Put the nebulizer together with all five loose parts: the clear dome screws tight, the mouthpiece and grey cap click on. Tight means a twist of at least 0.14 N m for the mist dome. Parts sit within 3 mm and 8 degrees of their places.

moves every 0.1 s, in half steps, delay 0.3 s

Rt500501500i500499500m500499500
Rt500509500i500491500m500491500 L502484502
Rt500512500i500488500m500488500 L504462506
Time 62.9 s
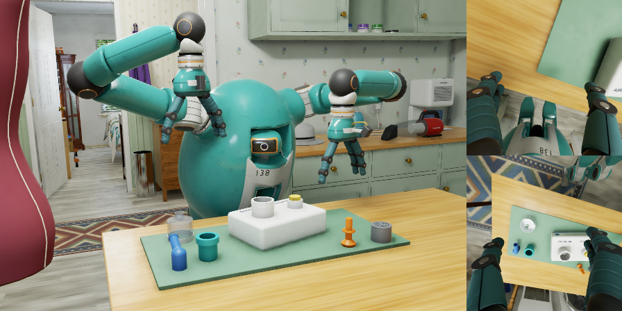C510 R475532496500600500581500559126t500425646i512574647m488574647e410499519 L569564522500600500420500440126t500575645i512426647m488426647e619510577

Rt500511500i500489500m500489500 L515446521
Rt500508499i500490499m500490499 L531444544
Rt500507500i500489500m500489500 L544458561
Rt500506500i500489500m500489500 L551480573
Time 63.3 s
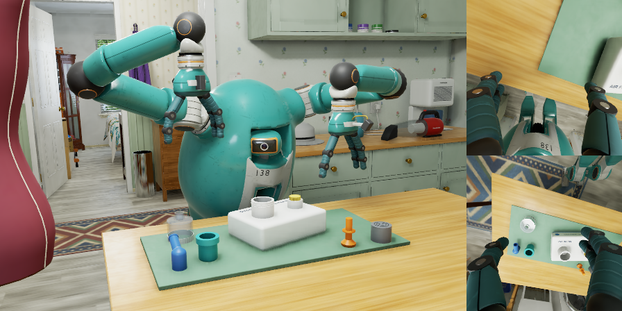C510 R475532496500600500581500559112t500435646i512564647m488564647e410499519 L570559523500600500420500440126t500575645i512426647m488426647e619508578

Rt500506500i500488500m500488500 L553494575
Rt500507500i500489500m500489500 L553498573
Rt500508500i500490500m500490500 L544500561
Rt500508500i500495500m500495500 L531500544
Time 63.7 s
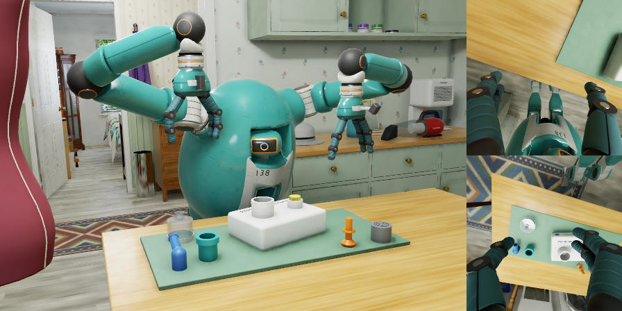C510 R475532496500600500581500559091t500443646i512551647m488551647e410499519 L580552537500600499420500440126t500575645i512426647m488426647e628504589

Rt500509500i500497500m500497500 L518502525
Rt500501500i500499500m500499500 L509500509
Rt500510500i500488499m500488499 L502500502
Rt500501500i500499500m500499500
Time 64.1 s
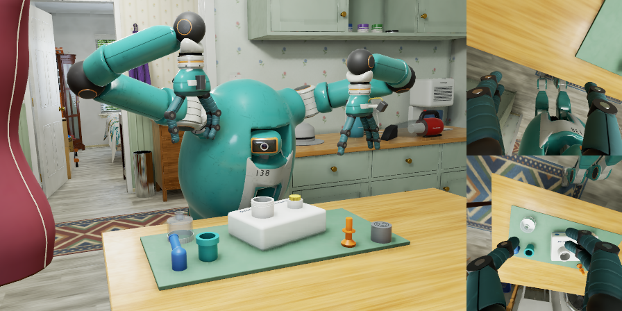C510 R475532496500600500581500559072t500452646i512541647m488541647e410499519 L588551549500600500420500440126t500575645i512426647m488426647e637505603

Rt500504500
B501502496
B503508487
B506515474
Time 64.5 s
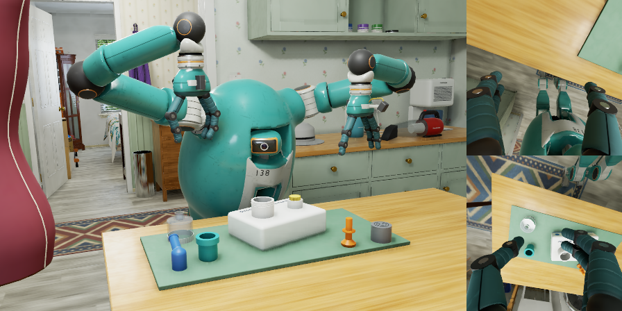C510 R475532496500600500581500559061t500458646i512536647m488536647e410499519 L589552549500600500420500440126t500575645i512426647m488426647e637505605

B509522462
B511527452
B512530446
B513532444
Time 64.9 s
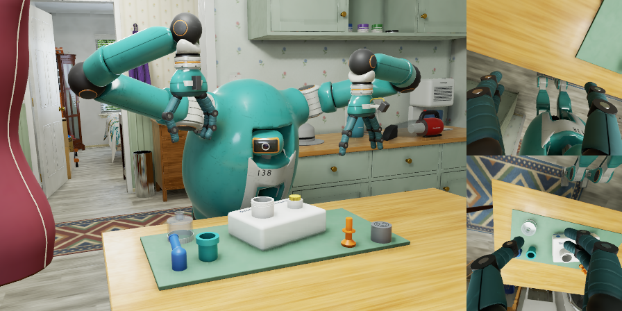C510 R473532499500600500584500554064t500459646i512539647m488539647e409499524 L589551546500600500417500445126t500575645i512426647m488426647e640505600

B513531445
B512529449
B510525456
B508519467
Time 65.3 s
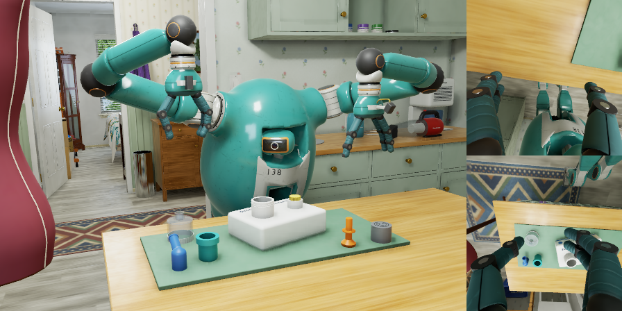C510 R469532509500600500592500540064t500459646i512539647m488539647e410499544 L591551537500600500409500459126t500575645i512426647m488426647e650505583

B505512479
B502504491
hold
hold
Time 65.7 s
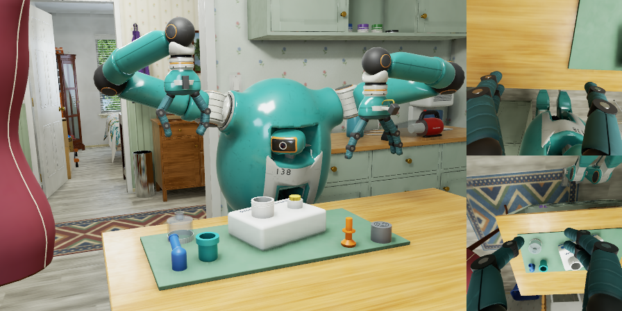C510 R468532517500600500596500529064t500459646i512539647m488539647e413499560 L592552530500600500404500470126t500575645i512426647m488426647e656505567

hold
hold
hold
hold
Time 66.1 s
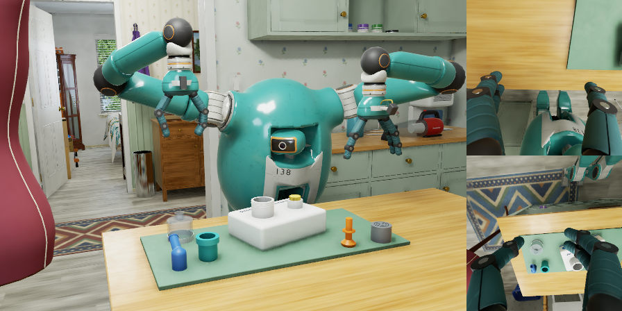C510 R467532517500600500596500528064t500459646i512539647m488539647e413499562 L591551529500600500404500471126t500575645i512426647m488426647e656505565

hold
hold
R500500500
R499500498
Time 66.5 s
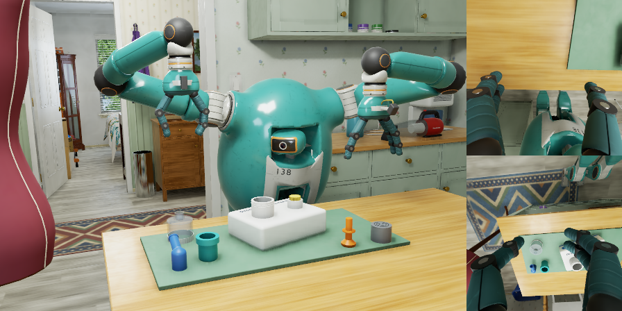C510 R467532517500600501596500528064t500459646i512539647m488539647e413499562 L592552529500600500404500471126t500575645i512426647m488426647e656505565

R497502497500498500500
R494504496
R494504496499496498500
R493504494497496499500
R491504493498496501500e497508499
R490504491500494500500e497512497
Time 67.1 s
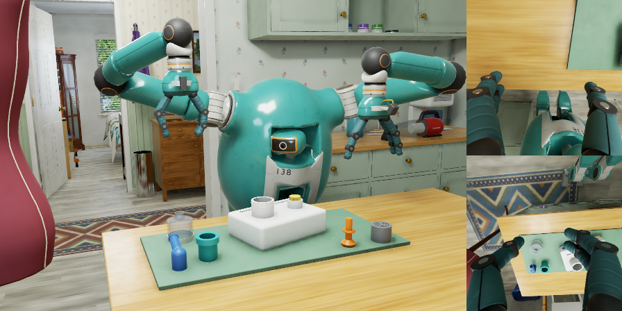C510 R466532517500600501596500529064t500459646i512539647m488539647e413499562 L592552529500600500404500471126t500575645i512426647m488426647e656505565

R490506491499494498500e496512500
R490508491497492499500e494512502
R489508490497492499500e494512502
R488510488499492498500e496512500
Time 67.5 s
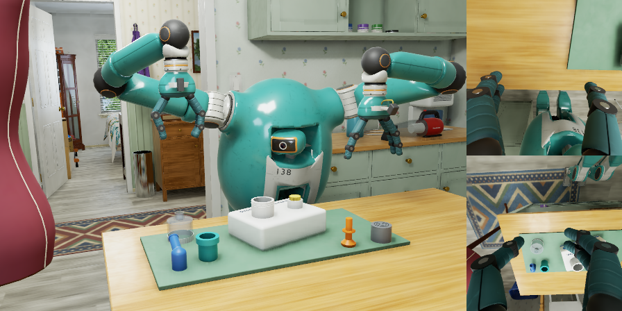C510 R465533515501600500595500532064t500459646i512539647m488539647e412501562 L592552529500600500404500471126t500575645i512426647m488426647e656505565

R488512488499490498500e496514500
R487514486499490498500e496514500
R489516485499488498500e495518498
R491514484498488496500e496520495
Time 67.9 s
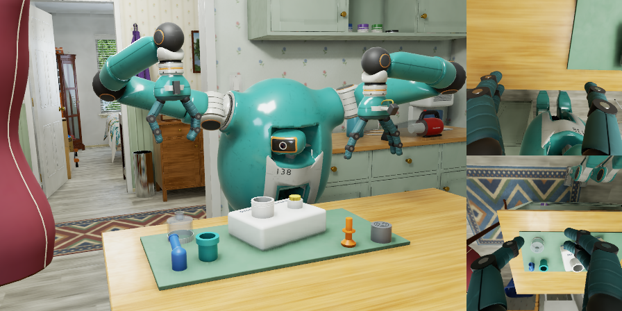C510 R462535513502600499593499538064t500459646i512539647m488539647e411503563 L592551529500600500404500471126t500575645i512426647m488426647e656505565

R493516483499486498500e497520493
R495518483499486498500e498520490
R497518482499486498500e499522487
R498520479498484496500e500520489
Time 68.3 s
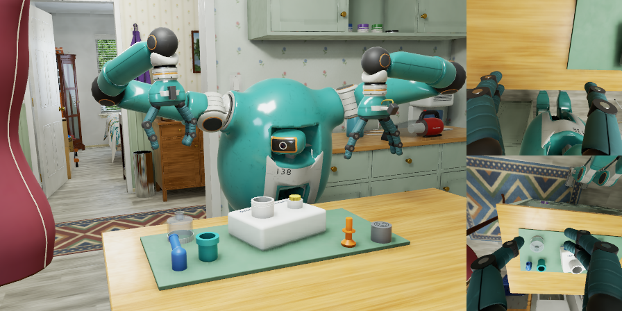C510 R460539510504600498589497546064t500459646i512539647m488539647e410507562 L592552529500600500404500471126t500575645i512426647m488426647e656505565

R499522478498482496500e501522487
R502520480499482498500e502522484
R505518481499482498500e505518481
R508520479501480497500e506520478
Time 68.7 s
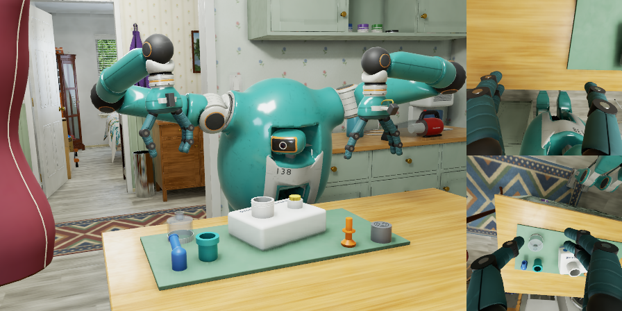C510 R459543506506600499583496556064t500459646i512539647m488539647e410511560 L592552529500600500404500471126t500575645i512426647m488426647e656505565

R510518478499480498500e508516477
R512520477500480500500e508516477
R515516478500478500500e510514474
R516516478500478500500e512510473
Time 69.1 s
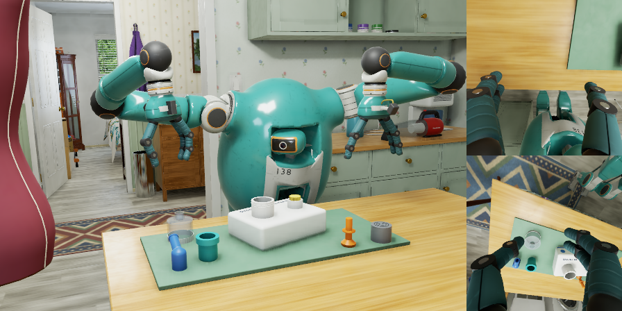C510 R460547501509600500574494567064t500459646i512539647m488539647e411515556 L592551529500600500404500471126t500575645i512426647m488426647e656505565

R516514478498480501500e511508476
R519512479498480501500e511508476
R520510480499478503500e513502475
R518510481499480503500e513500475
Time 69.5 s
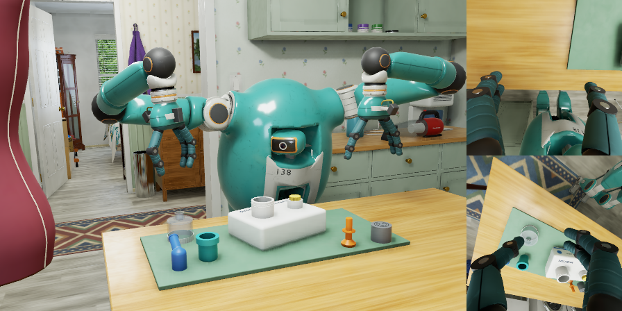C510 R463551497509600501562494578064t500459646i512539647m488539647e414518550 L592552529500600500404500471126t500575645i512426647m488426647e656505565

R518506481499482503500e512498477
R519504483499482503500e514498481
R517504484497482503500e512498482
R515502485497484503500e511496484
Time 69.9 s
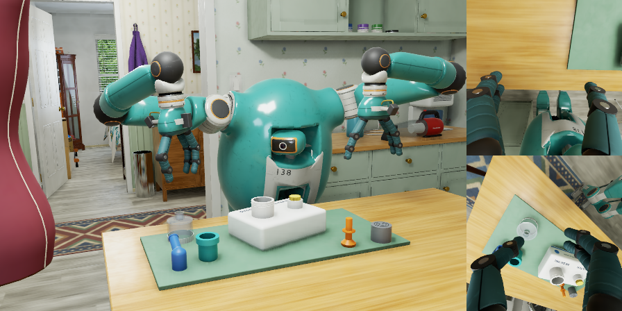C510 R467553492507600502549495587064t500459646i512539647m488539647e417519544 L592552529500600500404500471126t500575645i512426647m488426647e656505564

R514508487500484504500e514498481
R512494488497486503500e511490486
R511500491499488503500e511492486
R509502492499490503500e509492490
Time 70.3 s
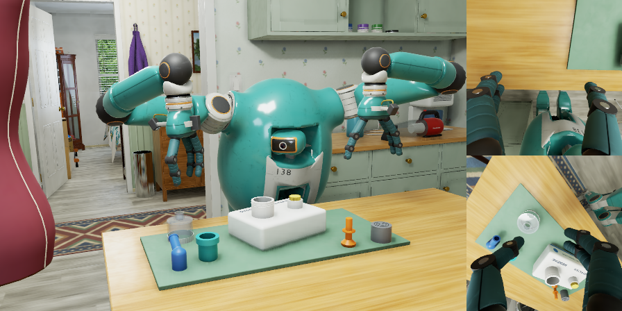C510 R471555489504600502537497593064t500459646i512539647m488539647e420519540 L592552529500600501404500471126t500575645i512426647m488426647e656505564

R508498492499492503500e506494493
R506500493499492503500e506496493
R505500496e503498497
R505500496500496500500e503498497
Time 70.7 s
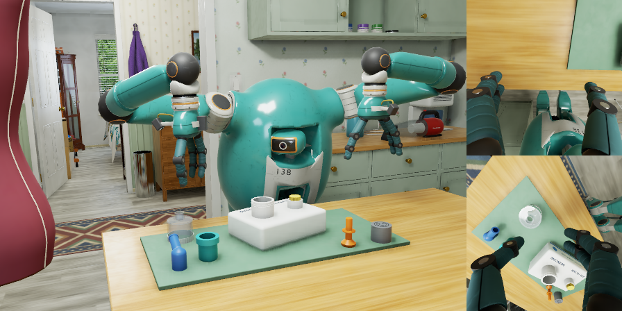C510 R474554486502600501528499596064t500459646i512539647m488539647e422517537 L592552529500600500404500471126t500575645i512426647m488426647e656505565

hold
hold
hold
R509512474498494501500
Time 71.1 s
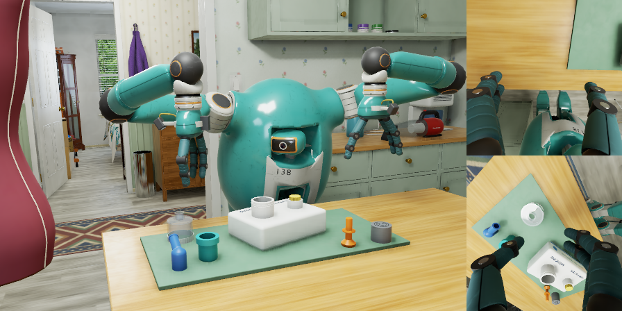C510 R475554485500600500523500597064t500459646i512539647m488539647e423516536 L592551529500600500404500471126t500575645i512426647m488426647e656505565

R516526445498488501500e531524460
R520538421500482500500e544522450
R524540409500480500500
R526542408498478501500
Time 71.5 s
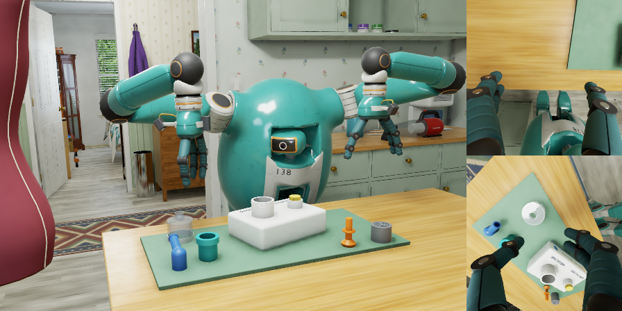C510 R475555483500600500521500598064t500459646i512539647m488539647e424517534 L592551529500600500404500471126t500575645i512426647m488426647e656505565

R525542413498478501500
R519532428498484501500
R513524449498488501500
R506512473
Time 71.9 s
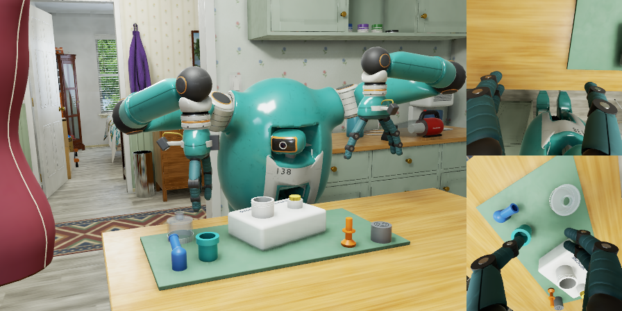C510 R480564465500600500507500600064t500459646i512539647m488539647e436524522 L592552529500600500404500471126t500575645i512426647m488426647e656505565

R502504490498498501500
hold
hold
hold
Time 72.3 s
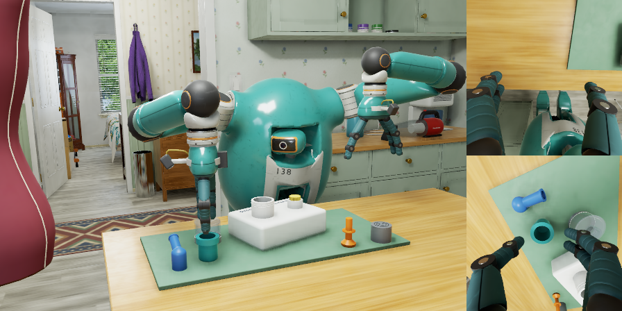C510 R484569453500600500497500600064t500459646i512539647m488539647e445527516 L592552529500600500404500471126t500575645i512426647m488426647e656505565

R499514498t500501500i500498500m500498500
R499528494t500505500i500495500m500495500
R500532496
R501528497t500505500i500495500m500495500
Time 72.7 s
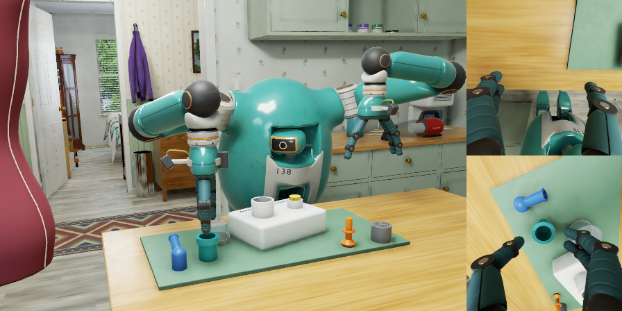C510 R484569453500600500497500600064t500459646i512539647m488539647e446527516 L592552529500600500404500471126t500575645i512426647m488426647e656505565

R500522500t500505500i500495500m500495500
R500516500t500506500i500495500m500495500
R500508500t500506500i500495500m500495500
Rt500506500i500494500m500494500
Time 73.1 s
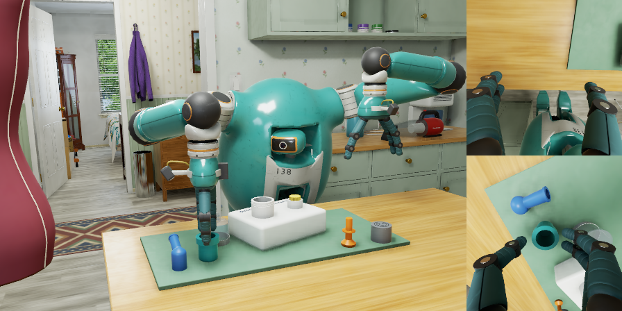C510 R484575452500600500497500600055t500463646i512535647m488535647e446529516 L592552529500600500404500471126t500575645i512426647m488426647e656505565

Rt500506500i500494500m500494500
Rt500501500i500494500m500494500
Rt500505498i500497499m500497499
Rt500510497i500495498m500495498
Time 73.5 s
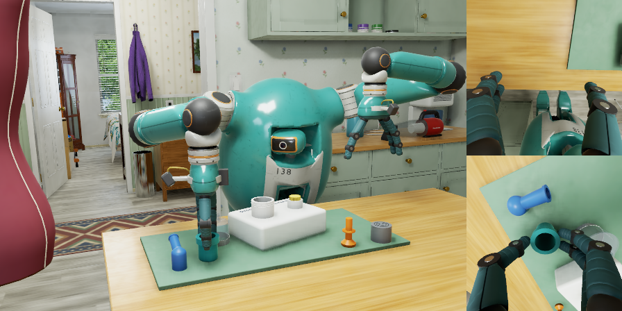C510 R484578452500600500497500600043t500470646i512530647m488530647e446530516 L592552529500600500404500471126t500575645i512426647m488426647e656505565

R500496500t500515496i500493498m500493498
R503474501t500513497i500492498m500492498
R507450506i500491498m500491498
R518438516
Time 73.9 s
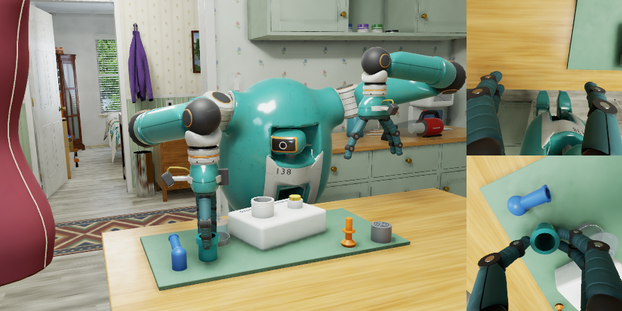C510 R484577452500600500497500600040t500471646i512528647m488528647e446530516 L592552529500600500404500471126t500575645i512426647m488426647e656505565

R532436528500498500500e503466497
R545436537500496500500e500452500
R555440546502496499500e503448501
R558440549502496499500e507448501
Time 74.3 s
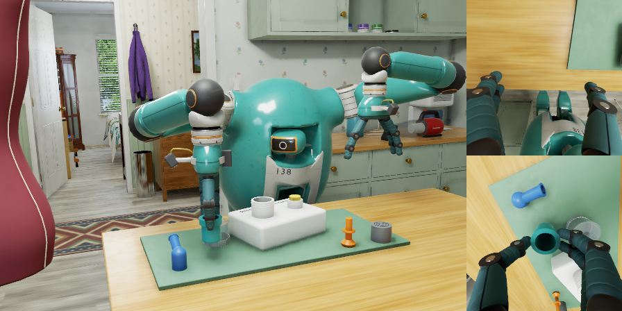C510 R487567455500600499497501600039t500472646i512528647m488528647e446526515 L592552529500600500404500471126t500575645i512426647m488426647e656505565

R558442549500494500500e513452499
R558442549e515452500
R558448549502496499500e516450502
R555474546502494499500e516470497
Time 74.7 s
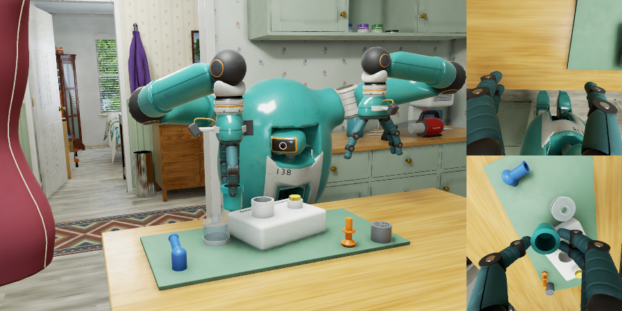C510 R498553464500600499494501600039t500472646i512528647m488528647e447516516 L592551529500600500404500471126t500575645i512426647m488426647e656505565

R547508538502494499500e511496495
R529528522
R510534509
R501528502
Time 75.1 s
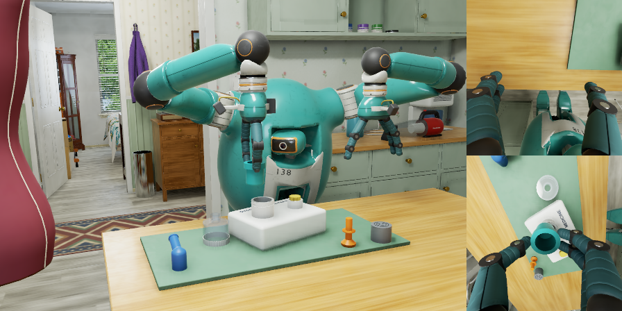C510 R510546475499600500490500599039t500472646i512528647m488528647e450507515 L592552529500600500404500471126t500575645i512426647m488426647e656505565

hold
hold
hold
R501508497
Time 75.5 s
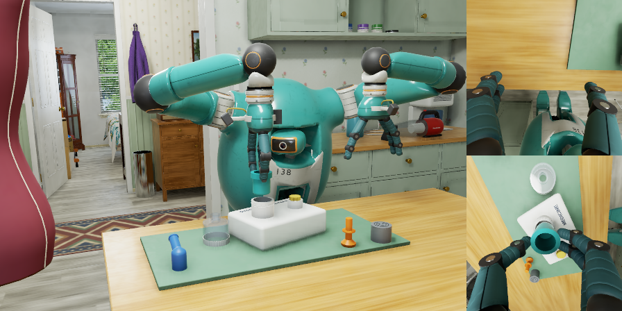C510 R513551477500600500489500599039t500472646i512528647m488528647e450509515 L592552529500600500404500471126t500575645i512426647m488426647e656505565

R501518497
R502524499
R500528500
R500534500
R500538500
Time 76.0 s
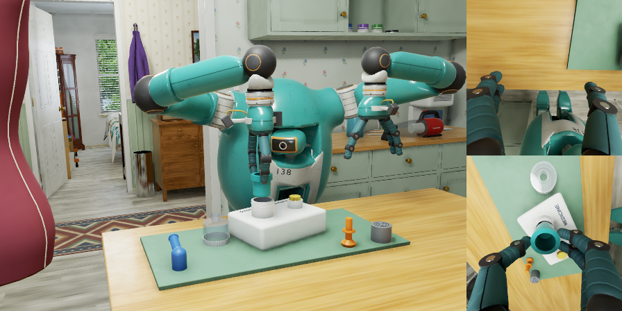C510 R513553476500600500489500599039t500472646i512528647m488528647e450510515 L592552529500600500404500471126t500575645i512426647m488426647e656505565

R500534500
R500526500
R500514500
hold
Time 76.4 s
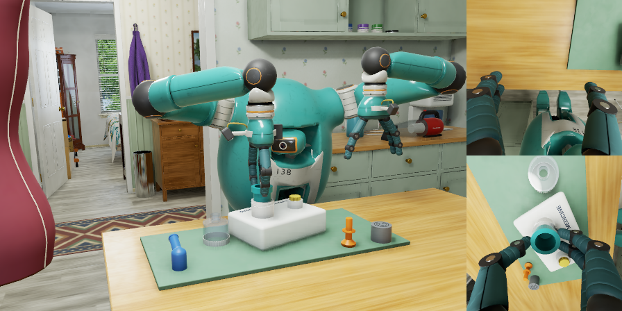C510 R513560476500600500489500599039t500472646i512528647m488528647e449512515 L592552529500600500404500471126t500575645i512426647m488426647e656505565

hold
R500498500t500506499i500495499m500495499
Rt500501500i500499500m500499500
Rt500499500i500502500m500502500
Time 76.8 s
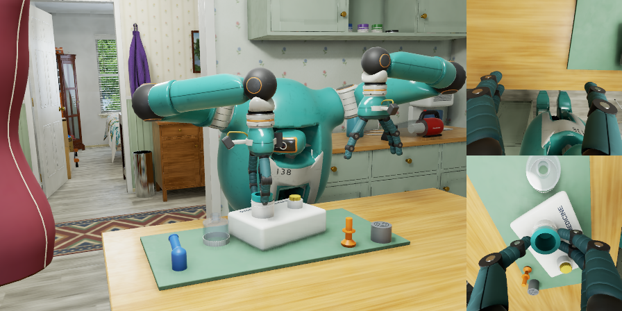C510 R513564476500600500489500599040t500472646i512528647m488528647e449514514 L592552529500600500404500471126t500575645i512426647m488426647e656505565

Rt500497500i500503500m500503500
Rt500496500i500504500m500504500
Rt500494500i500506500m500506500
Ri500504500m500504500
hold
R500496500
R500474500
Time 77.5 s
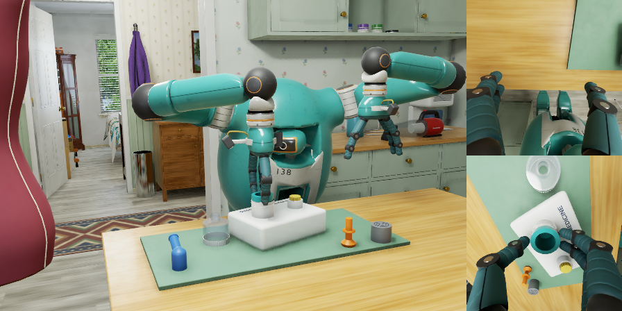C510 R513564476500600500489500599049t500467646i512533647m488533647e449514515 L592552529500600500404500471126t500575645i512426647m488426647e656505565

R504452498500496500500
R522450495500486500500
R545462489500474500500
R568488481500462500500
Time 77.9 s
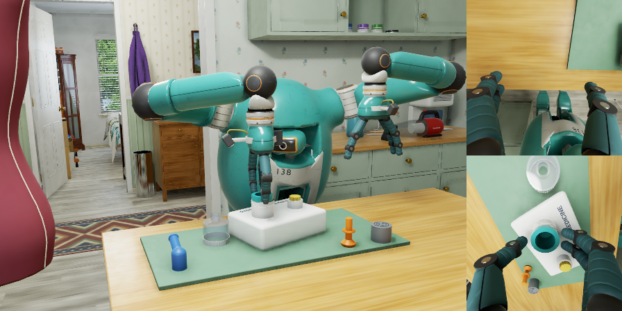C510 R513561476500600500489500599054t500464646i512535647m488535647e449513515 L592552529500600500404500471126t500575645i512426647m488426647e656505565

R582512478500452500500
R587524475498448501500
R587522475498448501500
R588524477498448501500
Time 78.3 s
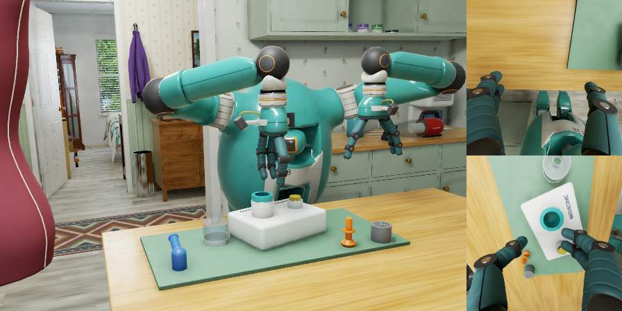C510 R522554474500600500471500596054t500464646i512535647m488535647e458511511 L592551529500600500404500471126t500575645i512426647m488426647e656505565

R588524477500448500500
R584524477500450500500
R576526480497454499500
R553528486497464499500
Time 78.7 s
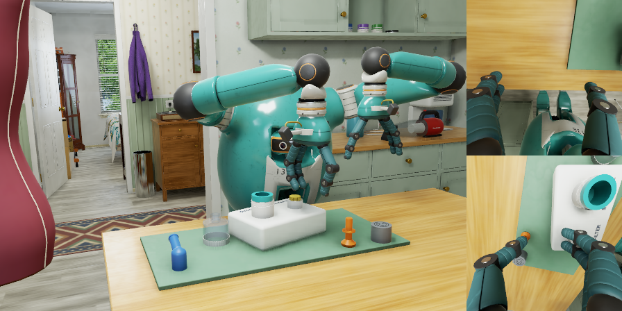C510 R541559469500600500436500577054t500464646i512535647m488535647e478514506 L592552529500600500404500471126t500575645i512426647m488426647e656505565

R527530493499476498500
R507520497
hold
R500500500498500501500
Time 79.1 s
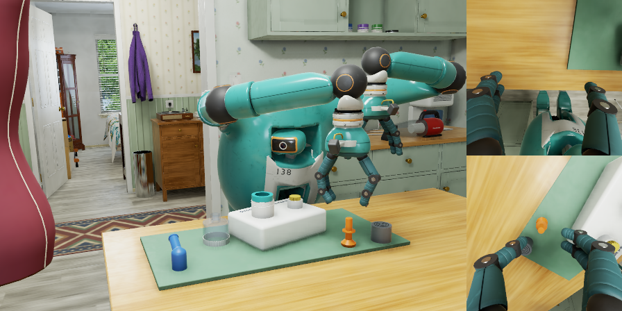C510 R557564465500600500414500552054t500464646i512535647m488535647e495516505 L592552529500600500404500471126t500575645i512426647m488426647e656505565

hold
Rt500505500i500495500m500495500
R499506498
R499510494t500506500i500495500m500495500
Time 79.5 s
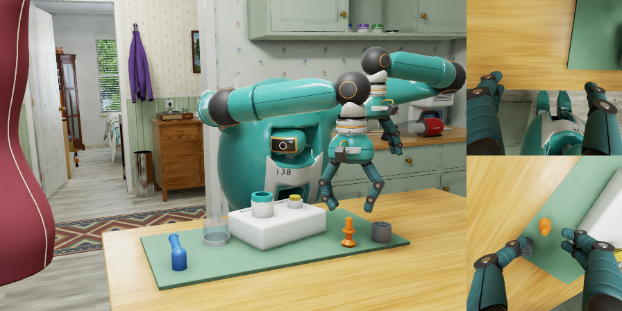C510 R558567464500600500412500548054t500464646i512535647m488535647e496518505 L592551529500600500404500471126t500575645i512426647m488426647e656505565

R499514494t500506500i500494500m500494500
R500514496t500506500i500494500m500494500
R501514497t500506500i500494500m500494500
R500512500t500506500i500494500m500494500
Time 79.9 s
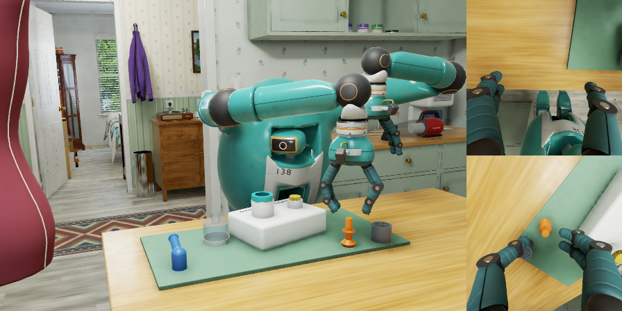C510 R558568464500600499412500548045t500468646i512531647m488531647e496518505 L592552529500600500404500471126t500575645i512426647m488426647e656505565

R500510500t500506500i500494500m500494500
R499510498t500506500i500494500m500494500
R500510500t500506500i500494500m500494500
R500508500t500506500i500494500m500494500
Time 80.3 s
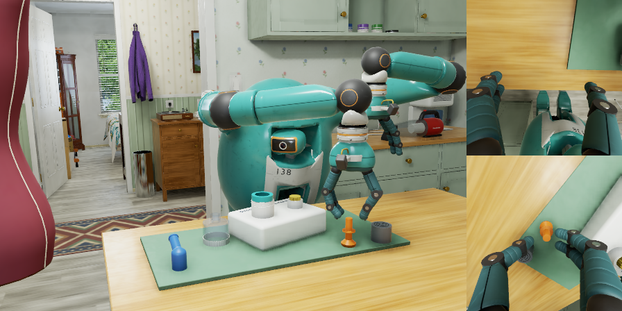C510 R558571463500600500412500548032t500476646i512524647m488524647e496520505 L592552529500600500404500471126t500575645i512426647m488426647e656505565

R500506500t500506500i500494500m500494500
R500508500t500506500i500494500m500494500
Rt500506500i500494500m500494500
R500504500t500506500i500494500m500494500
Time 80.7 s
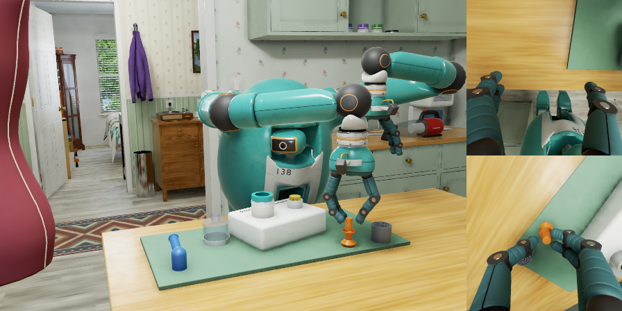C510 R558573463500600499412500548017t500483646i512517647m488517647e496521505 L592552529500600500404500471126t500575645i512426647m488426647e656505565

Ri500494499m500494499
Rt500503499i500498499m500497499
Rt500506497i500496498m500496498
Rt500509495i500494497m500494497
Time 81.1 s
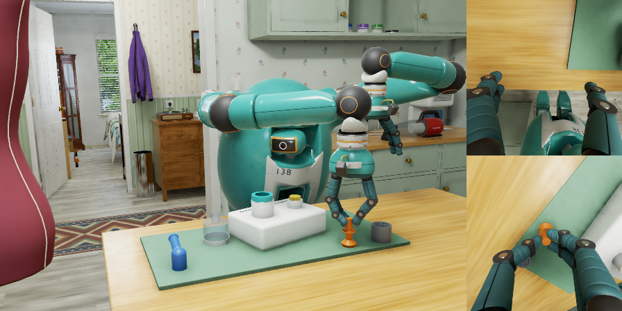C510 R558574463500600499412500548005t500489646i512511647m488512647e496521505 L592552529500600500404500471126t500575645i512426647m488426647e656505565

Rt500510495i500493497m500492497
Ri500493497
R498496501
R494476502
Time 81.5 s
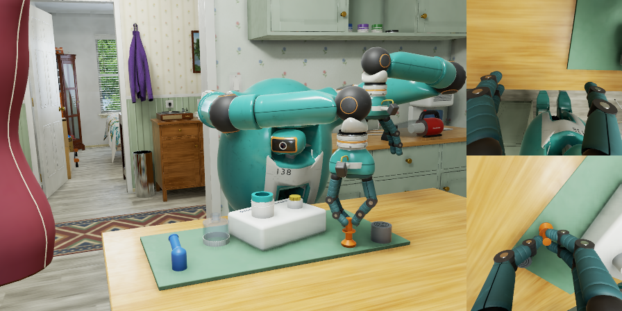C510 R558574463500600499412500548003t500491645i512510647m488511647e496521505 L592552529500600500404500471126t500575645i512426647m488426647e656505565

R486454504500498500500
R462442512
R436442519500496500500
R424446522
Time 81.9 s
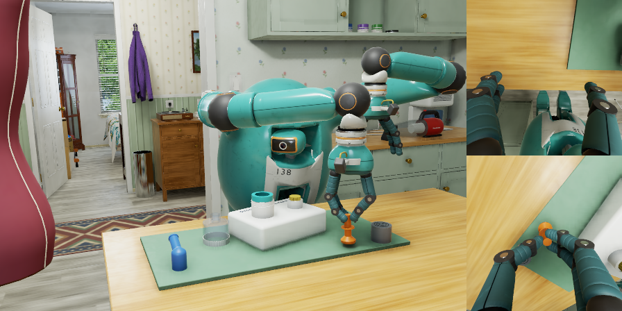C510 R557571463500600500412500548002t500491645i512509646m488511647e496520505 L592552529500600500404500471126t500575645i512426647m488426647e656505565

R423446523502496499500
R423446525502496499500
R423446525501496502500e428470516
R424446522501496502500e432456523
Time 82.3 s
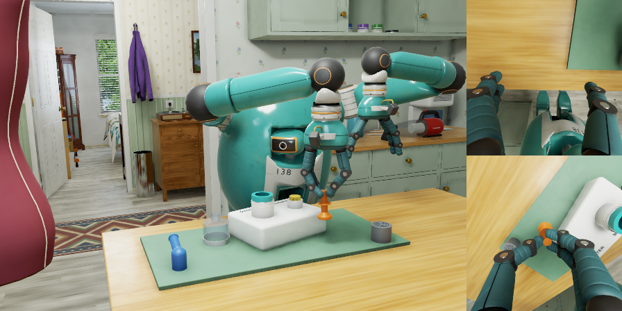C510 R544559467500600499411500545002t500491645i512509646m488511647e483514505 L592552529500600500404500471126t500575645i512426647m488426647e656505565

R424448522e435458526
R425454524500496500500e434472529
R429470522502494499500e439488526
R451498513e458498518
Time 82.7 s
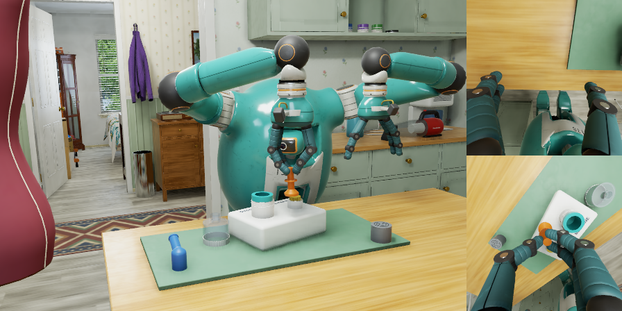C510 R527547472500600499410500543002t500491645i512509646m488511647e466508509 L592552529500600500404500471126t500575645i512426647m488426647e656505565

R478526505501498502500
R496522502501498502500
hold
hold
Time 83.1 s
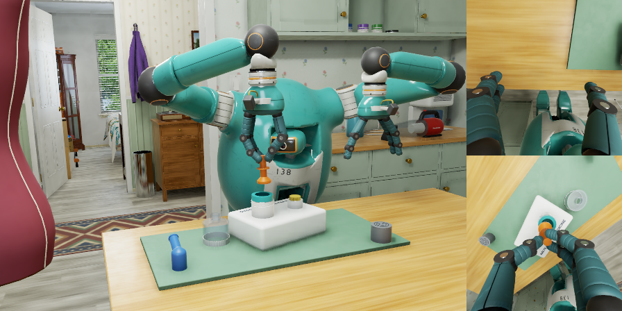C510 R514543476500600500408500540002t500491645i512509646m488511647e453504514 L592551529500600500404500471126t500575645i512426647m488426647e656505565

hold
R502510499504500505500
R504520498506500508500
R502526499505500507500
R501528502
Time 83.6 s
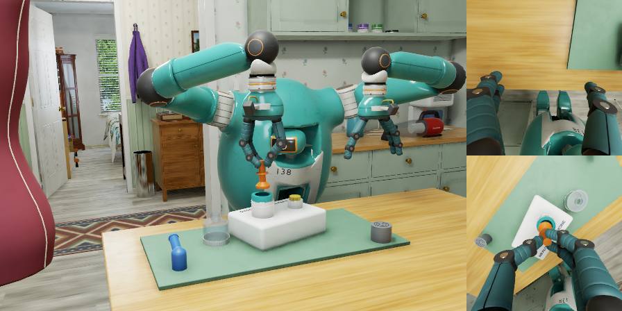C510 R514545476500600500408500540002t500491645i512509646m488511647e453505515 L592552529500600500404500471126t500575645i512426647m488426647e656505565

R500540500
R500552500
R500546500
R500530500
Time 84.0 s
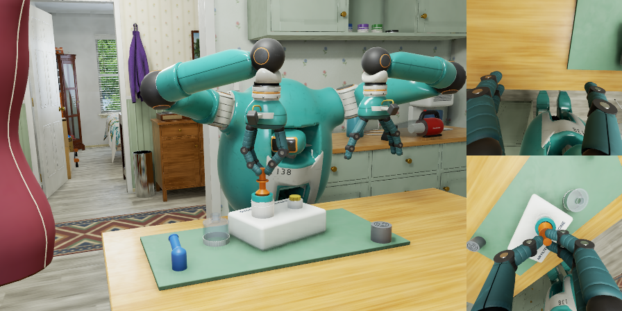C510 R515550476496600504408495539002t500491645i512509646m488511647e455507513 L592552529500600500404500471126t500575645i512426647m488426647e656505565

R500512500
R500504500
hold
hold
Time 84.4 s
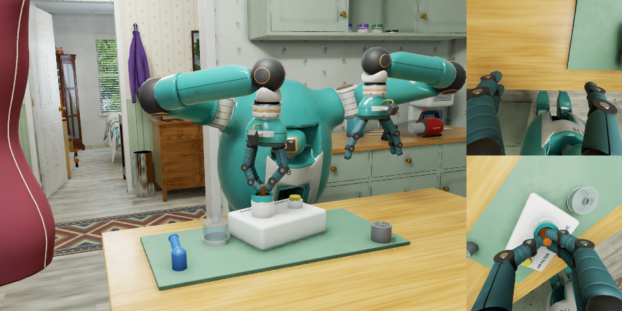C510 R515559476496600504408495539002t500491645i512509646m488511647e453511513 L592552529500600500404500471126t500575645i512426647m488426647e656505565

Rt500504498i500498499m500496498
R500498500t500486501i500514501m500513500
Rt500467501i500532501m500531500
Rt500462500i500537500m500533500
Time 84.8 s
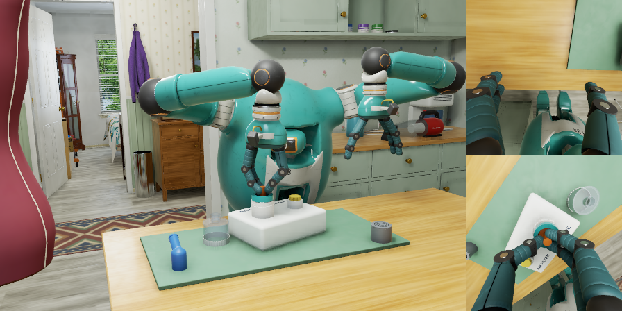C510 R515560476496600503408495539002t500491645i512509646m488511647e453511513 L592552529500600500404500471126t500575645i512426647m488426647e656505565

Rm500527499
Rt500486499
hold
R499496498
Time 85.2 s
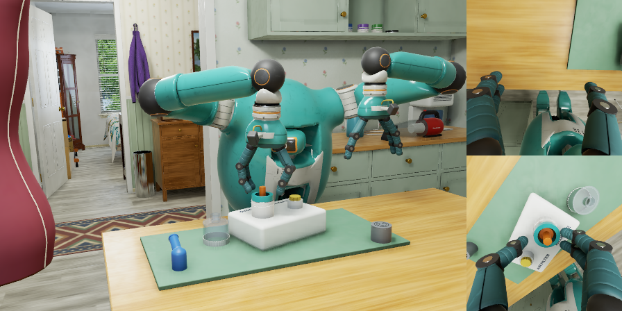C510 R515559476496600503408495539061t500460646i512539648m488538648e453511513 L592552529500600500404500471126t500575645i512426647m488426647e656505565

R497474499500498500500
R498448501500494500500
R492448501500482500500
R485464500502468499500
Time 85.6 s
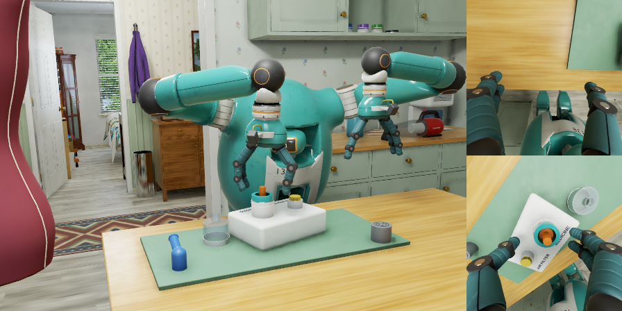C510 R514559476496600504408495539079t500451646i512548646m488547646e453511513 L592552529500600500404500471126t500575645i512426647m488426647e656505565

R475482498502456499500
R471494498501446497500
R466502497503434497500
R462506497504424498500
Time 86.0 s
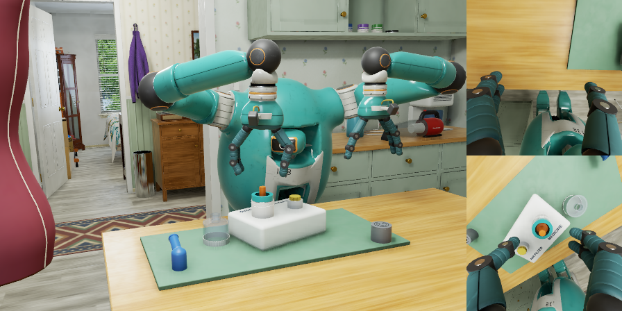C510 R512549476496600503403495523079t500451646i512548646m488547646e453507514 L592552529500600500404500471126t500575645i512426647m488426647e656505565

R459510496502418499500e473502514
R459510496502416499500e470500517
R460510498504418498500
R460512498503418497500
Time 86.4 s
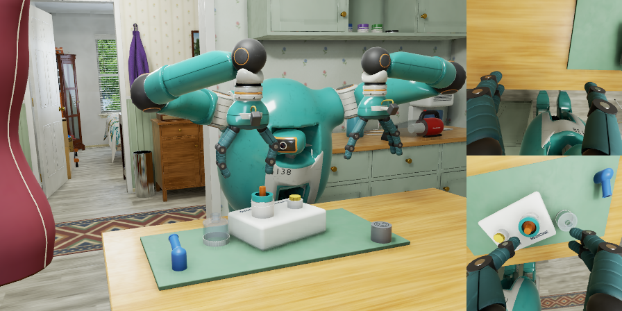C510 R504549475496600503404497472079t500451646i512548646m488547646e448508516 L592552529500600500404500471126t500575645i512426647m488426647e656505565

R460518498503418497500
R459522496501418497500
R463536496500418496500
R469548498498422496500
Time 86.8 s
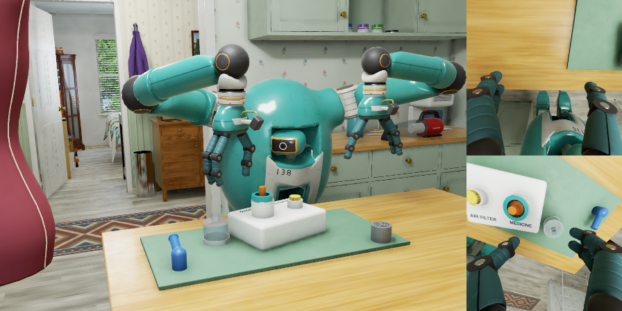C510 R495552475496600503439500421079t500451646i512548646m488547646e442509520 L592551529500600500404500471126t500575645i512426647m488426647e656505565

R478554499497442497500
R489548500496464495500
R497530499498484496500
R500512500
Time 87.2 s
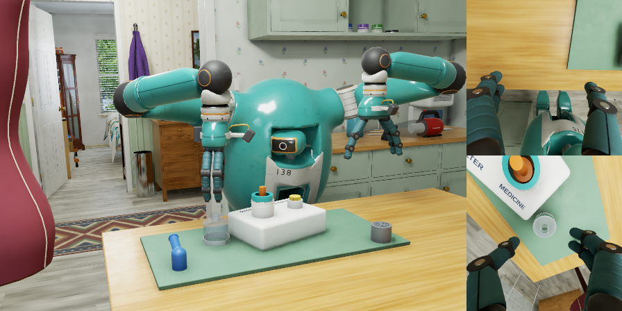C510 R488561474498600501492501400079t500451646i512548646m488547646e435512524 L592552529500600500404500471126t500575645i512426647m488426647e656505565

hold
R500500500
R500502500t500504500i500496500m500496500
R501518502t500506500i500495500m500495500
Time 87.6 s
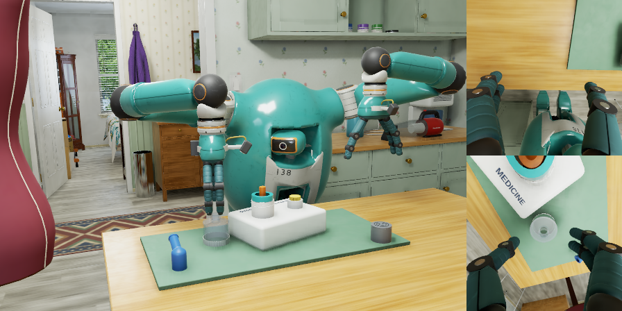C510 R487566474500600500503500400079t500451646i512548646m488547646e433514526 L592552529500600500404500471126t500575645i512426647m488426647e656505565

R503536503t500505500i500495500m500495500e498506501
R503544501i500495500m500495500e498506501
R501540502t500504500i500495500m500495500
R501538502t500504500i500495500m500495500
R500532500t500504500i500495500m500495500
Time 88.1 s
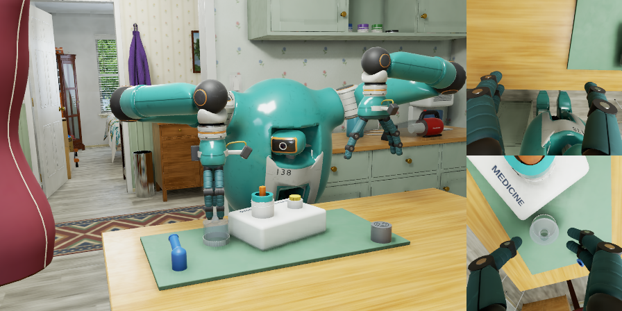C510 R487570475500600500503500400071t500456646i512544646m488543646e433515526 L592552529500600500404500471126t500575645i512426647m488426647e656505565

R499526498t500505500i500495500m500495500
R500518500t500505500i500495500m500495500
R500510500t500505500i500495500m500495500
R500504500t500505500i500495500m500495500
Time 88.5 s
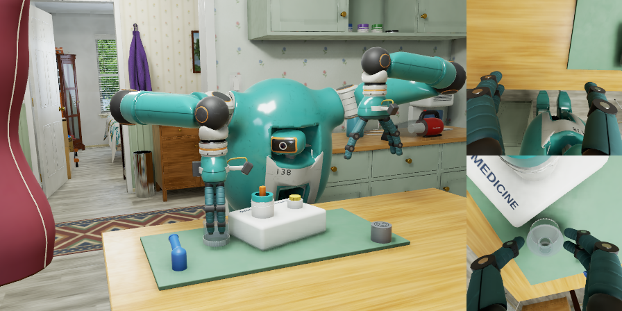C510 R487578475500600500503500400062t500460646i512538646m488538646e432517526 L592552529500600500404500471126t500575645i512426647m488426647e656505565

Rt500501500i500499500m500500501
Rt500506499i500496500m500496500
Rt500512497i500492498m500492498
Rt500517496i500488498m500487497
R500498500
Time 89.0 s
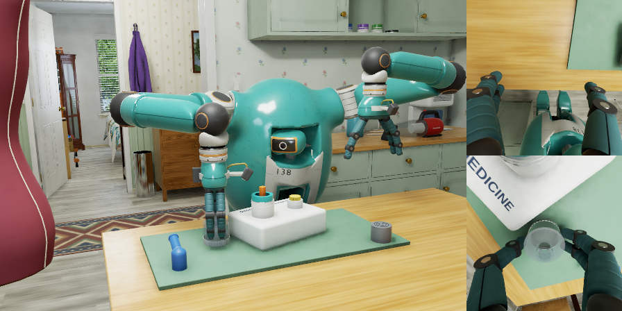C510 R487581475500600500503500400053t500464646i512534647m488534647e432518525 L592552529500600500404500471126t500575645i512426647m488426647e656505565

R500472500i500487498m500487498
R500442500
R503422501500498500500
R505414502500496500500
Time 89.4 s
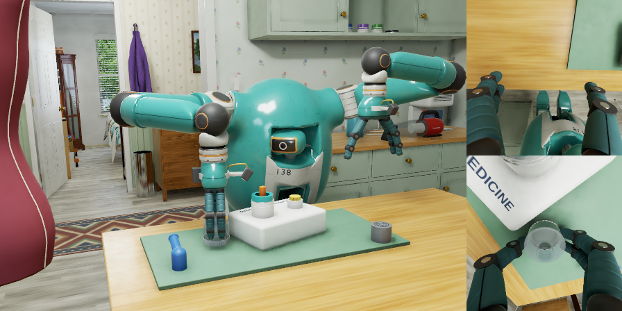C510 R487581475500600500503500400051t500465645i512533646m488533646e432518525 L592552529500600500404500471126t500575645i512426647m488426647e656505565

R516414502500490500500
R531418502500480500500
R556424504500466500500
R577432506500456500500
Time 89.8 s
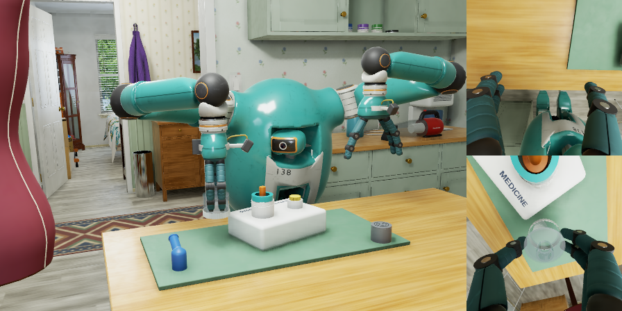C510 R488563475500600500505500400050t500465645i512533646m488533647e433514526 L592551529500600500404500471126t500575645i512426647m488426647e656505565

R587440506500448500500e566480461
R586452506500446500500e566470467
R563486505500454500500e542478482
R534524503501468502500
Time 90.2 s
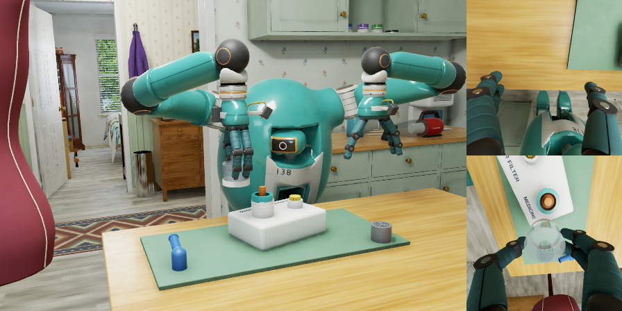C510 R502547476500600500532500405050t500465645i512533646m488533647e442510520 L592552529500600500404500471126t500575645i512426647m488426647e656505565

R511526500500482500500
R502512499
hold
hold
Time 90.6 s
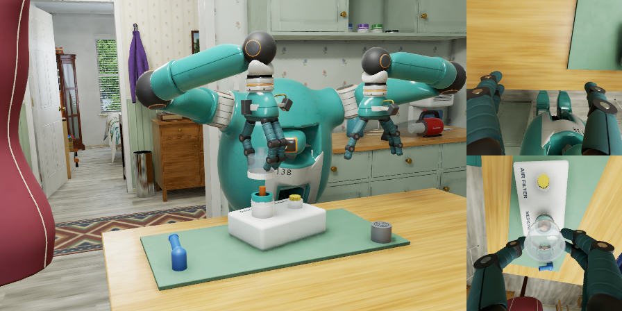C510 R513546477500600500559501419050t500465645i512533646m488533647e451506515 L592552529500600500404500471126t500575645i512426647m488426647e656505565

R500512500
R499526498
R499534498
R500534500
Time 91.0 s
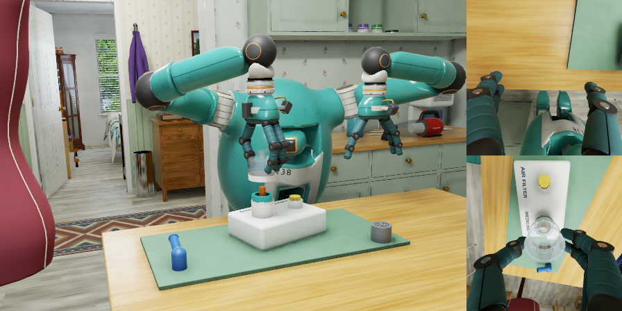C510 R513547477500600500560500420050t500465645i512533646m488533647e451507515 L592551529500600500404500471126t500575645i512426647m488426647e656505565

R500532500
R500528500
R500522500
R500516500
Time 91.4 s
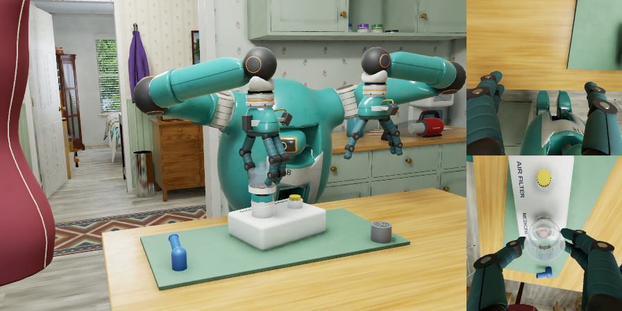C510 R513554477500600500560500420050t500465645i512533646m488533647e450510514 L592552529500600500404500471126t500575645i512426647m488426647e656505565

R500510500
R500508500
hold
hold
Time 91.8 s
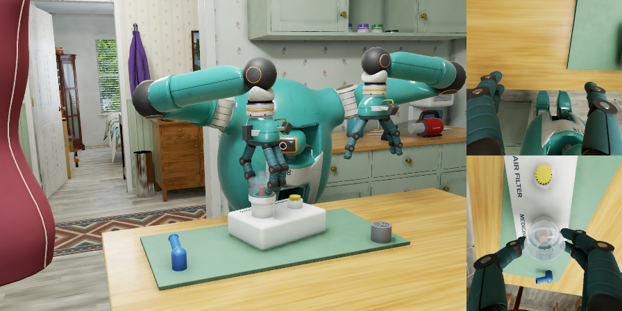C510 R513559476500600500560500420050t500465645i512533646m488533647e450512514 L592552529500600500404500471126t500575645i512426647m488426647e656505565

hold
R499500498500544500500
R499500498500588500500t500515497i500489498m500489498
R499500498500604500500
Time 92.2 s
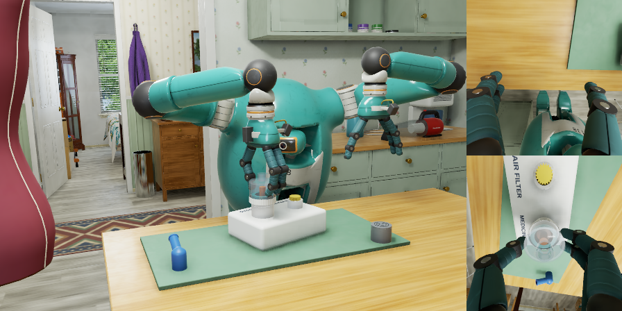C510 R513559477500600500560500420050t500465645i512533646m488532647e449512514 L592552529500600500404500471126t500575645i512426647m488426647e656505565

R497502499500606500500e499490503
R497502499499608498500
R497502499501608497500t500514497
R497502499502606499500i500490498m500490498
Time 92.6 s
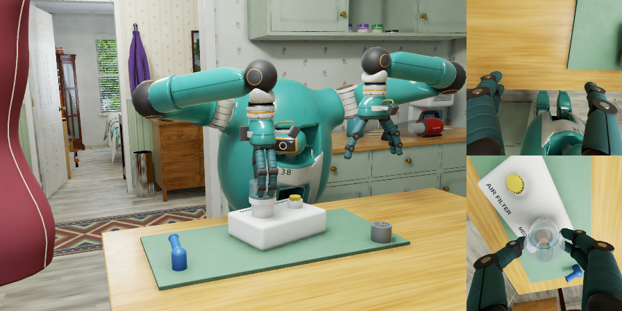C510 R513560477500600500503500400050t500465645i512533646m488532647e449512514 L592552529500600500404500471126t500575645i512426647m488426647e656505565

R498502501502606499500
R498502501502606499500
R498502501502606499500e499490503
R498502501500606500500
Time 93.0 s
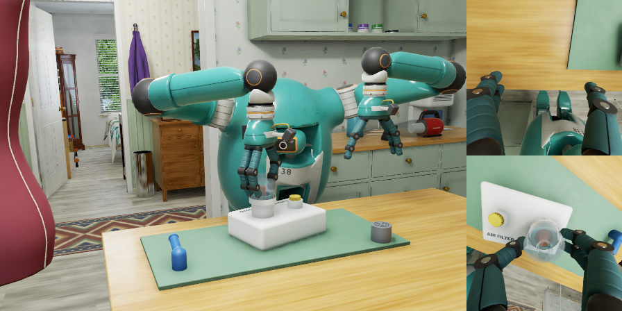C510 R513560477500600500431500428051t500465645i512533646m488532646e449511515 L592552529500600500404500471126t500575645i512426647m488426647e656505565

R498502501500606500500
R498502501501606497500
R498502501501606497500
R500502500502606499500
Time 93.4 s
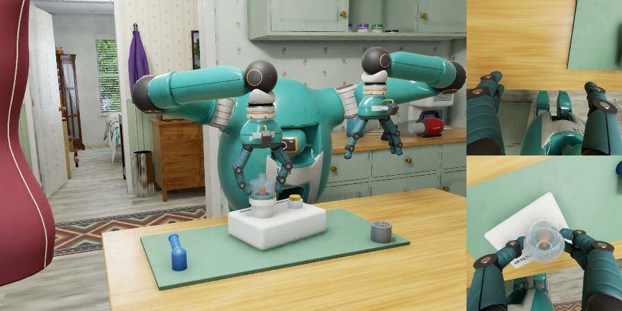C510 R513560477500600499400500499051t500465645i512533646m488532646e449509515 L592552529500600500404500471126t500575645i512426647m488426647e656505565

R500502500502606499500e501490502
R501502502499606498500
R501502502499606498500
R500502500499606498500
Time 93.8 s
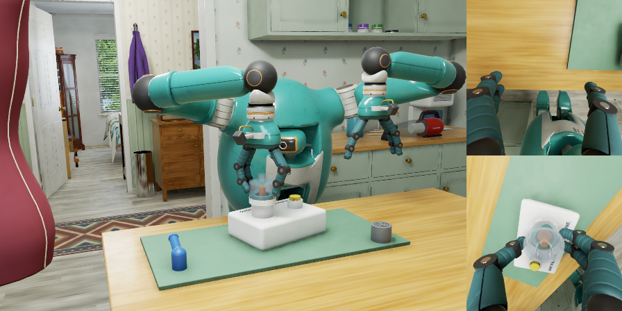C510 R513560477500600500429500570051t500465645i512532646m488532646e449509515 L592552529500600500404500471126t500575645i512426647m488426647e656505565

R500502500500606500500
R500502500502606499500
R500502500501606497500e499490503
R500502500499606498500
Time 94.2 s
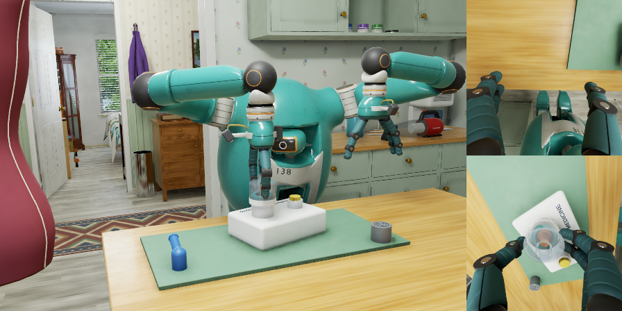C510 R513560477500600500501500600051t500465645i512532646m488532646e449507516 L592552529500600500404500471126t500575645i512426647m488426647e656505565

R500502500500604500500
R502502499500604500500
R502504499500606500500
R500504500502606499500e503490501
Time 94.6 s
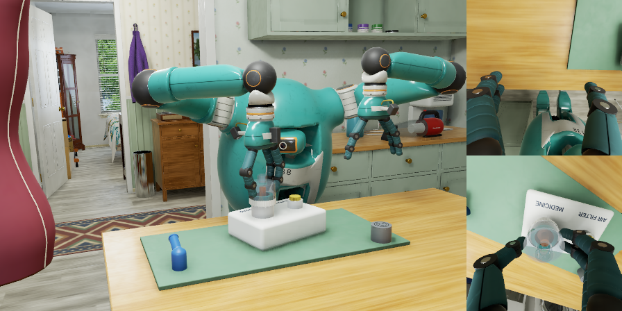C510 R513560477500600500571500570051t500465645i512532646m488532646e449506516 L592552529500600500404500471126t500575645i512426647m488426647e656505565

R500504500502598499500
R500502500500562500500
R500502500
R500502500500504500500
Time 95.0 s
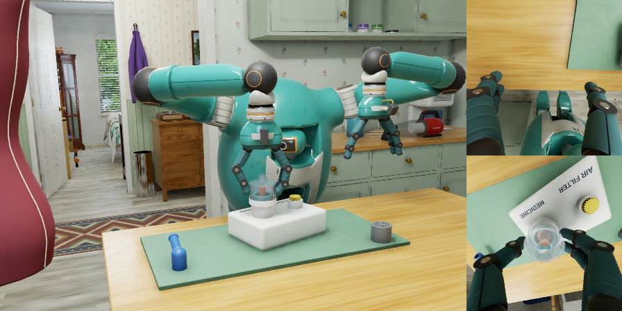C510 R513560477500600500600500499051t500465645i512533646m488532646e450504516 L592552529500600500404500471126t500575645i512426647m488426647e656505565

hold
hold
Rt500511498i500493499m500492499
R500500500t500504500i500498500m500497500
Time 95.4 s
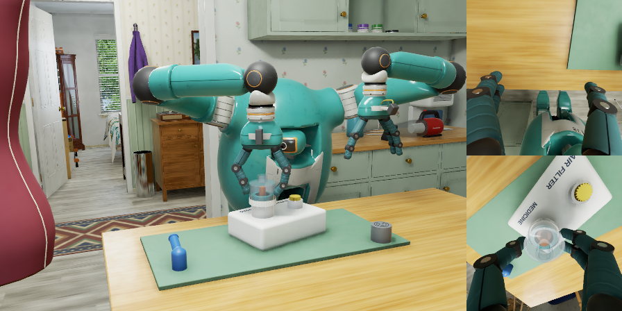C510 R513560477500600500598500480052t500464645i512533646m488533647e450504516 L592552529500600500404500471126t500575645i512426647m488426647e656505565

Rt500499500i500501500m500501500
Rt500498500i500502500m500502500
Rt500497500i500503500m500503500
R500500500500492500500t500496500i500504500m500504500
R500500500500454500500
R500500500500414500500t500498500i500503500m500504500
R499500498498394501500i500502500
R499498498498390501500
R500500500500390500500
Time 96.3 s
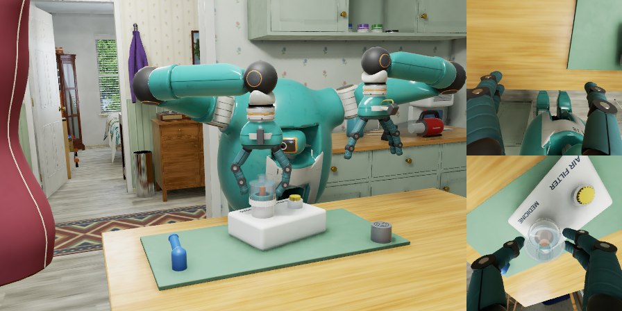C510 R513560477500600500600500495060t500460645i512537646m488537647e450504516 L592551529500600500404500471126t500575645i512426647m488426647e656505565

R500500500500390500500e500500500
R500500500498390501500
R500498500498392501500
R500500500499392503500
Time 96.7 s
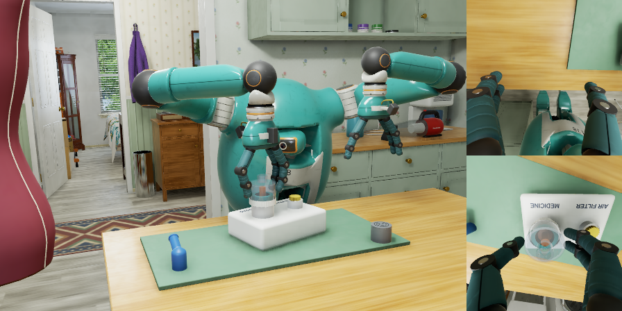C510 R513560477500600500573500568062t500460645i512539646m488539647e449506516 L592551529500600500404500471126t500575645i512426647m488426647e656505565

R500500500499390503500
R500500500500390500500
R500500500500390500500
R500500500498390501500e502500499
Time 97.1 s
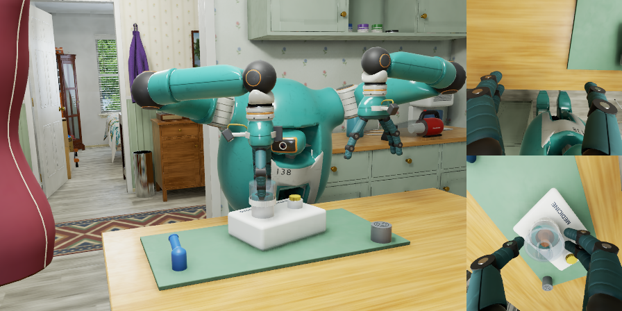C510 R513560477500600500500500600062t500460645i512539646m488539647e449507516 L592552529500600500404500471126t500575645i512426647m488426647e656505565

R501500502498392501500
R501500502498392501500
R500502500501390502500
R500500500501390502500
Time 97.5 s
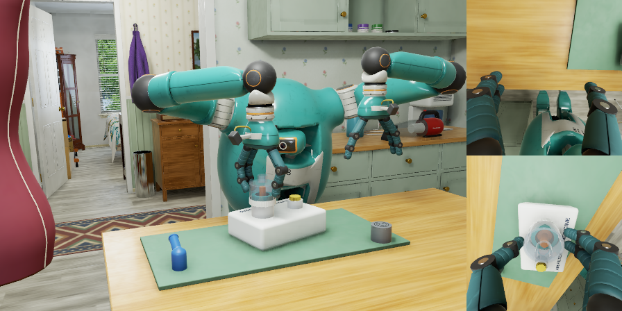C510 R513560477500600500427500568062t500460645i512539646m488539647e449509515 L592551529500600500404500471126t500575645i512426647m488426647e656505565

R500500500498390501500
R500500500498390501500e498500501
R500500500498390501500
R500500500500392500500
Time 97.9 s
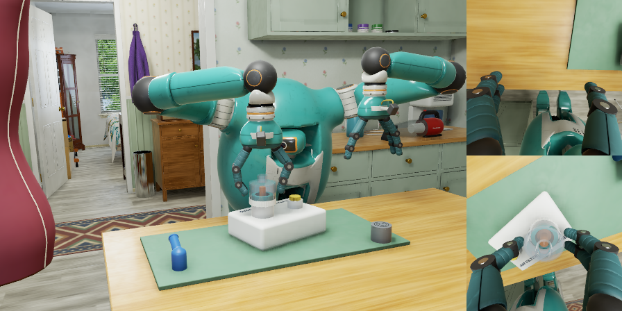C510 R513560477500600500400500493062t500460645i512539646m488539647e449510515 L592552529500600500404500471126t500575645i512426647m488426647e656505565

R498498501501392502500
R500500500499390503500
R500500500498390501500
R500500500500390500500e500500500
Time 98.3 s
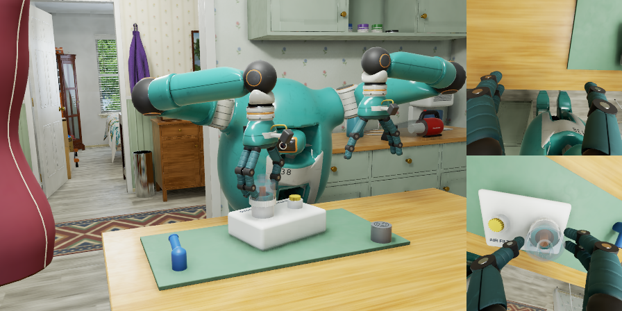C510 R513560477500600500437500422062t500460645i512539646m488539647e449511515 L592552529500600500404500471126t500575645i512426647m488426647e656505565

R499500498501390502500
R500500500499392503500
R500500500500398500500
R500500500500436500500
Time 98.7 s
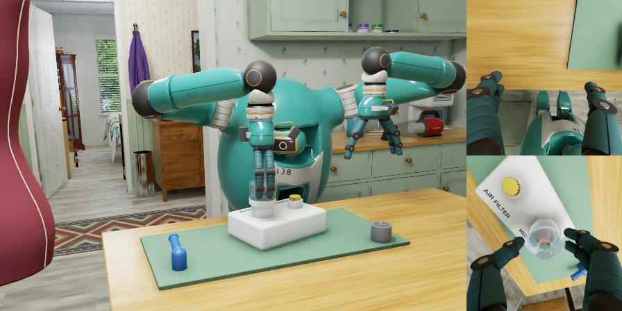C510 R513560477500600500514500401062t500460645i512539646m488539647e449512515 L592551529500600500404500471126t500575645i512426647m488426647e656505565

R500500500500478500500
R500500500
R500500500500500500500
Rt500504500i500496500m500496500
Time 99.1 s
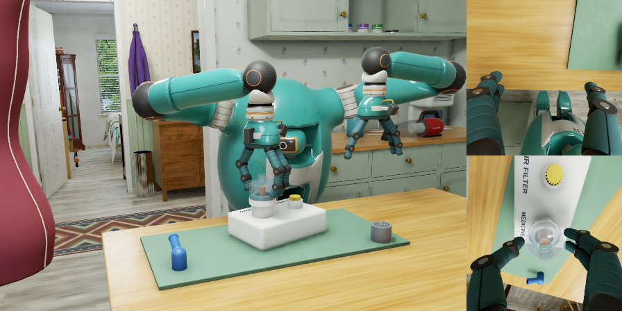C510 R513560477500600500573500432062t500460645i512539646m488539647e449513515 L592552529500600500404500471126t500575645i512426647m488426647e656505565

R500502500t500505500i500495500m500495500
Rt500505500m500495500
Rt500505500i500495500m500495500
Rt500505500i500495500m500495500
Rt500502500i500499500m500499500
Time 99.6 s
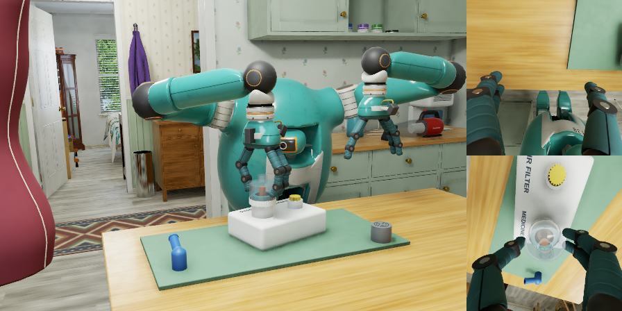C510 R513560477500600500574500433056t500463646i512536646m488536647e449513515 L592552529500600500404500471126t500575645i512426647m488426647e656505565

R500500500500508500500t500507498i500495499m500495499
R500502500500546500500t500512497i500492498m500491498
R500502500500586500500t500514497i500490498m500489498
R500500500500604500500t500514497i500489498m500489498e497488503
R500500500501608497500
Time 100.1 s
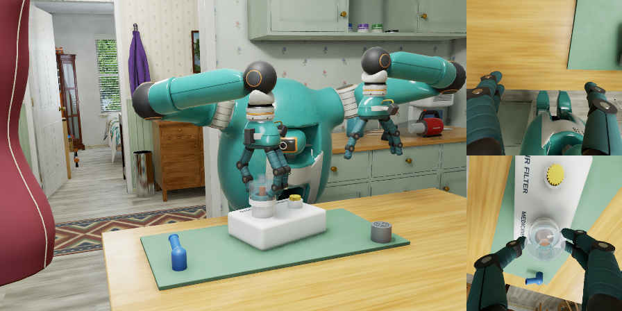C510 R513560477500600500570500428052t500465645i512534646m488534647e449513515 L592552529500600500404500471126t500575645i512426647m488426647e656505565

R500500500501610497500
R500502500502610499500
R500502500500610500500
R500500500500610500500
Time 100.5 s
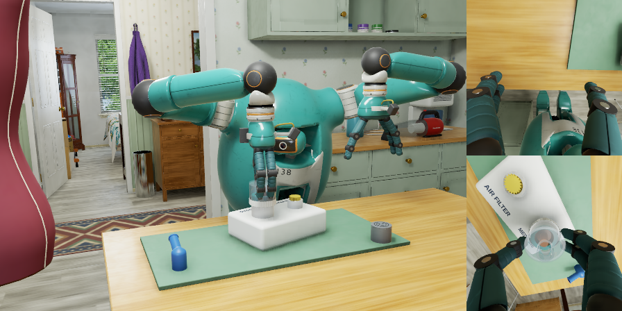C510 R513561477500600500500500400050t500466645i512533646m488533646e449512515 L592552529500600500404500471126t500575645i512426647m488426647e656505565

R499502498502610499500
R499502498501610497500e499490503
R498502501499610498500
R498502501500610500500
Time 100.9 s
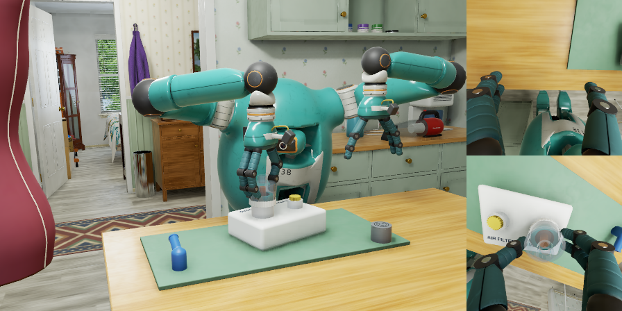C510 R513561477500600500427500432050t500466645i512533646m488533646e449511515 L592552529500600500404500471126t500575645i512426647m488426647e656505565

R500502500502608499500
R500502500502608499500
R498502501501610497500
R498502501499610498500e497490503
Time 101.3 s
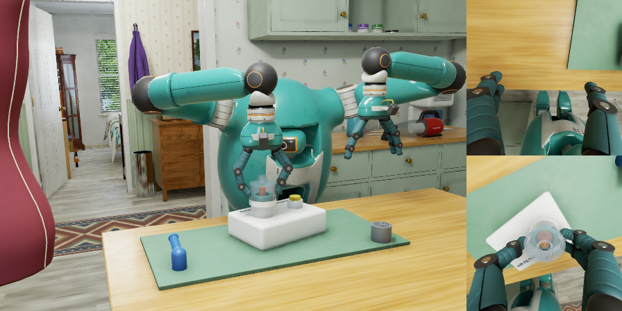C510 R513561477500600499400500507050t500466645i512533646m488533646e449510515 L592552529500600500404500471126t500575645i512426647m488426647e656505565

R498502501500610500500
R498502501502610499500
R498502501501610497500
R498502501499610498500
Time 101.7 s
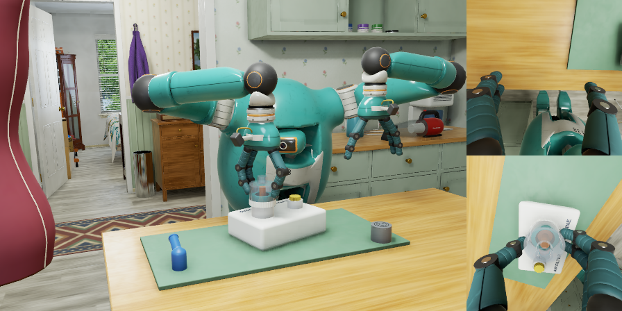C510 R513561477500600499437500578050t500466645i512533646m488533646e449509515 L592552529500600500404500471126t500575645i512426647m488426647e656505565

R498502501500610500500
R500502500502610499500e501490502
R500502500502608499500
R498502501499608498500
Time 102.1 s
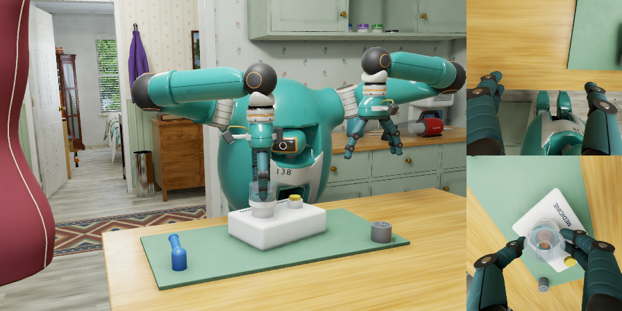C510 R513561477500600500515500599050t500466645i512533646m488533646e449508516 L592552529500600500404500471126t500575645i512426647m488426647e656505565

R498502501499610498500
R500504500500610500500
R500504500502610499500e503490501
R500504500502602499500
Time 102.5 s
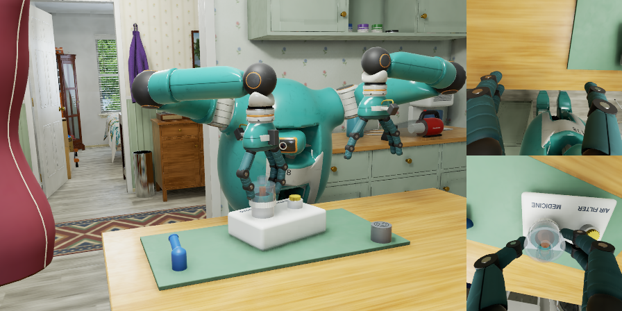C510 R513561477500600500582500557050t500466645i512533646m488533646e449506516 L592552529500600500404500471126t500575645i512426647m488426647e656505565

R500502500500564500500
R500502500500524500500
hold
hold
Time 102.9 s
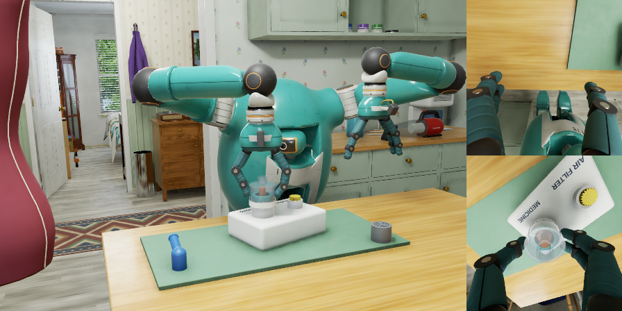C510 R513561477500600500599500485050t500466645i512533646m488533646e449505516 L592552529500600500404500471126t500575645i512426647m488426647e656505565

Rt500511498i500493499m500492499
R500500500t500504500i500497500m500497500
Rt500499500i500501500m500501500
Rt500498500i500502500m500502500
Rt500497500i500503500m500503500
R500500500500492500500t500496500i500504500m500504500
R500500500500454500500
R500500500498412501500
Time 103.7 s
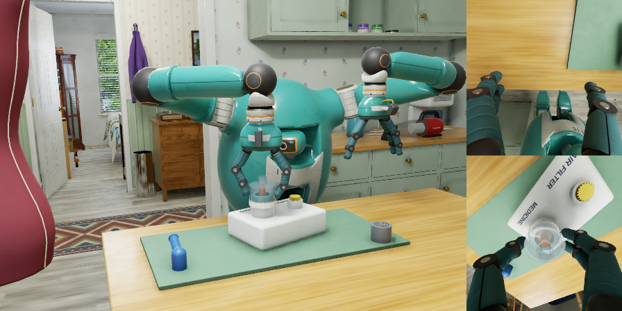C510 R513561477500600500598500481054t500464645i512535646m488535646e449504516 L592552529500600500404500471126t500575645i512426647m488426647e656505565

R502500499498394501500i500502500
R500500500500390500500t500499500m500501500
R500500500500390500500e498502501
R500500500498390501500
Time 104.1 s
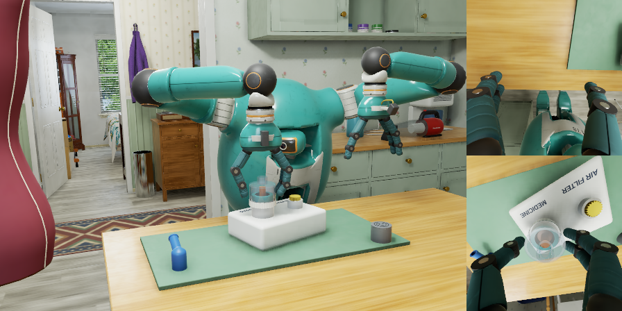C510 R513561477500600499597500524061t500460645i512538646m488538646e449505516 L592551529500600500404500471126t500575645i512426647m488426647e656505565

R502498499499390503500
R500500500499392503500
R500500500500392500500
R500500500500390500500
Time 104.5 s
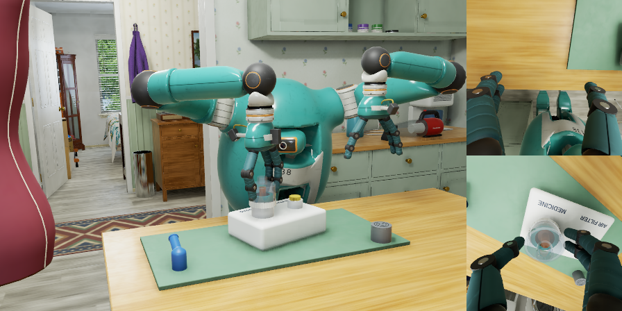C510 R513561477500600500548500588062t500460645i512539646m488539646e449506516 L592551529500600500404500471126t500575645i512426647m488426647e656505565

R500500500498390501500e500500500
R500500500498390501500
R500498500498390501500
R500502500499390503500
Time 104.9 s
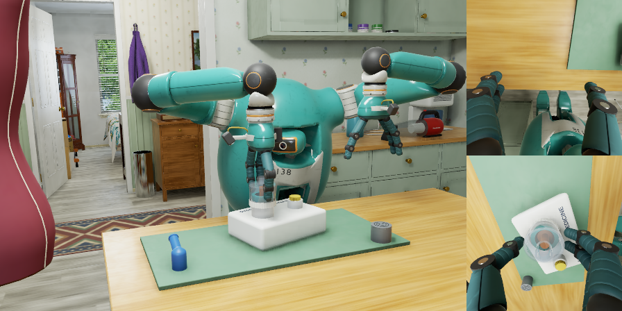C510 R513561477500600500469500595062t500460645i512539646m488539646e449508515 L592552529500600500404500471126t500575645i512426647m488426647e656505565

R500500500499390503500
R500500500500392500500
R500500500500392500500
R500500500500398500500e500500500
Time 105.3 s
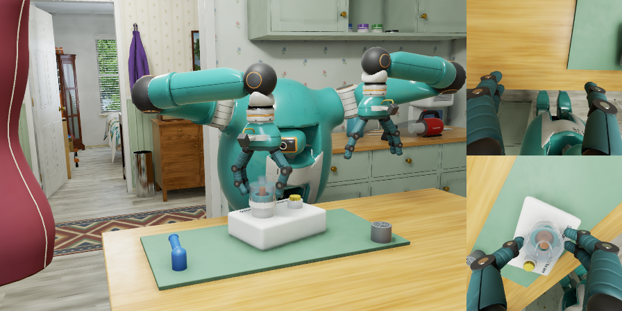C510 R513561477500600499409500542062t500460645i512539646m488539646e449509515 L592552529500600500404500471126t500575645i512426647m488426647e656505565

R500500500500436500500
R500500500498476501500
R500500500
hold
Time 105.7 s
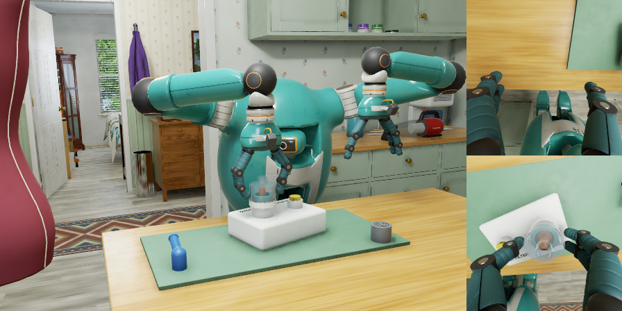C510 R513561477500600500405500468062t500460645i512539646m488539646e449511515 L592551529500600500404500471126t500575645i512426647m488426647e656505565

Rt500504500i500496500m500496500
Rt500505500i500495500m500495500
R500502500t500505500
Rt500505500i500495500m500495500
Rt500499500i500495500m500495500
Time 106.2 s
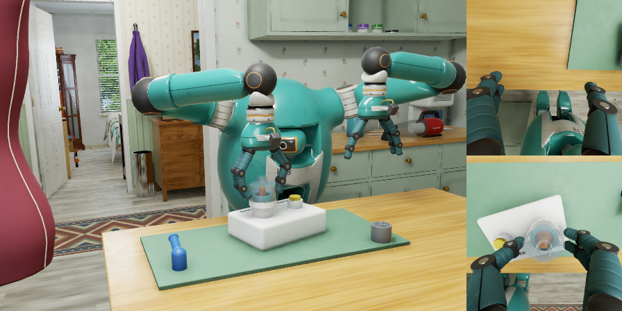C510 R513561477500600499407500464059t500461645i512538646m488538646e449510515 L592552529500600500404500471126t500575645i512426647m488426647e656505565

Rt500499500i500500501m500495500
R500500500500508500500t500505499i500497500m500497500
R500502500502542499500t500512498i500494499m500495499
R500502500502580499500t500516497i500490498m500492498
R500502500500600500500m500491498
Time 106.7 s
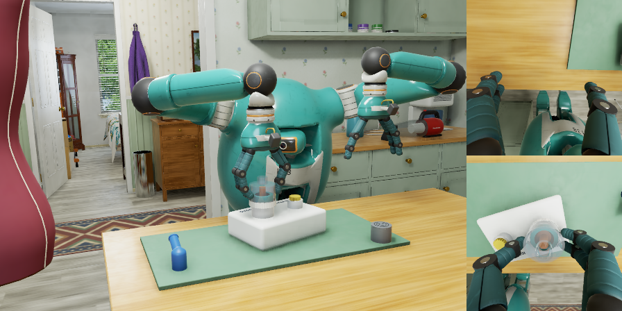C510 R513561477500600499407500464054t500463646i512534647m488533647e449510515 L592552529500600500404500471126t500575645i512426647m488426647e656505565

R500504500500604500500t500515497i500490498m500490498
R500504500502602499500
R500504500502600499500e499490503
R500504500500588500500
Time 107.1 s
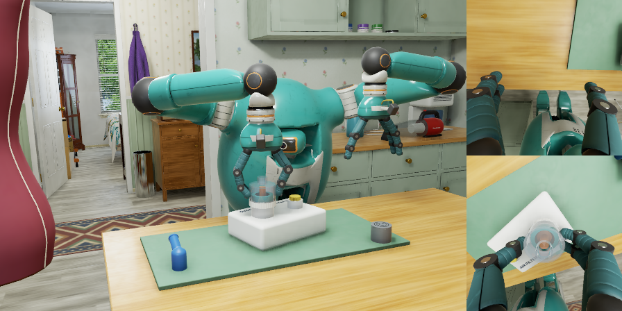C510 R513562477500600500401500514051t500465645i512533646m488533646e449510515 L592552529500600500404500471126t500575645i512426647m488426647e656505565

R500504500500574500500
R497504499501568497500
R497504499501562497500
R500504500500540500500
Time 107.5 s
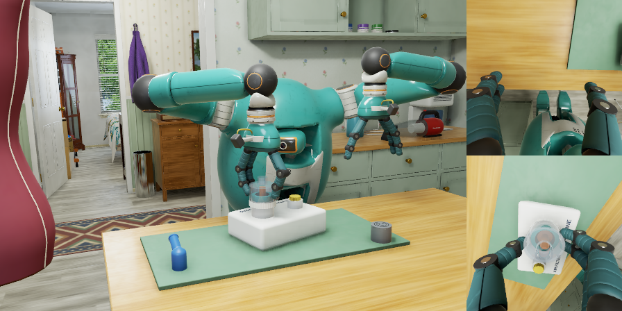C510 R513562477500600500434500575051t500465645i512533646m488533646e449509515 L592552529500600500404500471126t500575645i512426647m488426647e656505565

hold
hold
hold
R501500502t500507499i500496500m500494500
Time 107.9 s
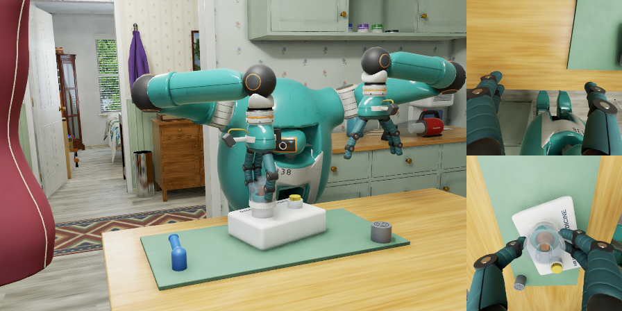C510 R513562476500600500470500595050t500465645i512532646m488533646e449509516 L592552529500600500404500471126t500575645i512426647m488426647e656505565

Rt500499500i500499500m500499500
Rt500499500i500501500m500502500
R500500500t500498500i500503500m500503500
Rt500497500i500504500m500504500
Rt500495500i500506500m500505500
hold
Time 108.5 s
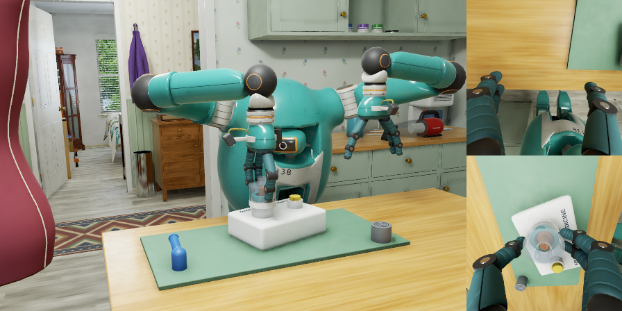C510 R513562477500600500471500596053t500463645i512533646m488534647e449508516 L592552529500600500404500471126t500575645i512426647m488426647e656505565

Rt500498500m500503500
R500496500
R500476500
R500450500
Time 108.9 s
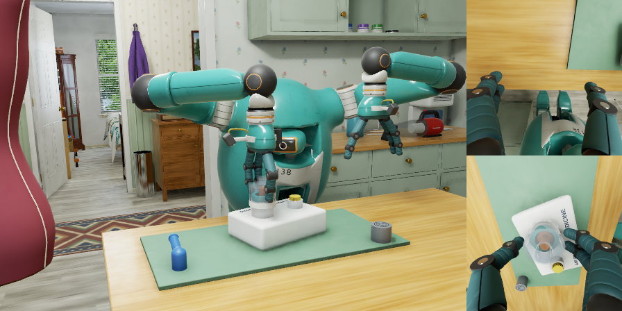C510 R513562477500600500471500596063t500459645i512539646m488539647e449508516 L592551529500600500404500471126t500575645i512426647m488426647e656505565

R494436496500494500500
R484438487500484500500
R466470471500462500500
R446504456500442500500
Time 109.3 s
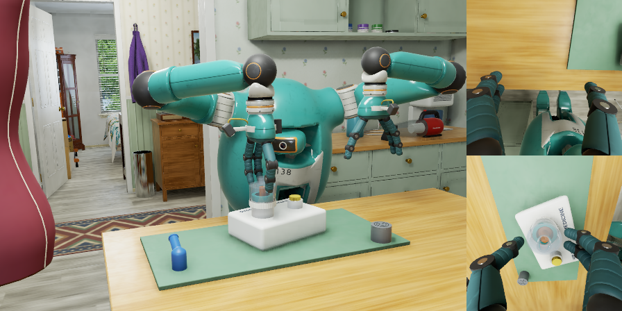C510 R513555476500600499471501596064t500459645i512539646m488539647e449507516 L592551529500600500404500471126t500575645i512426647m488426647e656505565

R433528446501430502500
R430534443498426501500
R430538443498424501500e486514504
R430538443498422501500e492512501
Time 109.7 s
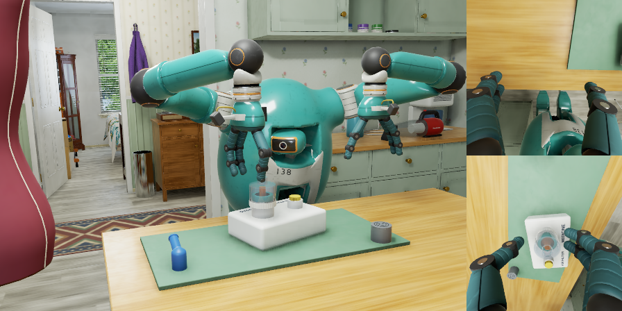C510 R504550469500600500442500581064t500459645i512539646m488540647e448505517 L592552529500600500404500471126t500575645i512426647m488426647e656505565

R429538442498422501500
R429536441498422501500
R432538444498424501500
R436534447498428501500
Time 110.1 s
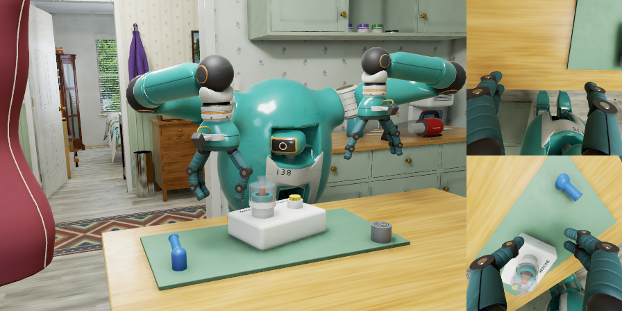C510 R489558457501600500407500537064t500459645i512539646m488540647e445509517 L592551529500600500404500471126t500575645i512426647m488426647e656505565

R447528458499442503500
R463520470499456503500
R480510485498476501500
R493504494498492501500
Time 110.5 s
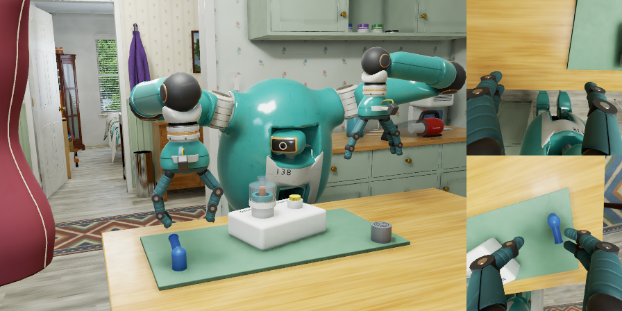C510 R474566445501600500401501484064t500459645i512539646m488540647e447514515 L592552529500600500404500471126t500575645i512426647m488426647e656505565

hold
hold
R504514500t500504500i500497500m500497500
R505526502t500505500i500495500m500495500
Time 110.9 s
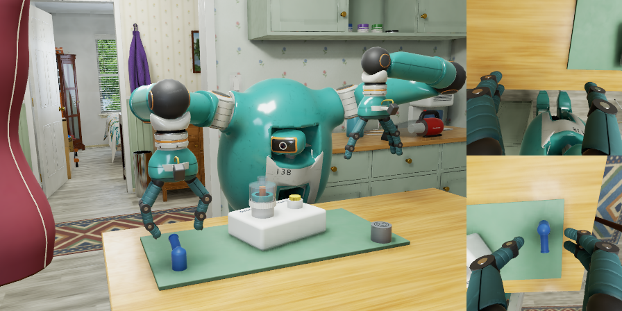C510 R470568442500600500405500469064t500459645i512539646m488540647e450515514 L592551529500600500404500471126t500575645i512426647m488426647e656505565

R503532503t500505500
R501528502t500505500i500495500m500495500
R500526500t500505500i500495500m500495500
R500526500t500505500i500495500m500495500
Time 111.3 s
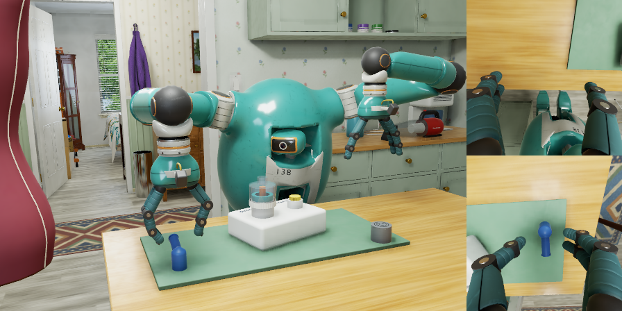C510 R471572442500600500405500469057t500462645i512536646m488537647e449517514 L592552529500600500404500471126t500575645i512426647m488426647e656505565

R500524500t500505500i500495500m500495500
R500522500t500505500i500495500m500495500
R500518500t500505500i500495500m500495500
R500516500t500505500i500495500m500495500
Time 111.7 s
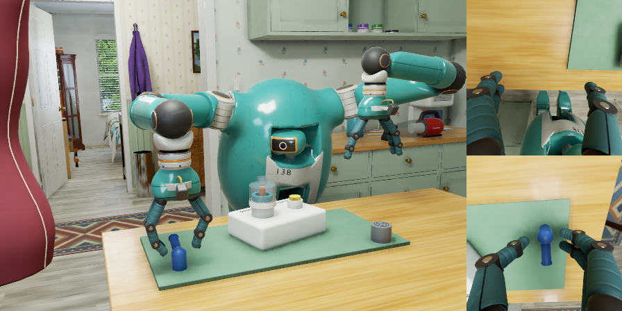C510 R471578442500600500405500469047t500468645i512531646m488531647e449519514 L592552529500600500404500471126t500575645i512426647m488426647e656505565

R500512500t500505500i500495500m500495500
R500510500t500505500i500496500m500495500
Rt500505500i500496500m500495500
R500502500t500505500i500496500m500495500
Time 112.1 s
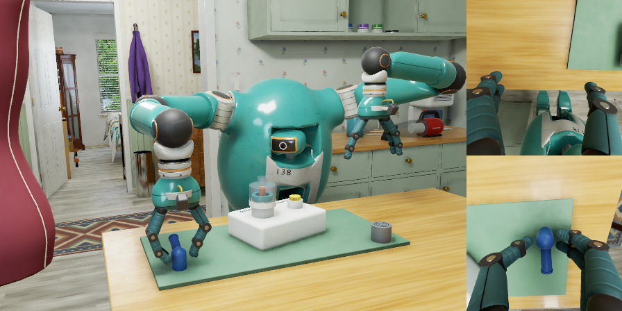C510 R471582443500600500405500469035t500473645i512526646m488526647e448521514 L592552529500600500404500471126t500575645i512426647m488426647e656505565

Rt500505500i500496500m500495500
Rt500505500i500496500m500495500
Rt500500499i500496500m500499500
Rt500502499i500499500m500498499
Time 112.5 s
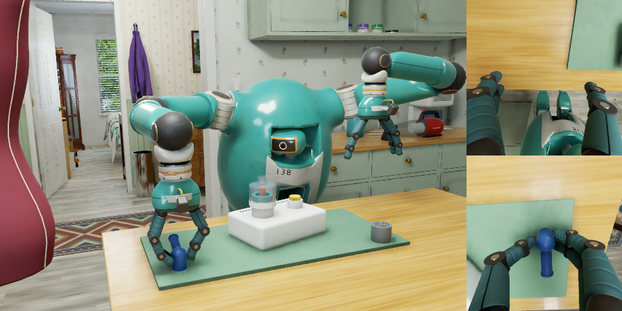C510 R471583442500600500405500469024t500479646i512521646m488520647e448521514 L592552529500600500404500471126t500575645i512426647m488426647e656505565

R500496500t500508498i500496499m500494498
R500472500t500514495i500493497m500490496
R503446501t500514495i500491497m500489497
R516432513500496500500t500513495i500490497
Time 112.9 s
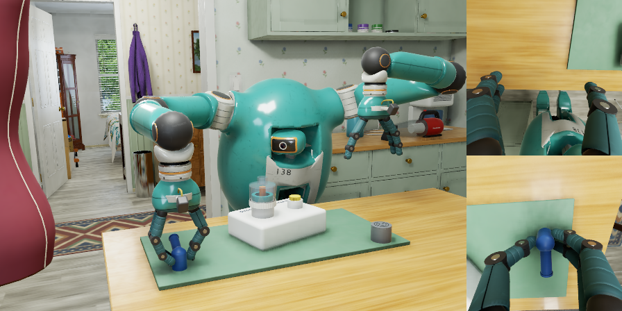C510 R471583442500600500405500469023t500480645i512519647m488519647e448521514 L592552529500600500404500471126t500575645i512426647m488426647e656505565

R534430529500494500500m500489496
R551434541500492500500t500510497i500492498m500490497
R562440552500490500500
R568444556502490499500
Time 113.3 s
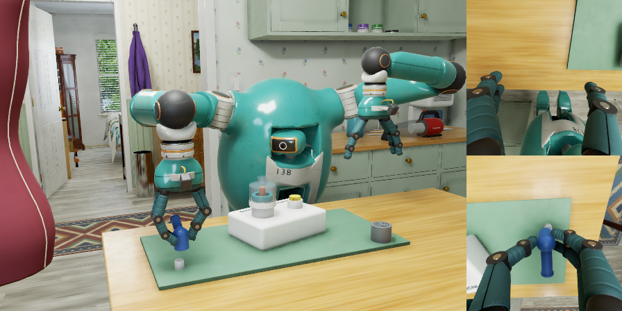C510 R473571444500600500405500467020t500482645i512519646m488519647e448517515 L592552529500600500404500471126t500575645i512426647m488426647e656505565

R568444556502490499500t500512496i500492497
R570444555502488499500t500513495i500491497m500489497e506468504
R570444555502488499500t500512496i500492497m500490497e510470502
R568444556500490500500t500511496i500493497m500491497
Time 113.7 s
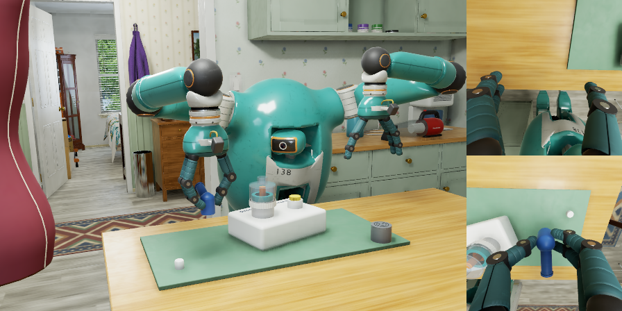C510 R487558455500600499408500461020t500481646i512518647m488519647e445511517 L592552529500600500404500471126t500575645i512426647m488426647e656505565

R568448556500490500500
R568452556502488499500
R564464551502488499500
R544494536502488499500
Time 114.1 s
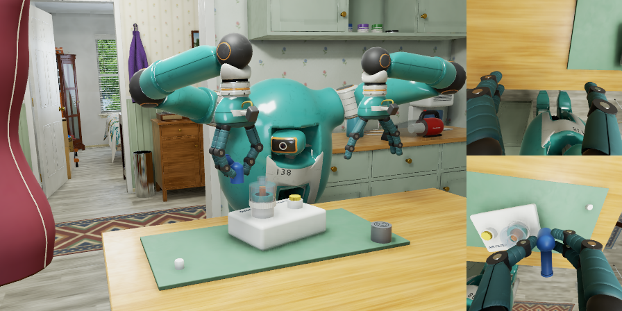C510 R502546467500600499412499453020t500482646i512518646m488519647e447505517 L592552529500600500404500471126t500575645i512426647m488426647e656505565

R522524516500490500500
R507526506500494500500
R500510500
hold
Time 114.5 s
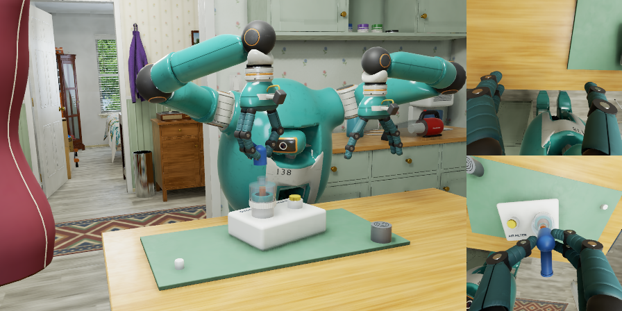C510 R513541477500600499416500446020t500482646i512518646m488519647e452502516 L592552529500600500404500471126t500575645i512426647m488426647e656505565

R500500500502500499500
R500500500
R500500500500500500500
hold
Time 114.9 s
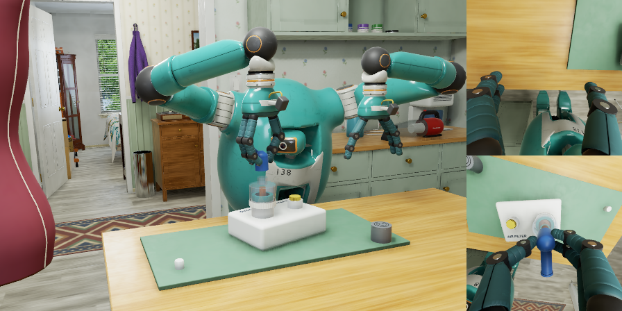C510 R514543477500600500417500444020t500482646i512518646m488519647e452504515 L592551529500600500404500471126t500575645i512426647m488426647e656505565

R502506499499496503500
R502512499498494505500
R502516499498496505500
R502516499
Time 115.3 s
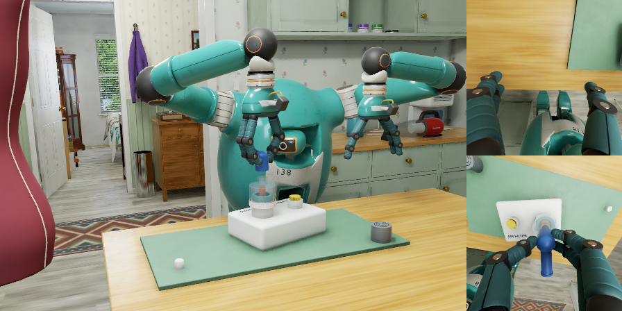C510 R514544477500600500417500444020t500482646i512518646m488519647e452504515 L592552529500600500404500471126t500575645i512426647m488426647e656505565

R500516500
R500514500
R500508500
hold
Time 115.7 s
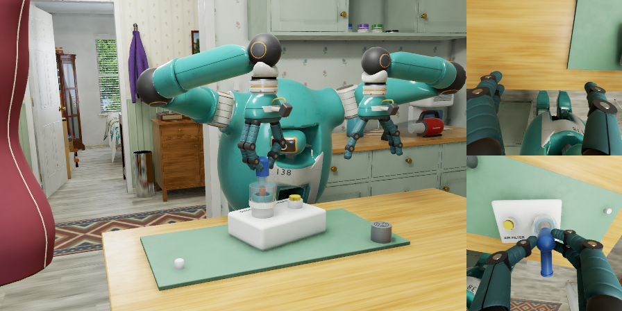C510 R514547477497600499419497442020t500482646i512518646m488519647e453505515 L592552529500600500404500471126t500575645i512426647m488426647e656505565

R500502500
hold
Rt500512495i500492497m500489496
R500506500t500514495i500491497m500488496
R500512500t500515494i500489497m500487496
R500516500
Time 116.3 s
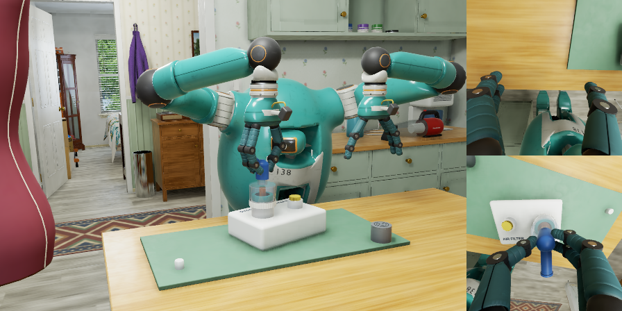C510 R514548477497600499419497442020t500482646i512518646m488519647e452506515 L592552529500600500404500471126t500575645i512426647m488426647e656505565

R499518498
hold
hold
R500508500t500511496i500492498m500490497
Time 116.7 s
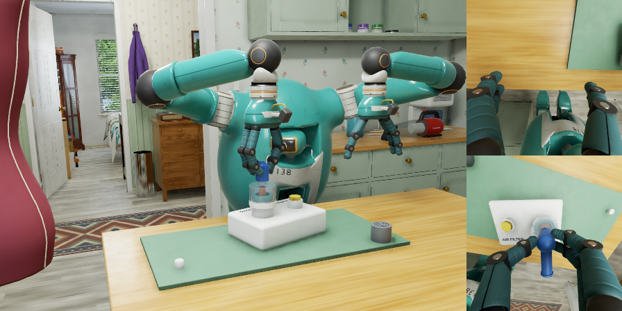C510 R514550477497600498419497442019t500482645i512518646m488519647e452506515 L592552529500600500404500471126t500575645i512426647m488426647e656505565

R500506500t500504499i500497499m500496499
Rt500499500i500501500m500501500
Rt500498500i500502500m500502500
R500502500t500497500i500503500m500503500
R500492500502500499500t500496500i500504500m500504500
R500466500501500497500
R498446501502500495500t500497500i500501500
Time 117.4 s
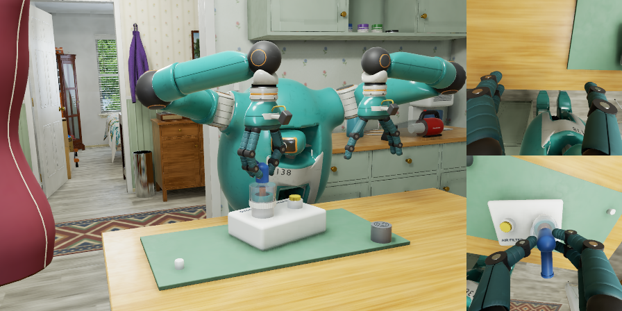C510 R514550477497600499419497442024t500480645i512521646m488521647e452506514 L592552529500600500404500471126t500575645i512426647m488426647e656505565

R498458501500500496500
Ri500501500
Rt500499500i500501500
hold
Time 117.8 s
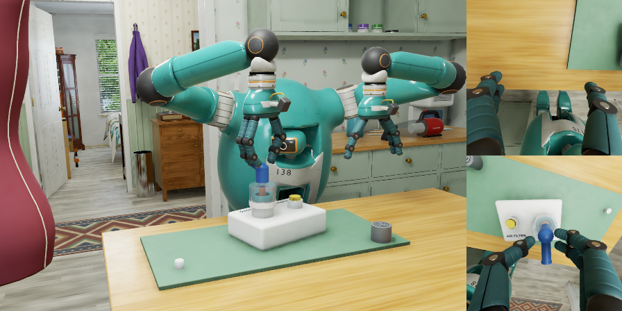C510 R514543477500600500419500442031t500476645i512524646m488524647e452504515 L592551529500600500404500471126t500575645i512426647m488426647e656505565

Rt500504500i500496500m500495500
Rt500505500i500490500m500494500
R500502500i500495500
Rt500505500i500495500m500494500
R500502500t500505500i500496500m500495500
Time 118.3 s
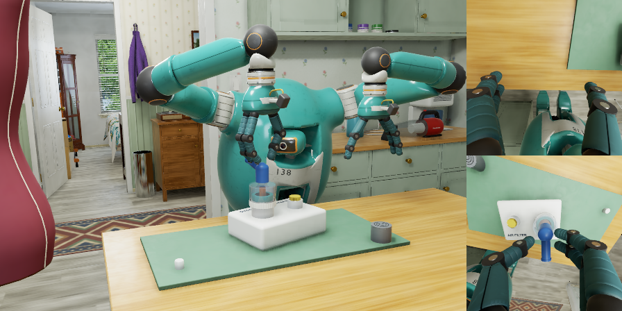C510 R514542477500600499419500442028t500477645i512523646m488523647e452504515 L592551529500600500404500471126t500575645i512426647m488426647e656505565

R500504500t500505499i500496499m500496499
R500508500t500518492i500485494m500486494
R500514500t500506498i500496498m500494498
R500522500t500512495i500490497m500489496
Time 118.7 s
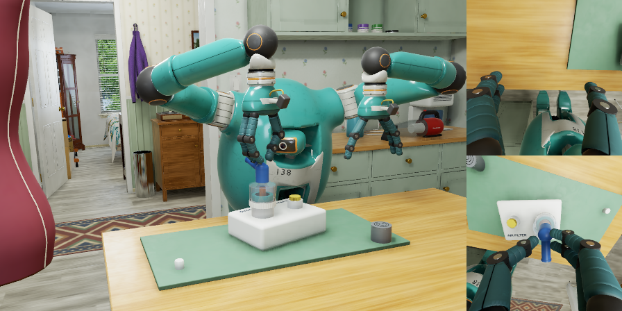C510 R514542477500600499419500442016t500483645i512516647m488516647e452504515 L592551529500600500404500471126t500575645i512426647m488426647e656505565

R500530500t500491504i500507503m500506503
R502538499t500490504i500507503m500509504
R502536499t500489505i500508504m500510505e496510500
Rt500494503i500508504m500510506e496502502
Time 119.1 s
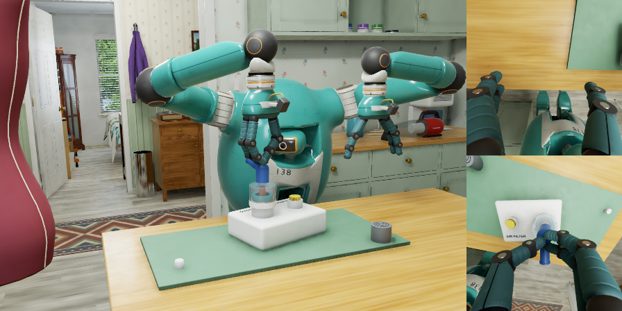C510 R514544477500600499419499442000t500493642i512508643m488507643e452505515 L592551529500600500404500471126t500575645i512426647m488426647e656505565

Rt500499501i500509505m500511507
R500528500t500501499i500510505m500512507
Rt500502499i500510505m500512507
R497534499i500510505m500513507
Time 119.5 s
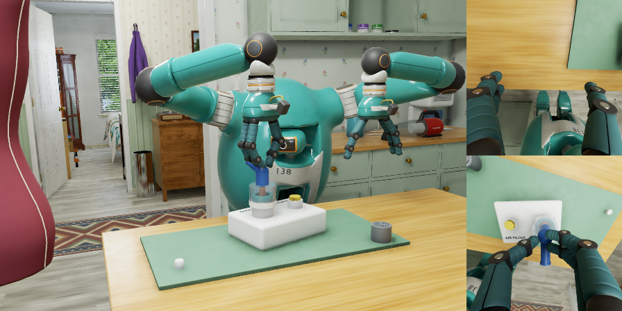C510 R514546477500600498419499442010t500483646i512510644m488510643e451504515 L592552530500600500404500471126t500575645i512426647m488426647e656505565

R497538499i500511505m500513507
Rm500514507
Ri500512505m500515508
Ri500513505m500516508
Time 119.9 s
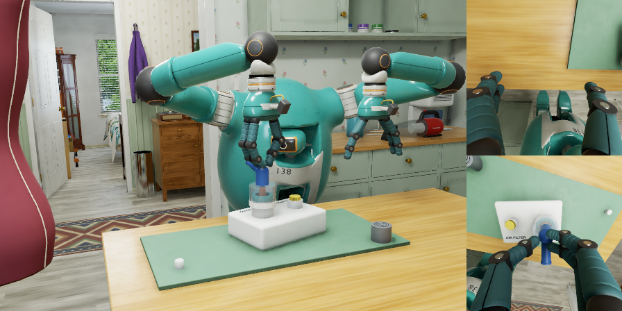C510 R514545477500600498419499442009t500484645i512511645m488511644e451504515 L592552530500600500404500471126t500575645i512426647m488426647e656505565

Ri500513505
R503528497t500497500i500507501m500514504
R499478498t500489500i500508498m500507497
R501448502t500479499i500512497m500509495
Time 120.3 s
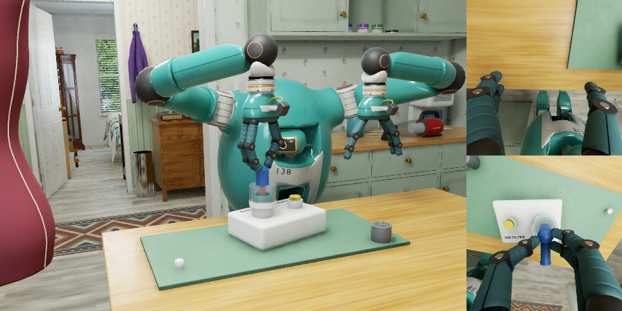C510 R514548477499600499419499442020t500484646i512521650m488521650e451504515 L592552530500600500404500471126t500575645i512426647m488426647e656505565

R515436504t500477499i500513497m500511496
R535442506t500486499e538466492
R565474509502498499500t500496500m500505499e551472487
R588508512e562484482
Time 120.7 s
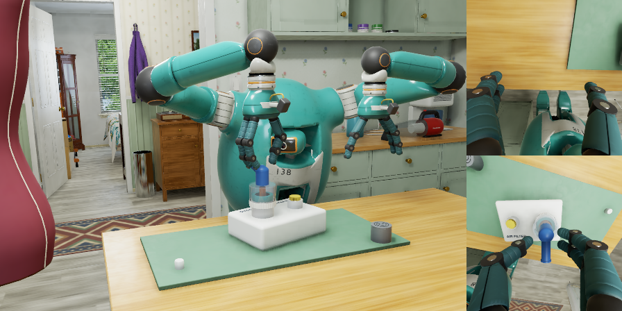C510 R514543477500600499419499442045t500469646i512531648m488531648e452504515 L592551529500600500404500471126t500575645i512426647m488426647e656505565

R598528510e572504475
R599534507e577508477
R596546504e578516479
R593542499e578518484
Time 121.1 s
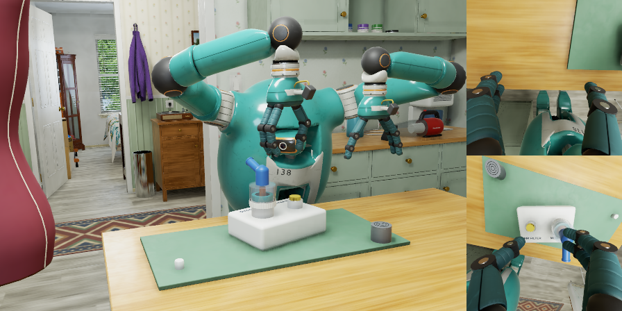C510 R529539479500600500419500441060t500461645i512538647m488538647e462499512 L592551529500600500404500471126t500575645i512426647m488426647e656505565

R589556494500498500500e581528485
R586556487
R582560482
R577566477
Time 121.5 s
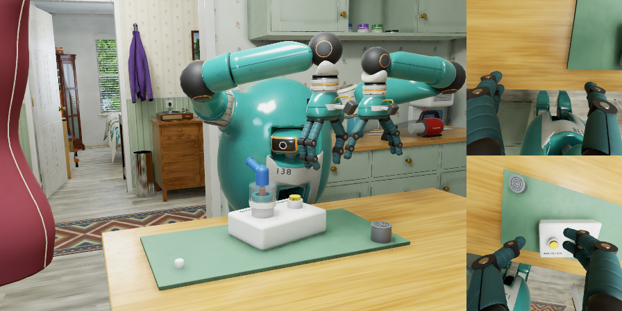C510 R550548480500600500419500441060t500461646i512538647m488538647e480502508 L592552529500600500404500471126t500575645i512426647m488426647e656505565

R569570472
R560568467
R546558471
R530544478
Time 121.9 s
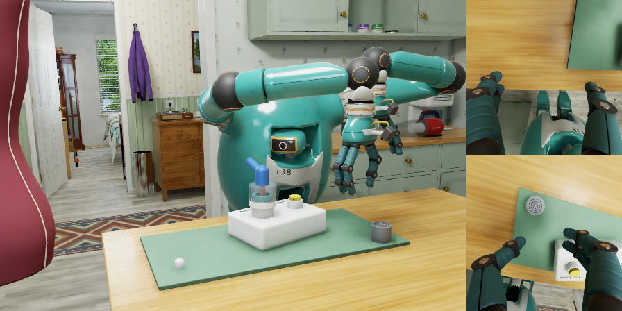C510 R568562476500600500420500440060t500461646i512538647m488538647e498508507 L592551529500600500404500471126t500575645i512426647m488426647e656505565

R516524487
R505508496
hold
hold
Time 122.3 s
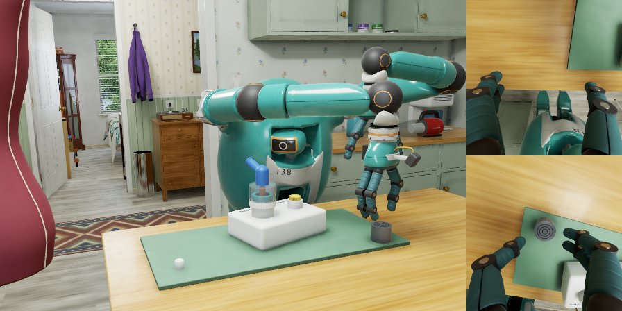C510 R577573470500600500420500440060t500461646i512538647m488538647e512516509 L592551529500600500404500471126t500575645i512426647m488426647e656505565

R500514500t500503500i500497500m500497500
R500528500t500505500i500495500m500495500
R500532500t500505500m500495500
R500526500t500505500i500495500m500495500
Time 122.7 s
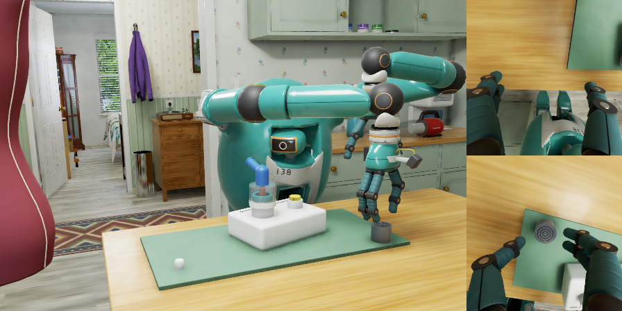C510 R577573470500600499420500440060t500461646i512538647m488538647e513516509 L592551529500600500404500471126t500575645i512426647m488426647e656505565

R500520500t500505500i500495500m500495500
R500516500t500505500i500495500m500495500
Rt500505500i500495500m500495500
Rt500505500i500495500m500494500
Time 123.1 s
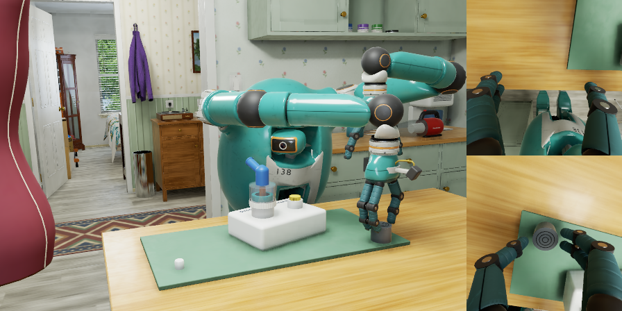C510 R577579470500600500420500440049t500467646i512533647m488532647e513519509 L592551529500600500404500471126t500575645i512426647m488426647e656505565

Rt500505500i500495500m500494500
Rt500502500i500495500m500494500
Rt500503499i500498499m500497499
Rt500509497i500495498m500494498
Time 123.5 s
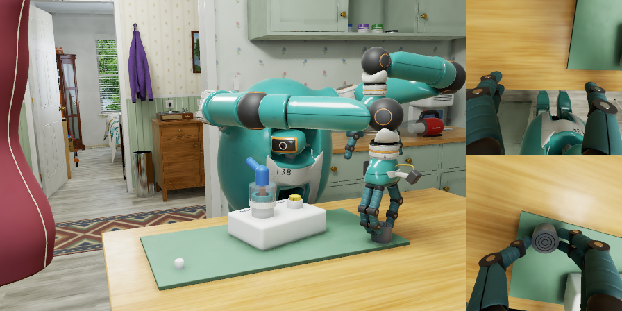C510 R577581470500600499420500440038t500472646i512527647m488527647e513520509 L592551529500600500404500471126t500575645i512426647m488426647e656505565

R499496498t500516495i500491497m500490497
R495476498500498500500t500517494i500489497m500488496
R486454497500494500500t500516495
R461442495500484500500m500487496
R434442494500474500500
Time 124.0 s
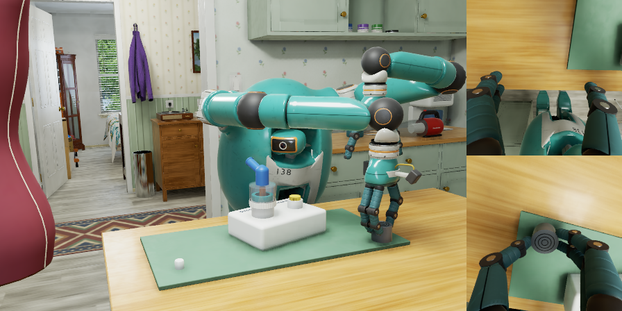C510 R577580470500600499420500440035t500473645i512526646m488526647e513520509 L592552529500600500404500471126t500575645i512426647m488426647e656505565

R421446499500468500500
R418450512501464502500
R419454524501462502500
R420460537502460499500
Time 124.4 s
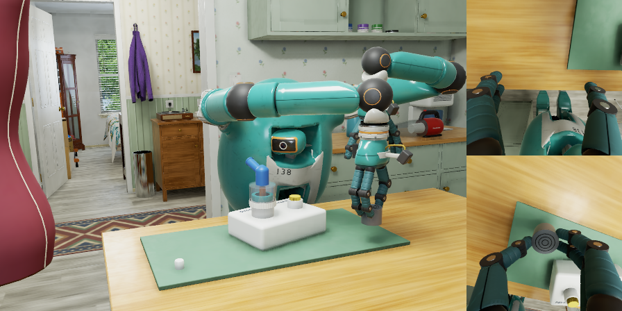C510 R569569469500600499427500432034t500474645i512526646m488525647e504514507 L592552529500600500404500471126t500575645i512426647m488426647e656505565

R424468551502460499500
R428474560501462502500
R434480564501462502500
R441486560501464502500
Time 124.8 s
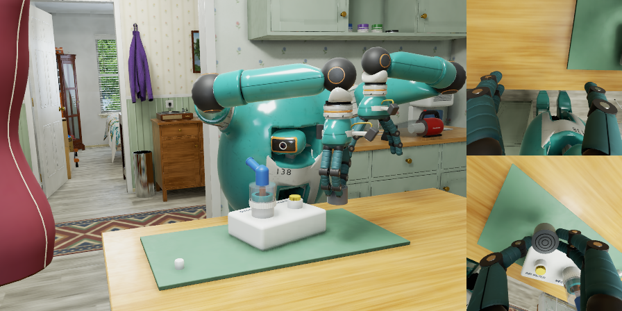C510 R551559474501600499449500414034t500474645i512526646m488525647e483509506 L592552529500600500404500471126t500575645i512426647m488426647e656505565

R458504544501472502500
R476518526503478501500
R491516510
R499506503
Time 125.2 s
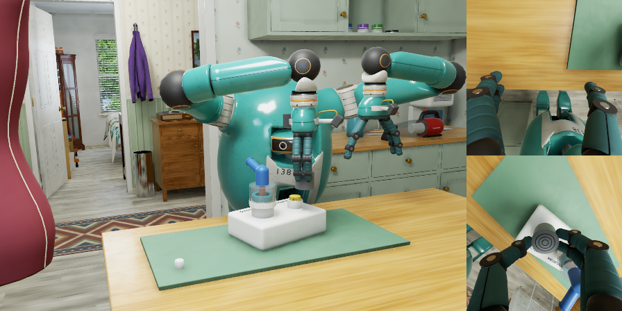C510 R536554487500600499476499403034t500474645i512526646m488525647e465506509 L592552529500600500404500471126t500575645i512426647m488426647e656505565

R500500500500500500500
R500500500
R500502500
R502514499e498498501
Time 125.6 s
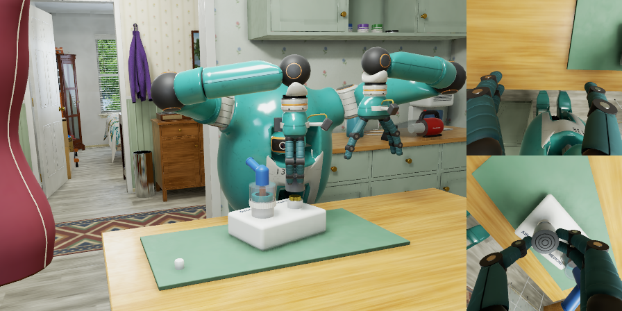C510 R533557490500600500485500401034t500474645i512526646m488525647e461508510 L592552529500600500404500471126t500575645i512426647m488426647e656505565

R502526499
R500524500
R500520500
R500516500
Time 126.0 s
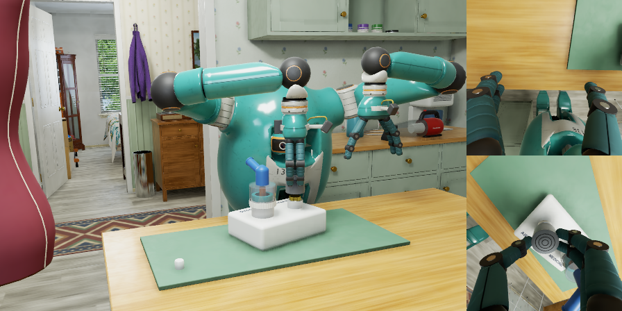C510 R533559490500600500485500401034t500474645i512526646m488525647e461508510 L592552529500600500404500471126t500575645i512426647m488426647e656505565

R500514500
R500510500
hold
hold
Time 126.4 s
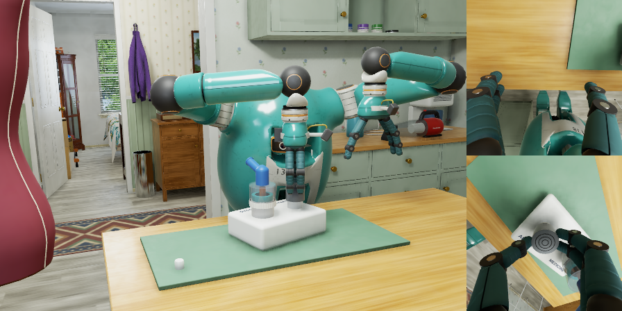C510 R533563490500600500486500401034t500474645i512526646m488525647e461509510 L592551529500600500404500471126t500575645i512426647m488426647e656505565

hold
R500506500
R499514498
R499516498
R500512500
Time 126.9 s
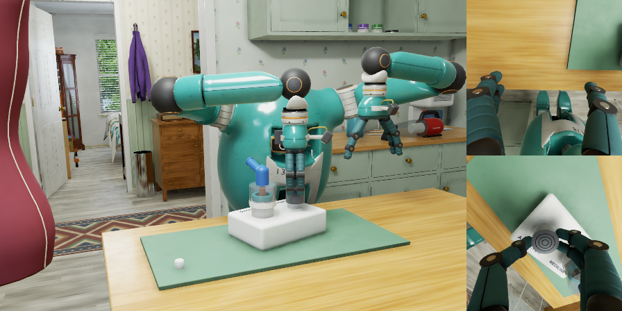C510 R533564490500600500486500401034t500474645i512526646m488525647e461510510 L592552529500600500404500471126t500575645i512426647m488426647e656505565

hold
hold
R500500500t500511497i500491498m500490498
Rt500504499i500497499m500497499
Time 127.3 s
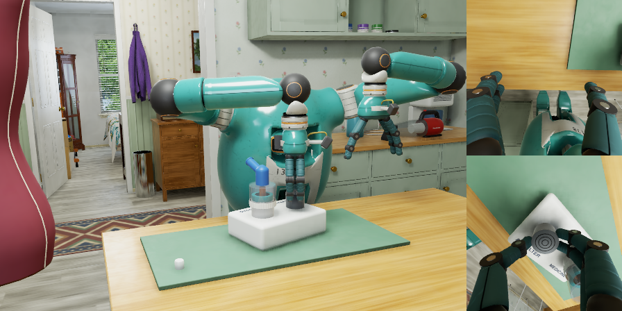C510 R533567490500600500486500401034t500474645i512526646m488525646e461511510 L592552529500600500404500471126t500575645i512426647m488426647e656505565

Rt500499500i500501500m500501500
R500498500t500498500i500502500m500502500
R500496500t500497500i500503500m500503500
R500490500t500497500i500504500m500504500
R500472500t500497500
R499458498
R499470498t500498500
R500490500
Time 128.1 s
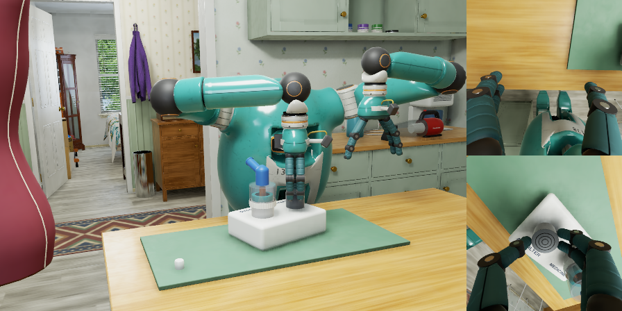C510 R533566490500600500486500401041t500470645i512529646m488529647e461511510 L592552529500600500404500471126t500575645i512426647m488426647e656505565

hold
hold
R500502500t500504500i500496500m500496500
Rt500511500i500489500m500488500
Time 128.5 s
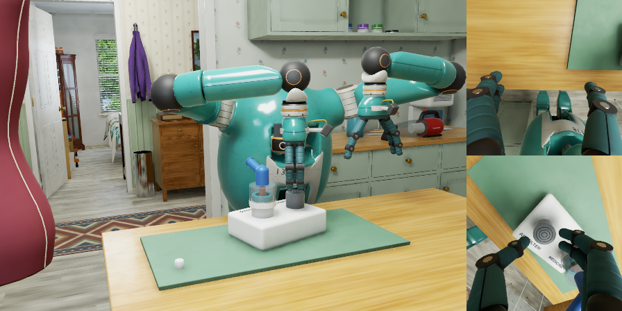C510 R533560490500600500485500401046t500468645i512531646m488531647e461509510 L592552529500600500404500471126t500575645i512426647m488426647e656505565

R500502500t500511500i500489500m500488500
Rt500511500i500489500m500488500
Rt500502500i500499500m500499499
Rt500512496i500491498m500491497
Rt500503500i500497500m500496500
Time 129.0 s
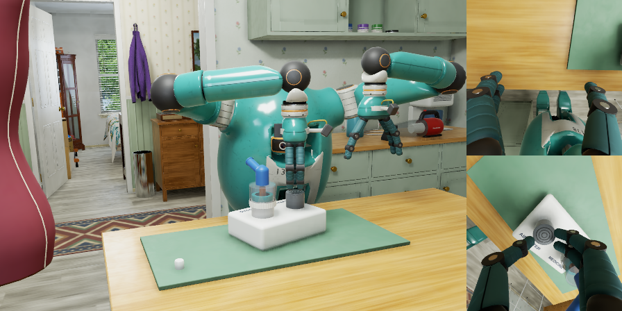C510 R533560490500600500485500401027t500478645i512522646m488521647e461509510 L592552529500600500404500471126t500575645i512426647m488426647e656505565

Rt500503501i500496501m500497501
R500502500t500499502i500499501m500501501
R500506500t500517493i500486495m500487495
R500510500t500501500i500498500m500499500
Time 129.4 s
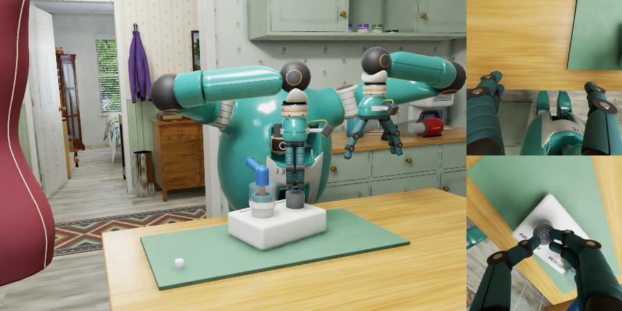C510 R533560490500600500485500401013t500485644i512516646m488514646e461509510 L592552529500600500404500471126t500575645i512426647m488426647e656505565

R500514500t500511496i500491497m500491497
R500520500t500492503i500505502m500505502
R500524500m500504502
R500518500t500492503
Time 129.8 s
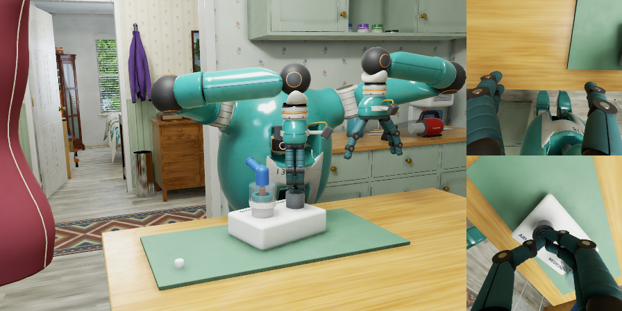C510 R533562490500600500485500401000t500492643i512509645m488509645e461509510 L592552529500600500404500471126t500575645i512426647m488426647e656505565

Rt500491504i500507503m500507503
Rt500490505i500508504m500508504
Rt500489505i500509504m500509504
R500518500t500488505i500510504m500510504
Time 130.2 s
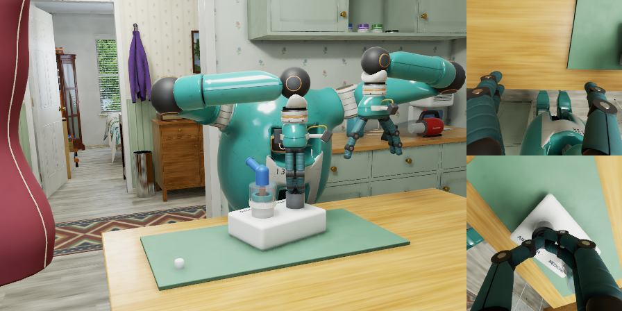C510 R533564490500600499485499401000t500492642i512508644m488508644e461510510 L592551530500600500404500471126t500575645i512426647m488426647e656505565

R500528500t500486505i500511504m500511504
R500538500t500485506i500512505m500512505
R500540500t500484506i500513505m500513505
Rt500482506i500514505m500514505
Rt500481507m500515506
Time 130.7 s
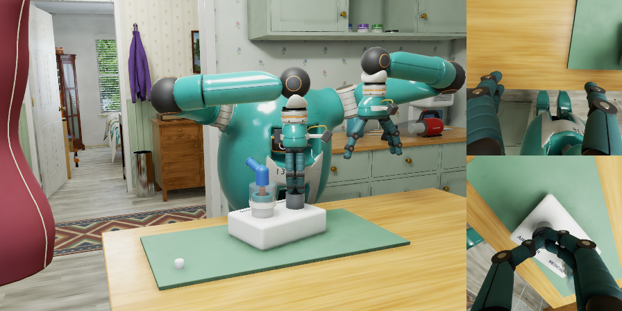C510 R533564490500600499485499401000t500492643i512509645m488509644e461510510 L592551530500600500404500471126t500575645i512426647m488426647e656505565

Rt500480507i500516506m500516506
R499534498t500474507i500521506m500521506
R500510500t500462505i500532504m500533505
R500478504t500450502i500545502m500545502
R500450524t500449495i500550495m500551495
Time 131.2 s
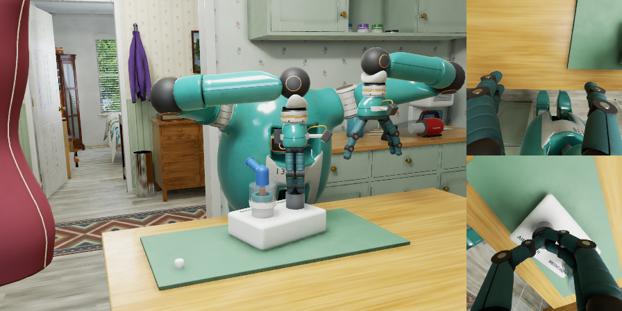C510 R533564490500600499485499401000t500492643i512509645m488509644e461510510 L592552530500600500404500471126t500575645i512426647m488426647e656505565

R500420546t500480496i500530495m500533494e495452513
R501416563t500491499i500515498m500515498
R503422566t500492502i500510501m500509501
R502440554t500489502i500511502m500510502
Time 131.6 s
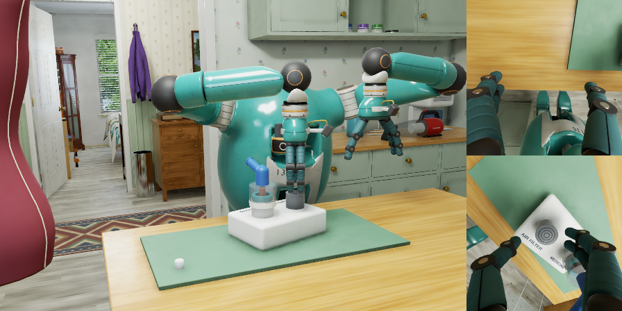C510 R533558492500600500486500401085t500446646i512548648m488548648e461508510 L592552529500600500404500471126t500575645i512426647m488426647e656505565

R501456537i500510501
R502478519t500493500m500505501
hold
Rt500498500
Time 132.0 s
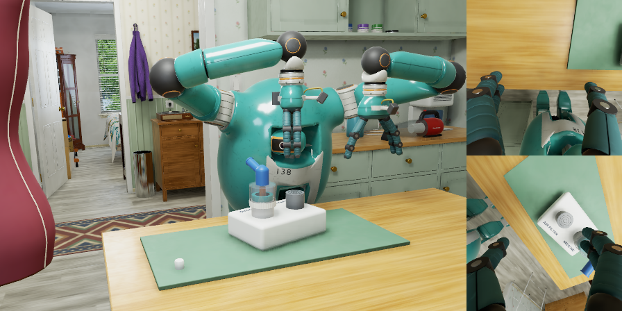C510 R534542505500600499485499401120t500431645i512569646m488569646e461499513 L592551529500600500404500471126t500575645i512426647m488426647e656505565

hold
hold
hold
hold
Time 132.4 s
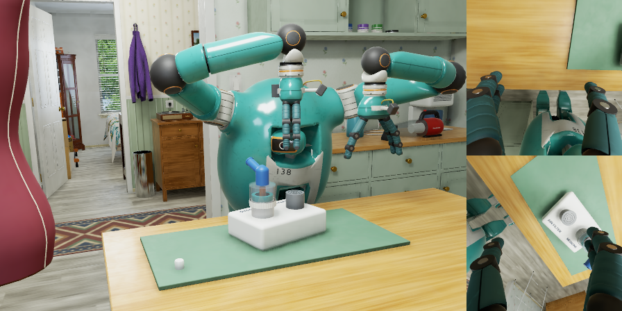C510 R534539507500600500485500401126t500425645i512575646m488574646e461497513 L592551529500600500404500471126t500575645i512426647m488426647e656505565

hold
hold
hold
hold
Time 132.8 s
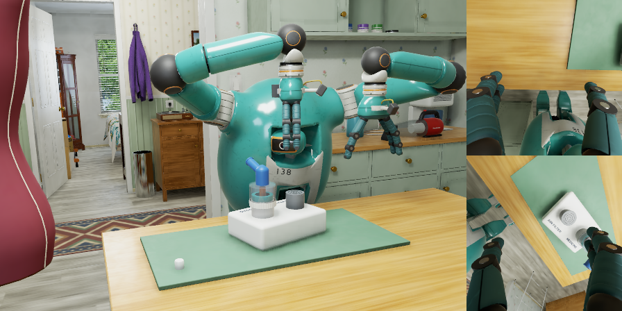C510 R534539507500600500485500401126t500425646i512575646m488574647e461497513 L592551529500600500404500471126t500575645i512426647m488426647e656505565

hold
hold
hold
hold
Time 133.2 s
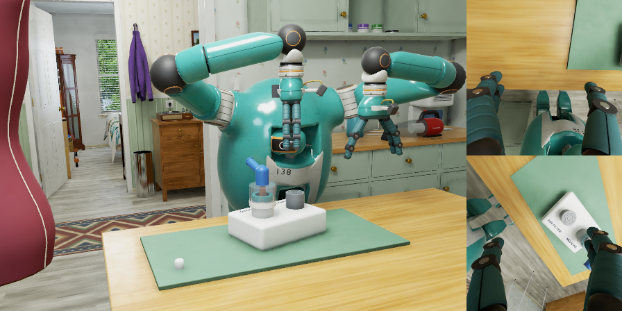C510 R534539507500600500485500401126t500425646i512575646m488574647e461497513 L592551529500600500404500471126t500575645i512426647m488426647e656505565

done
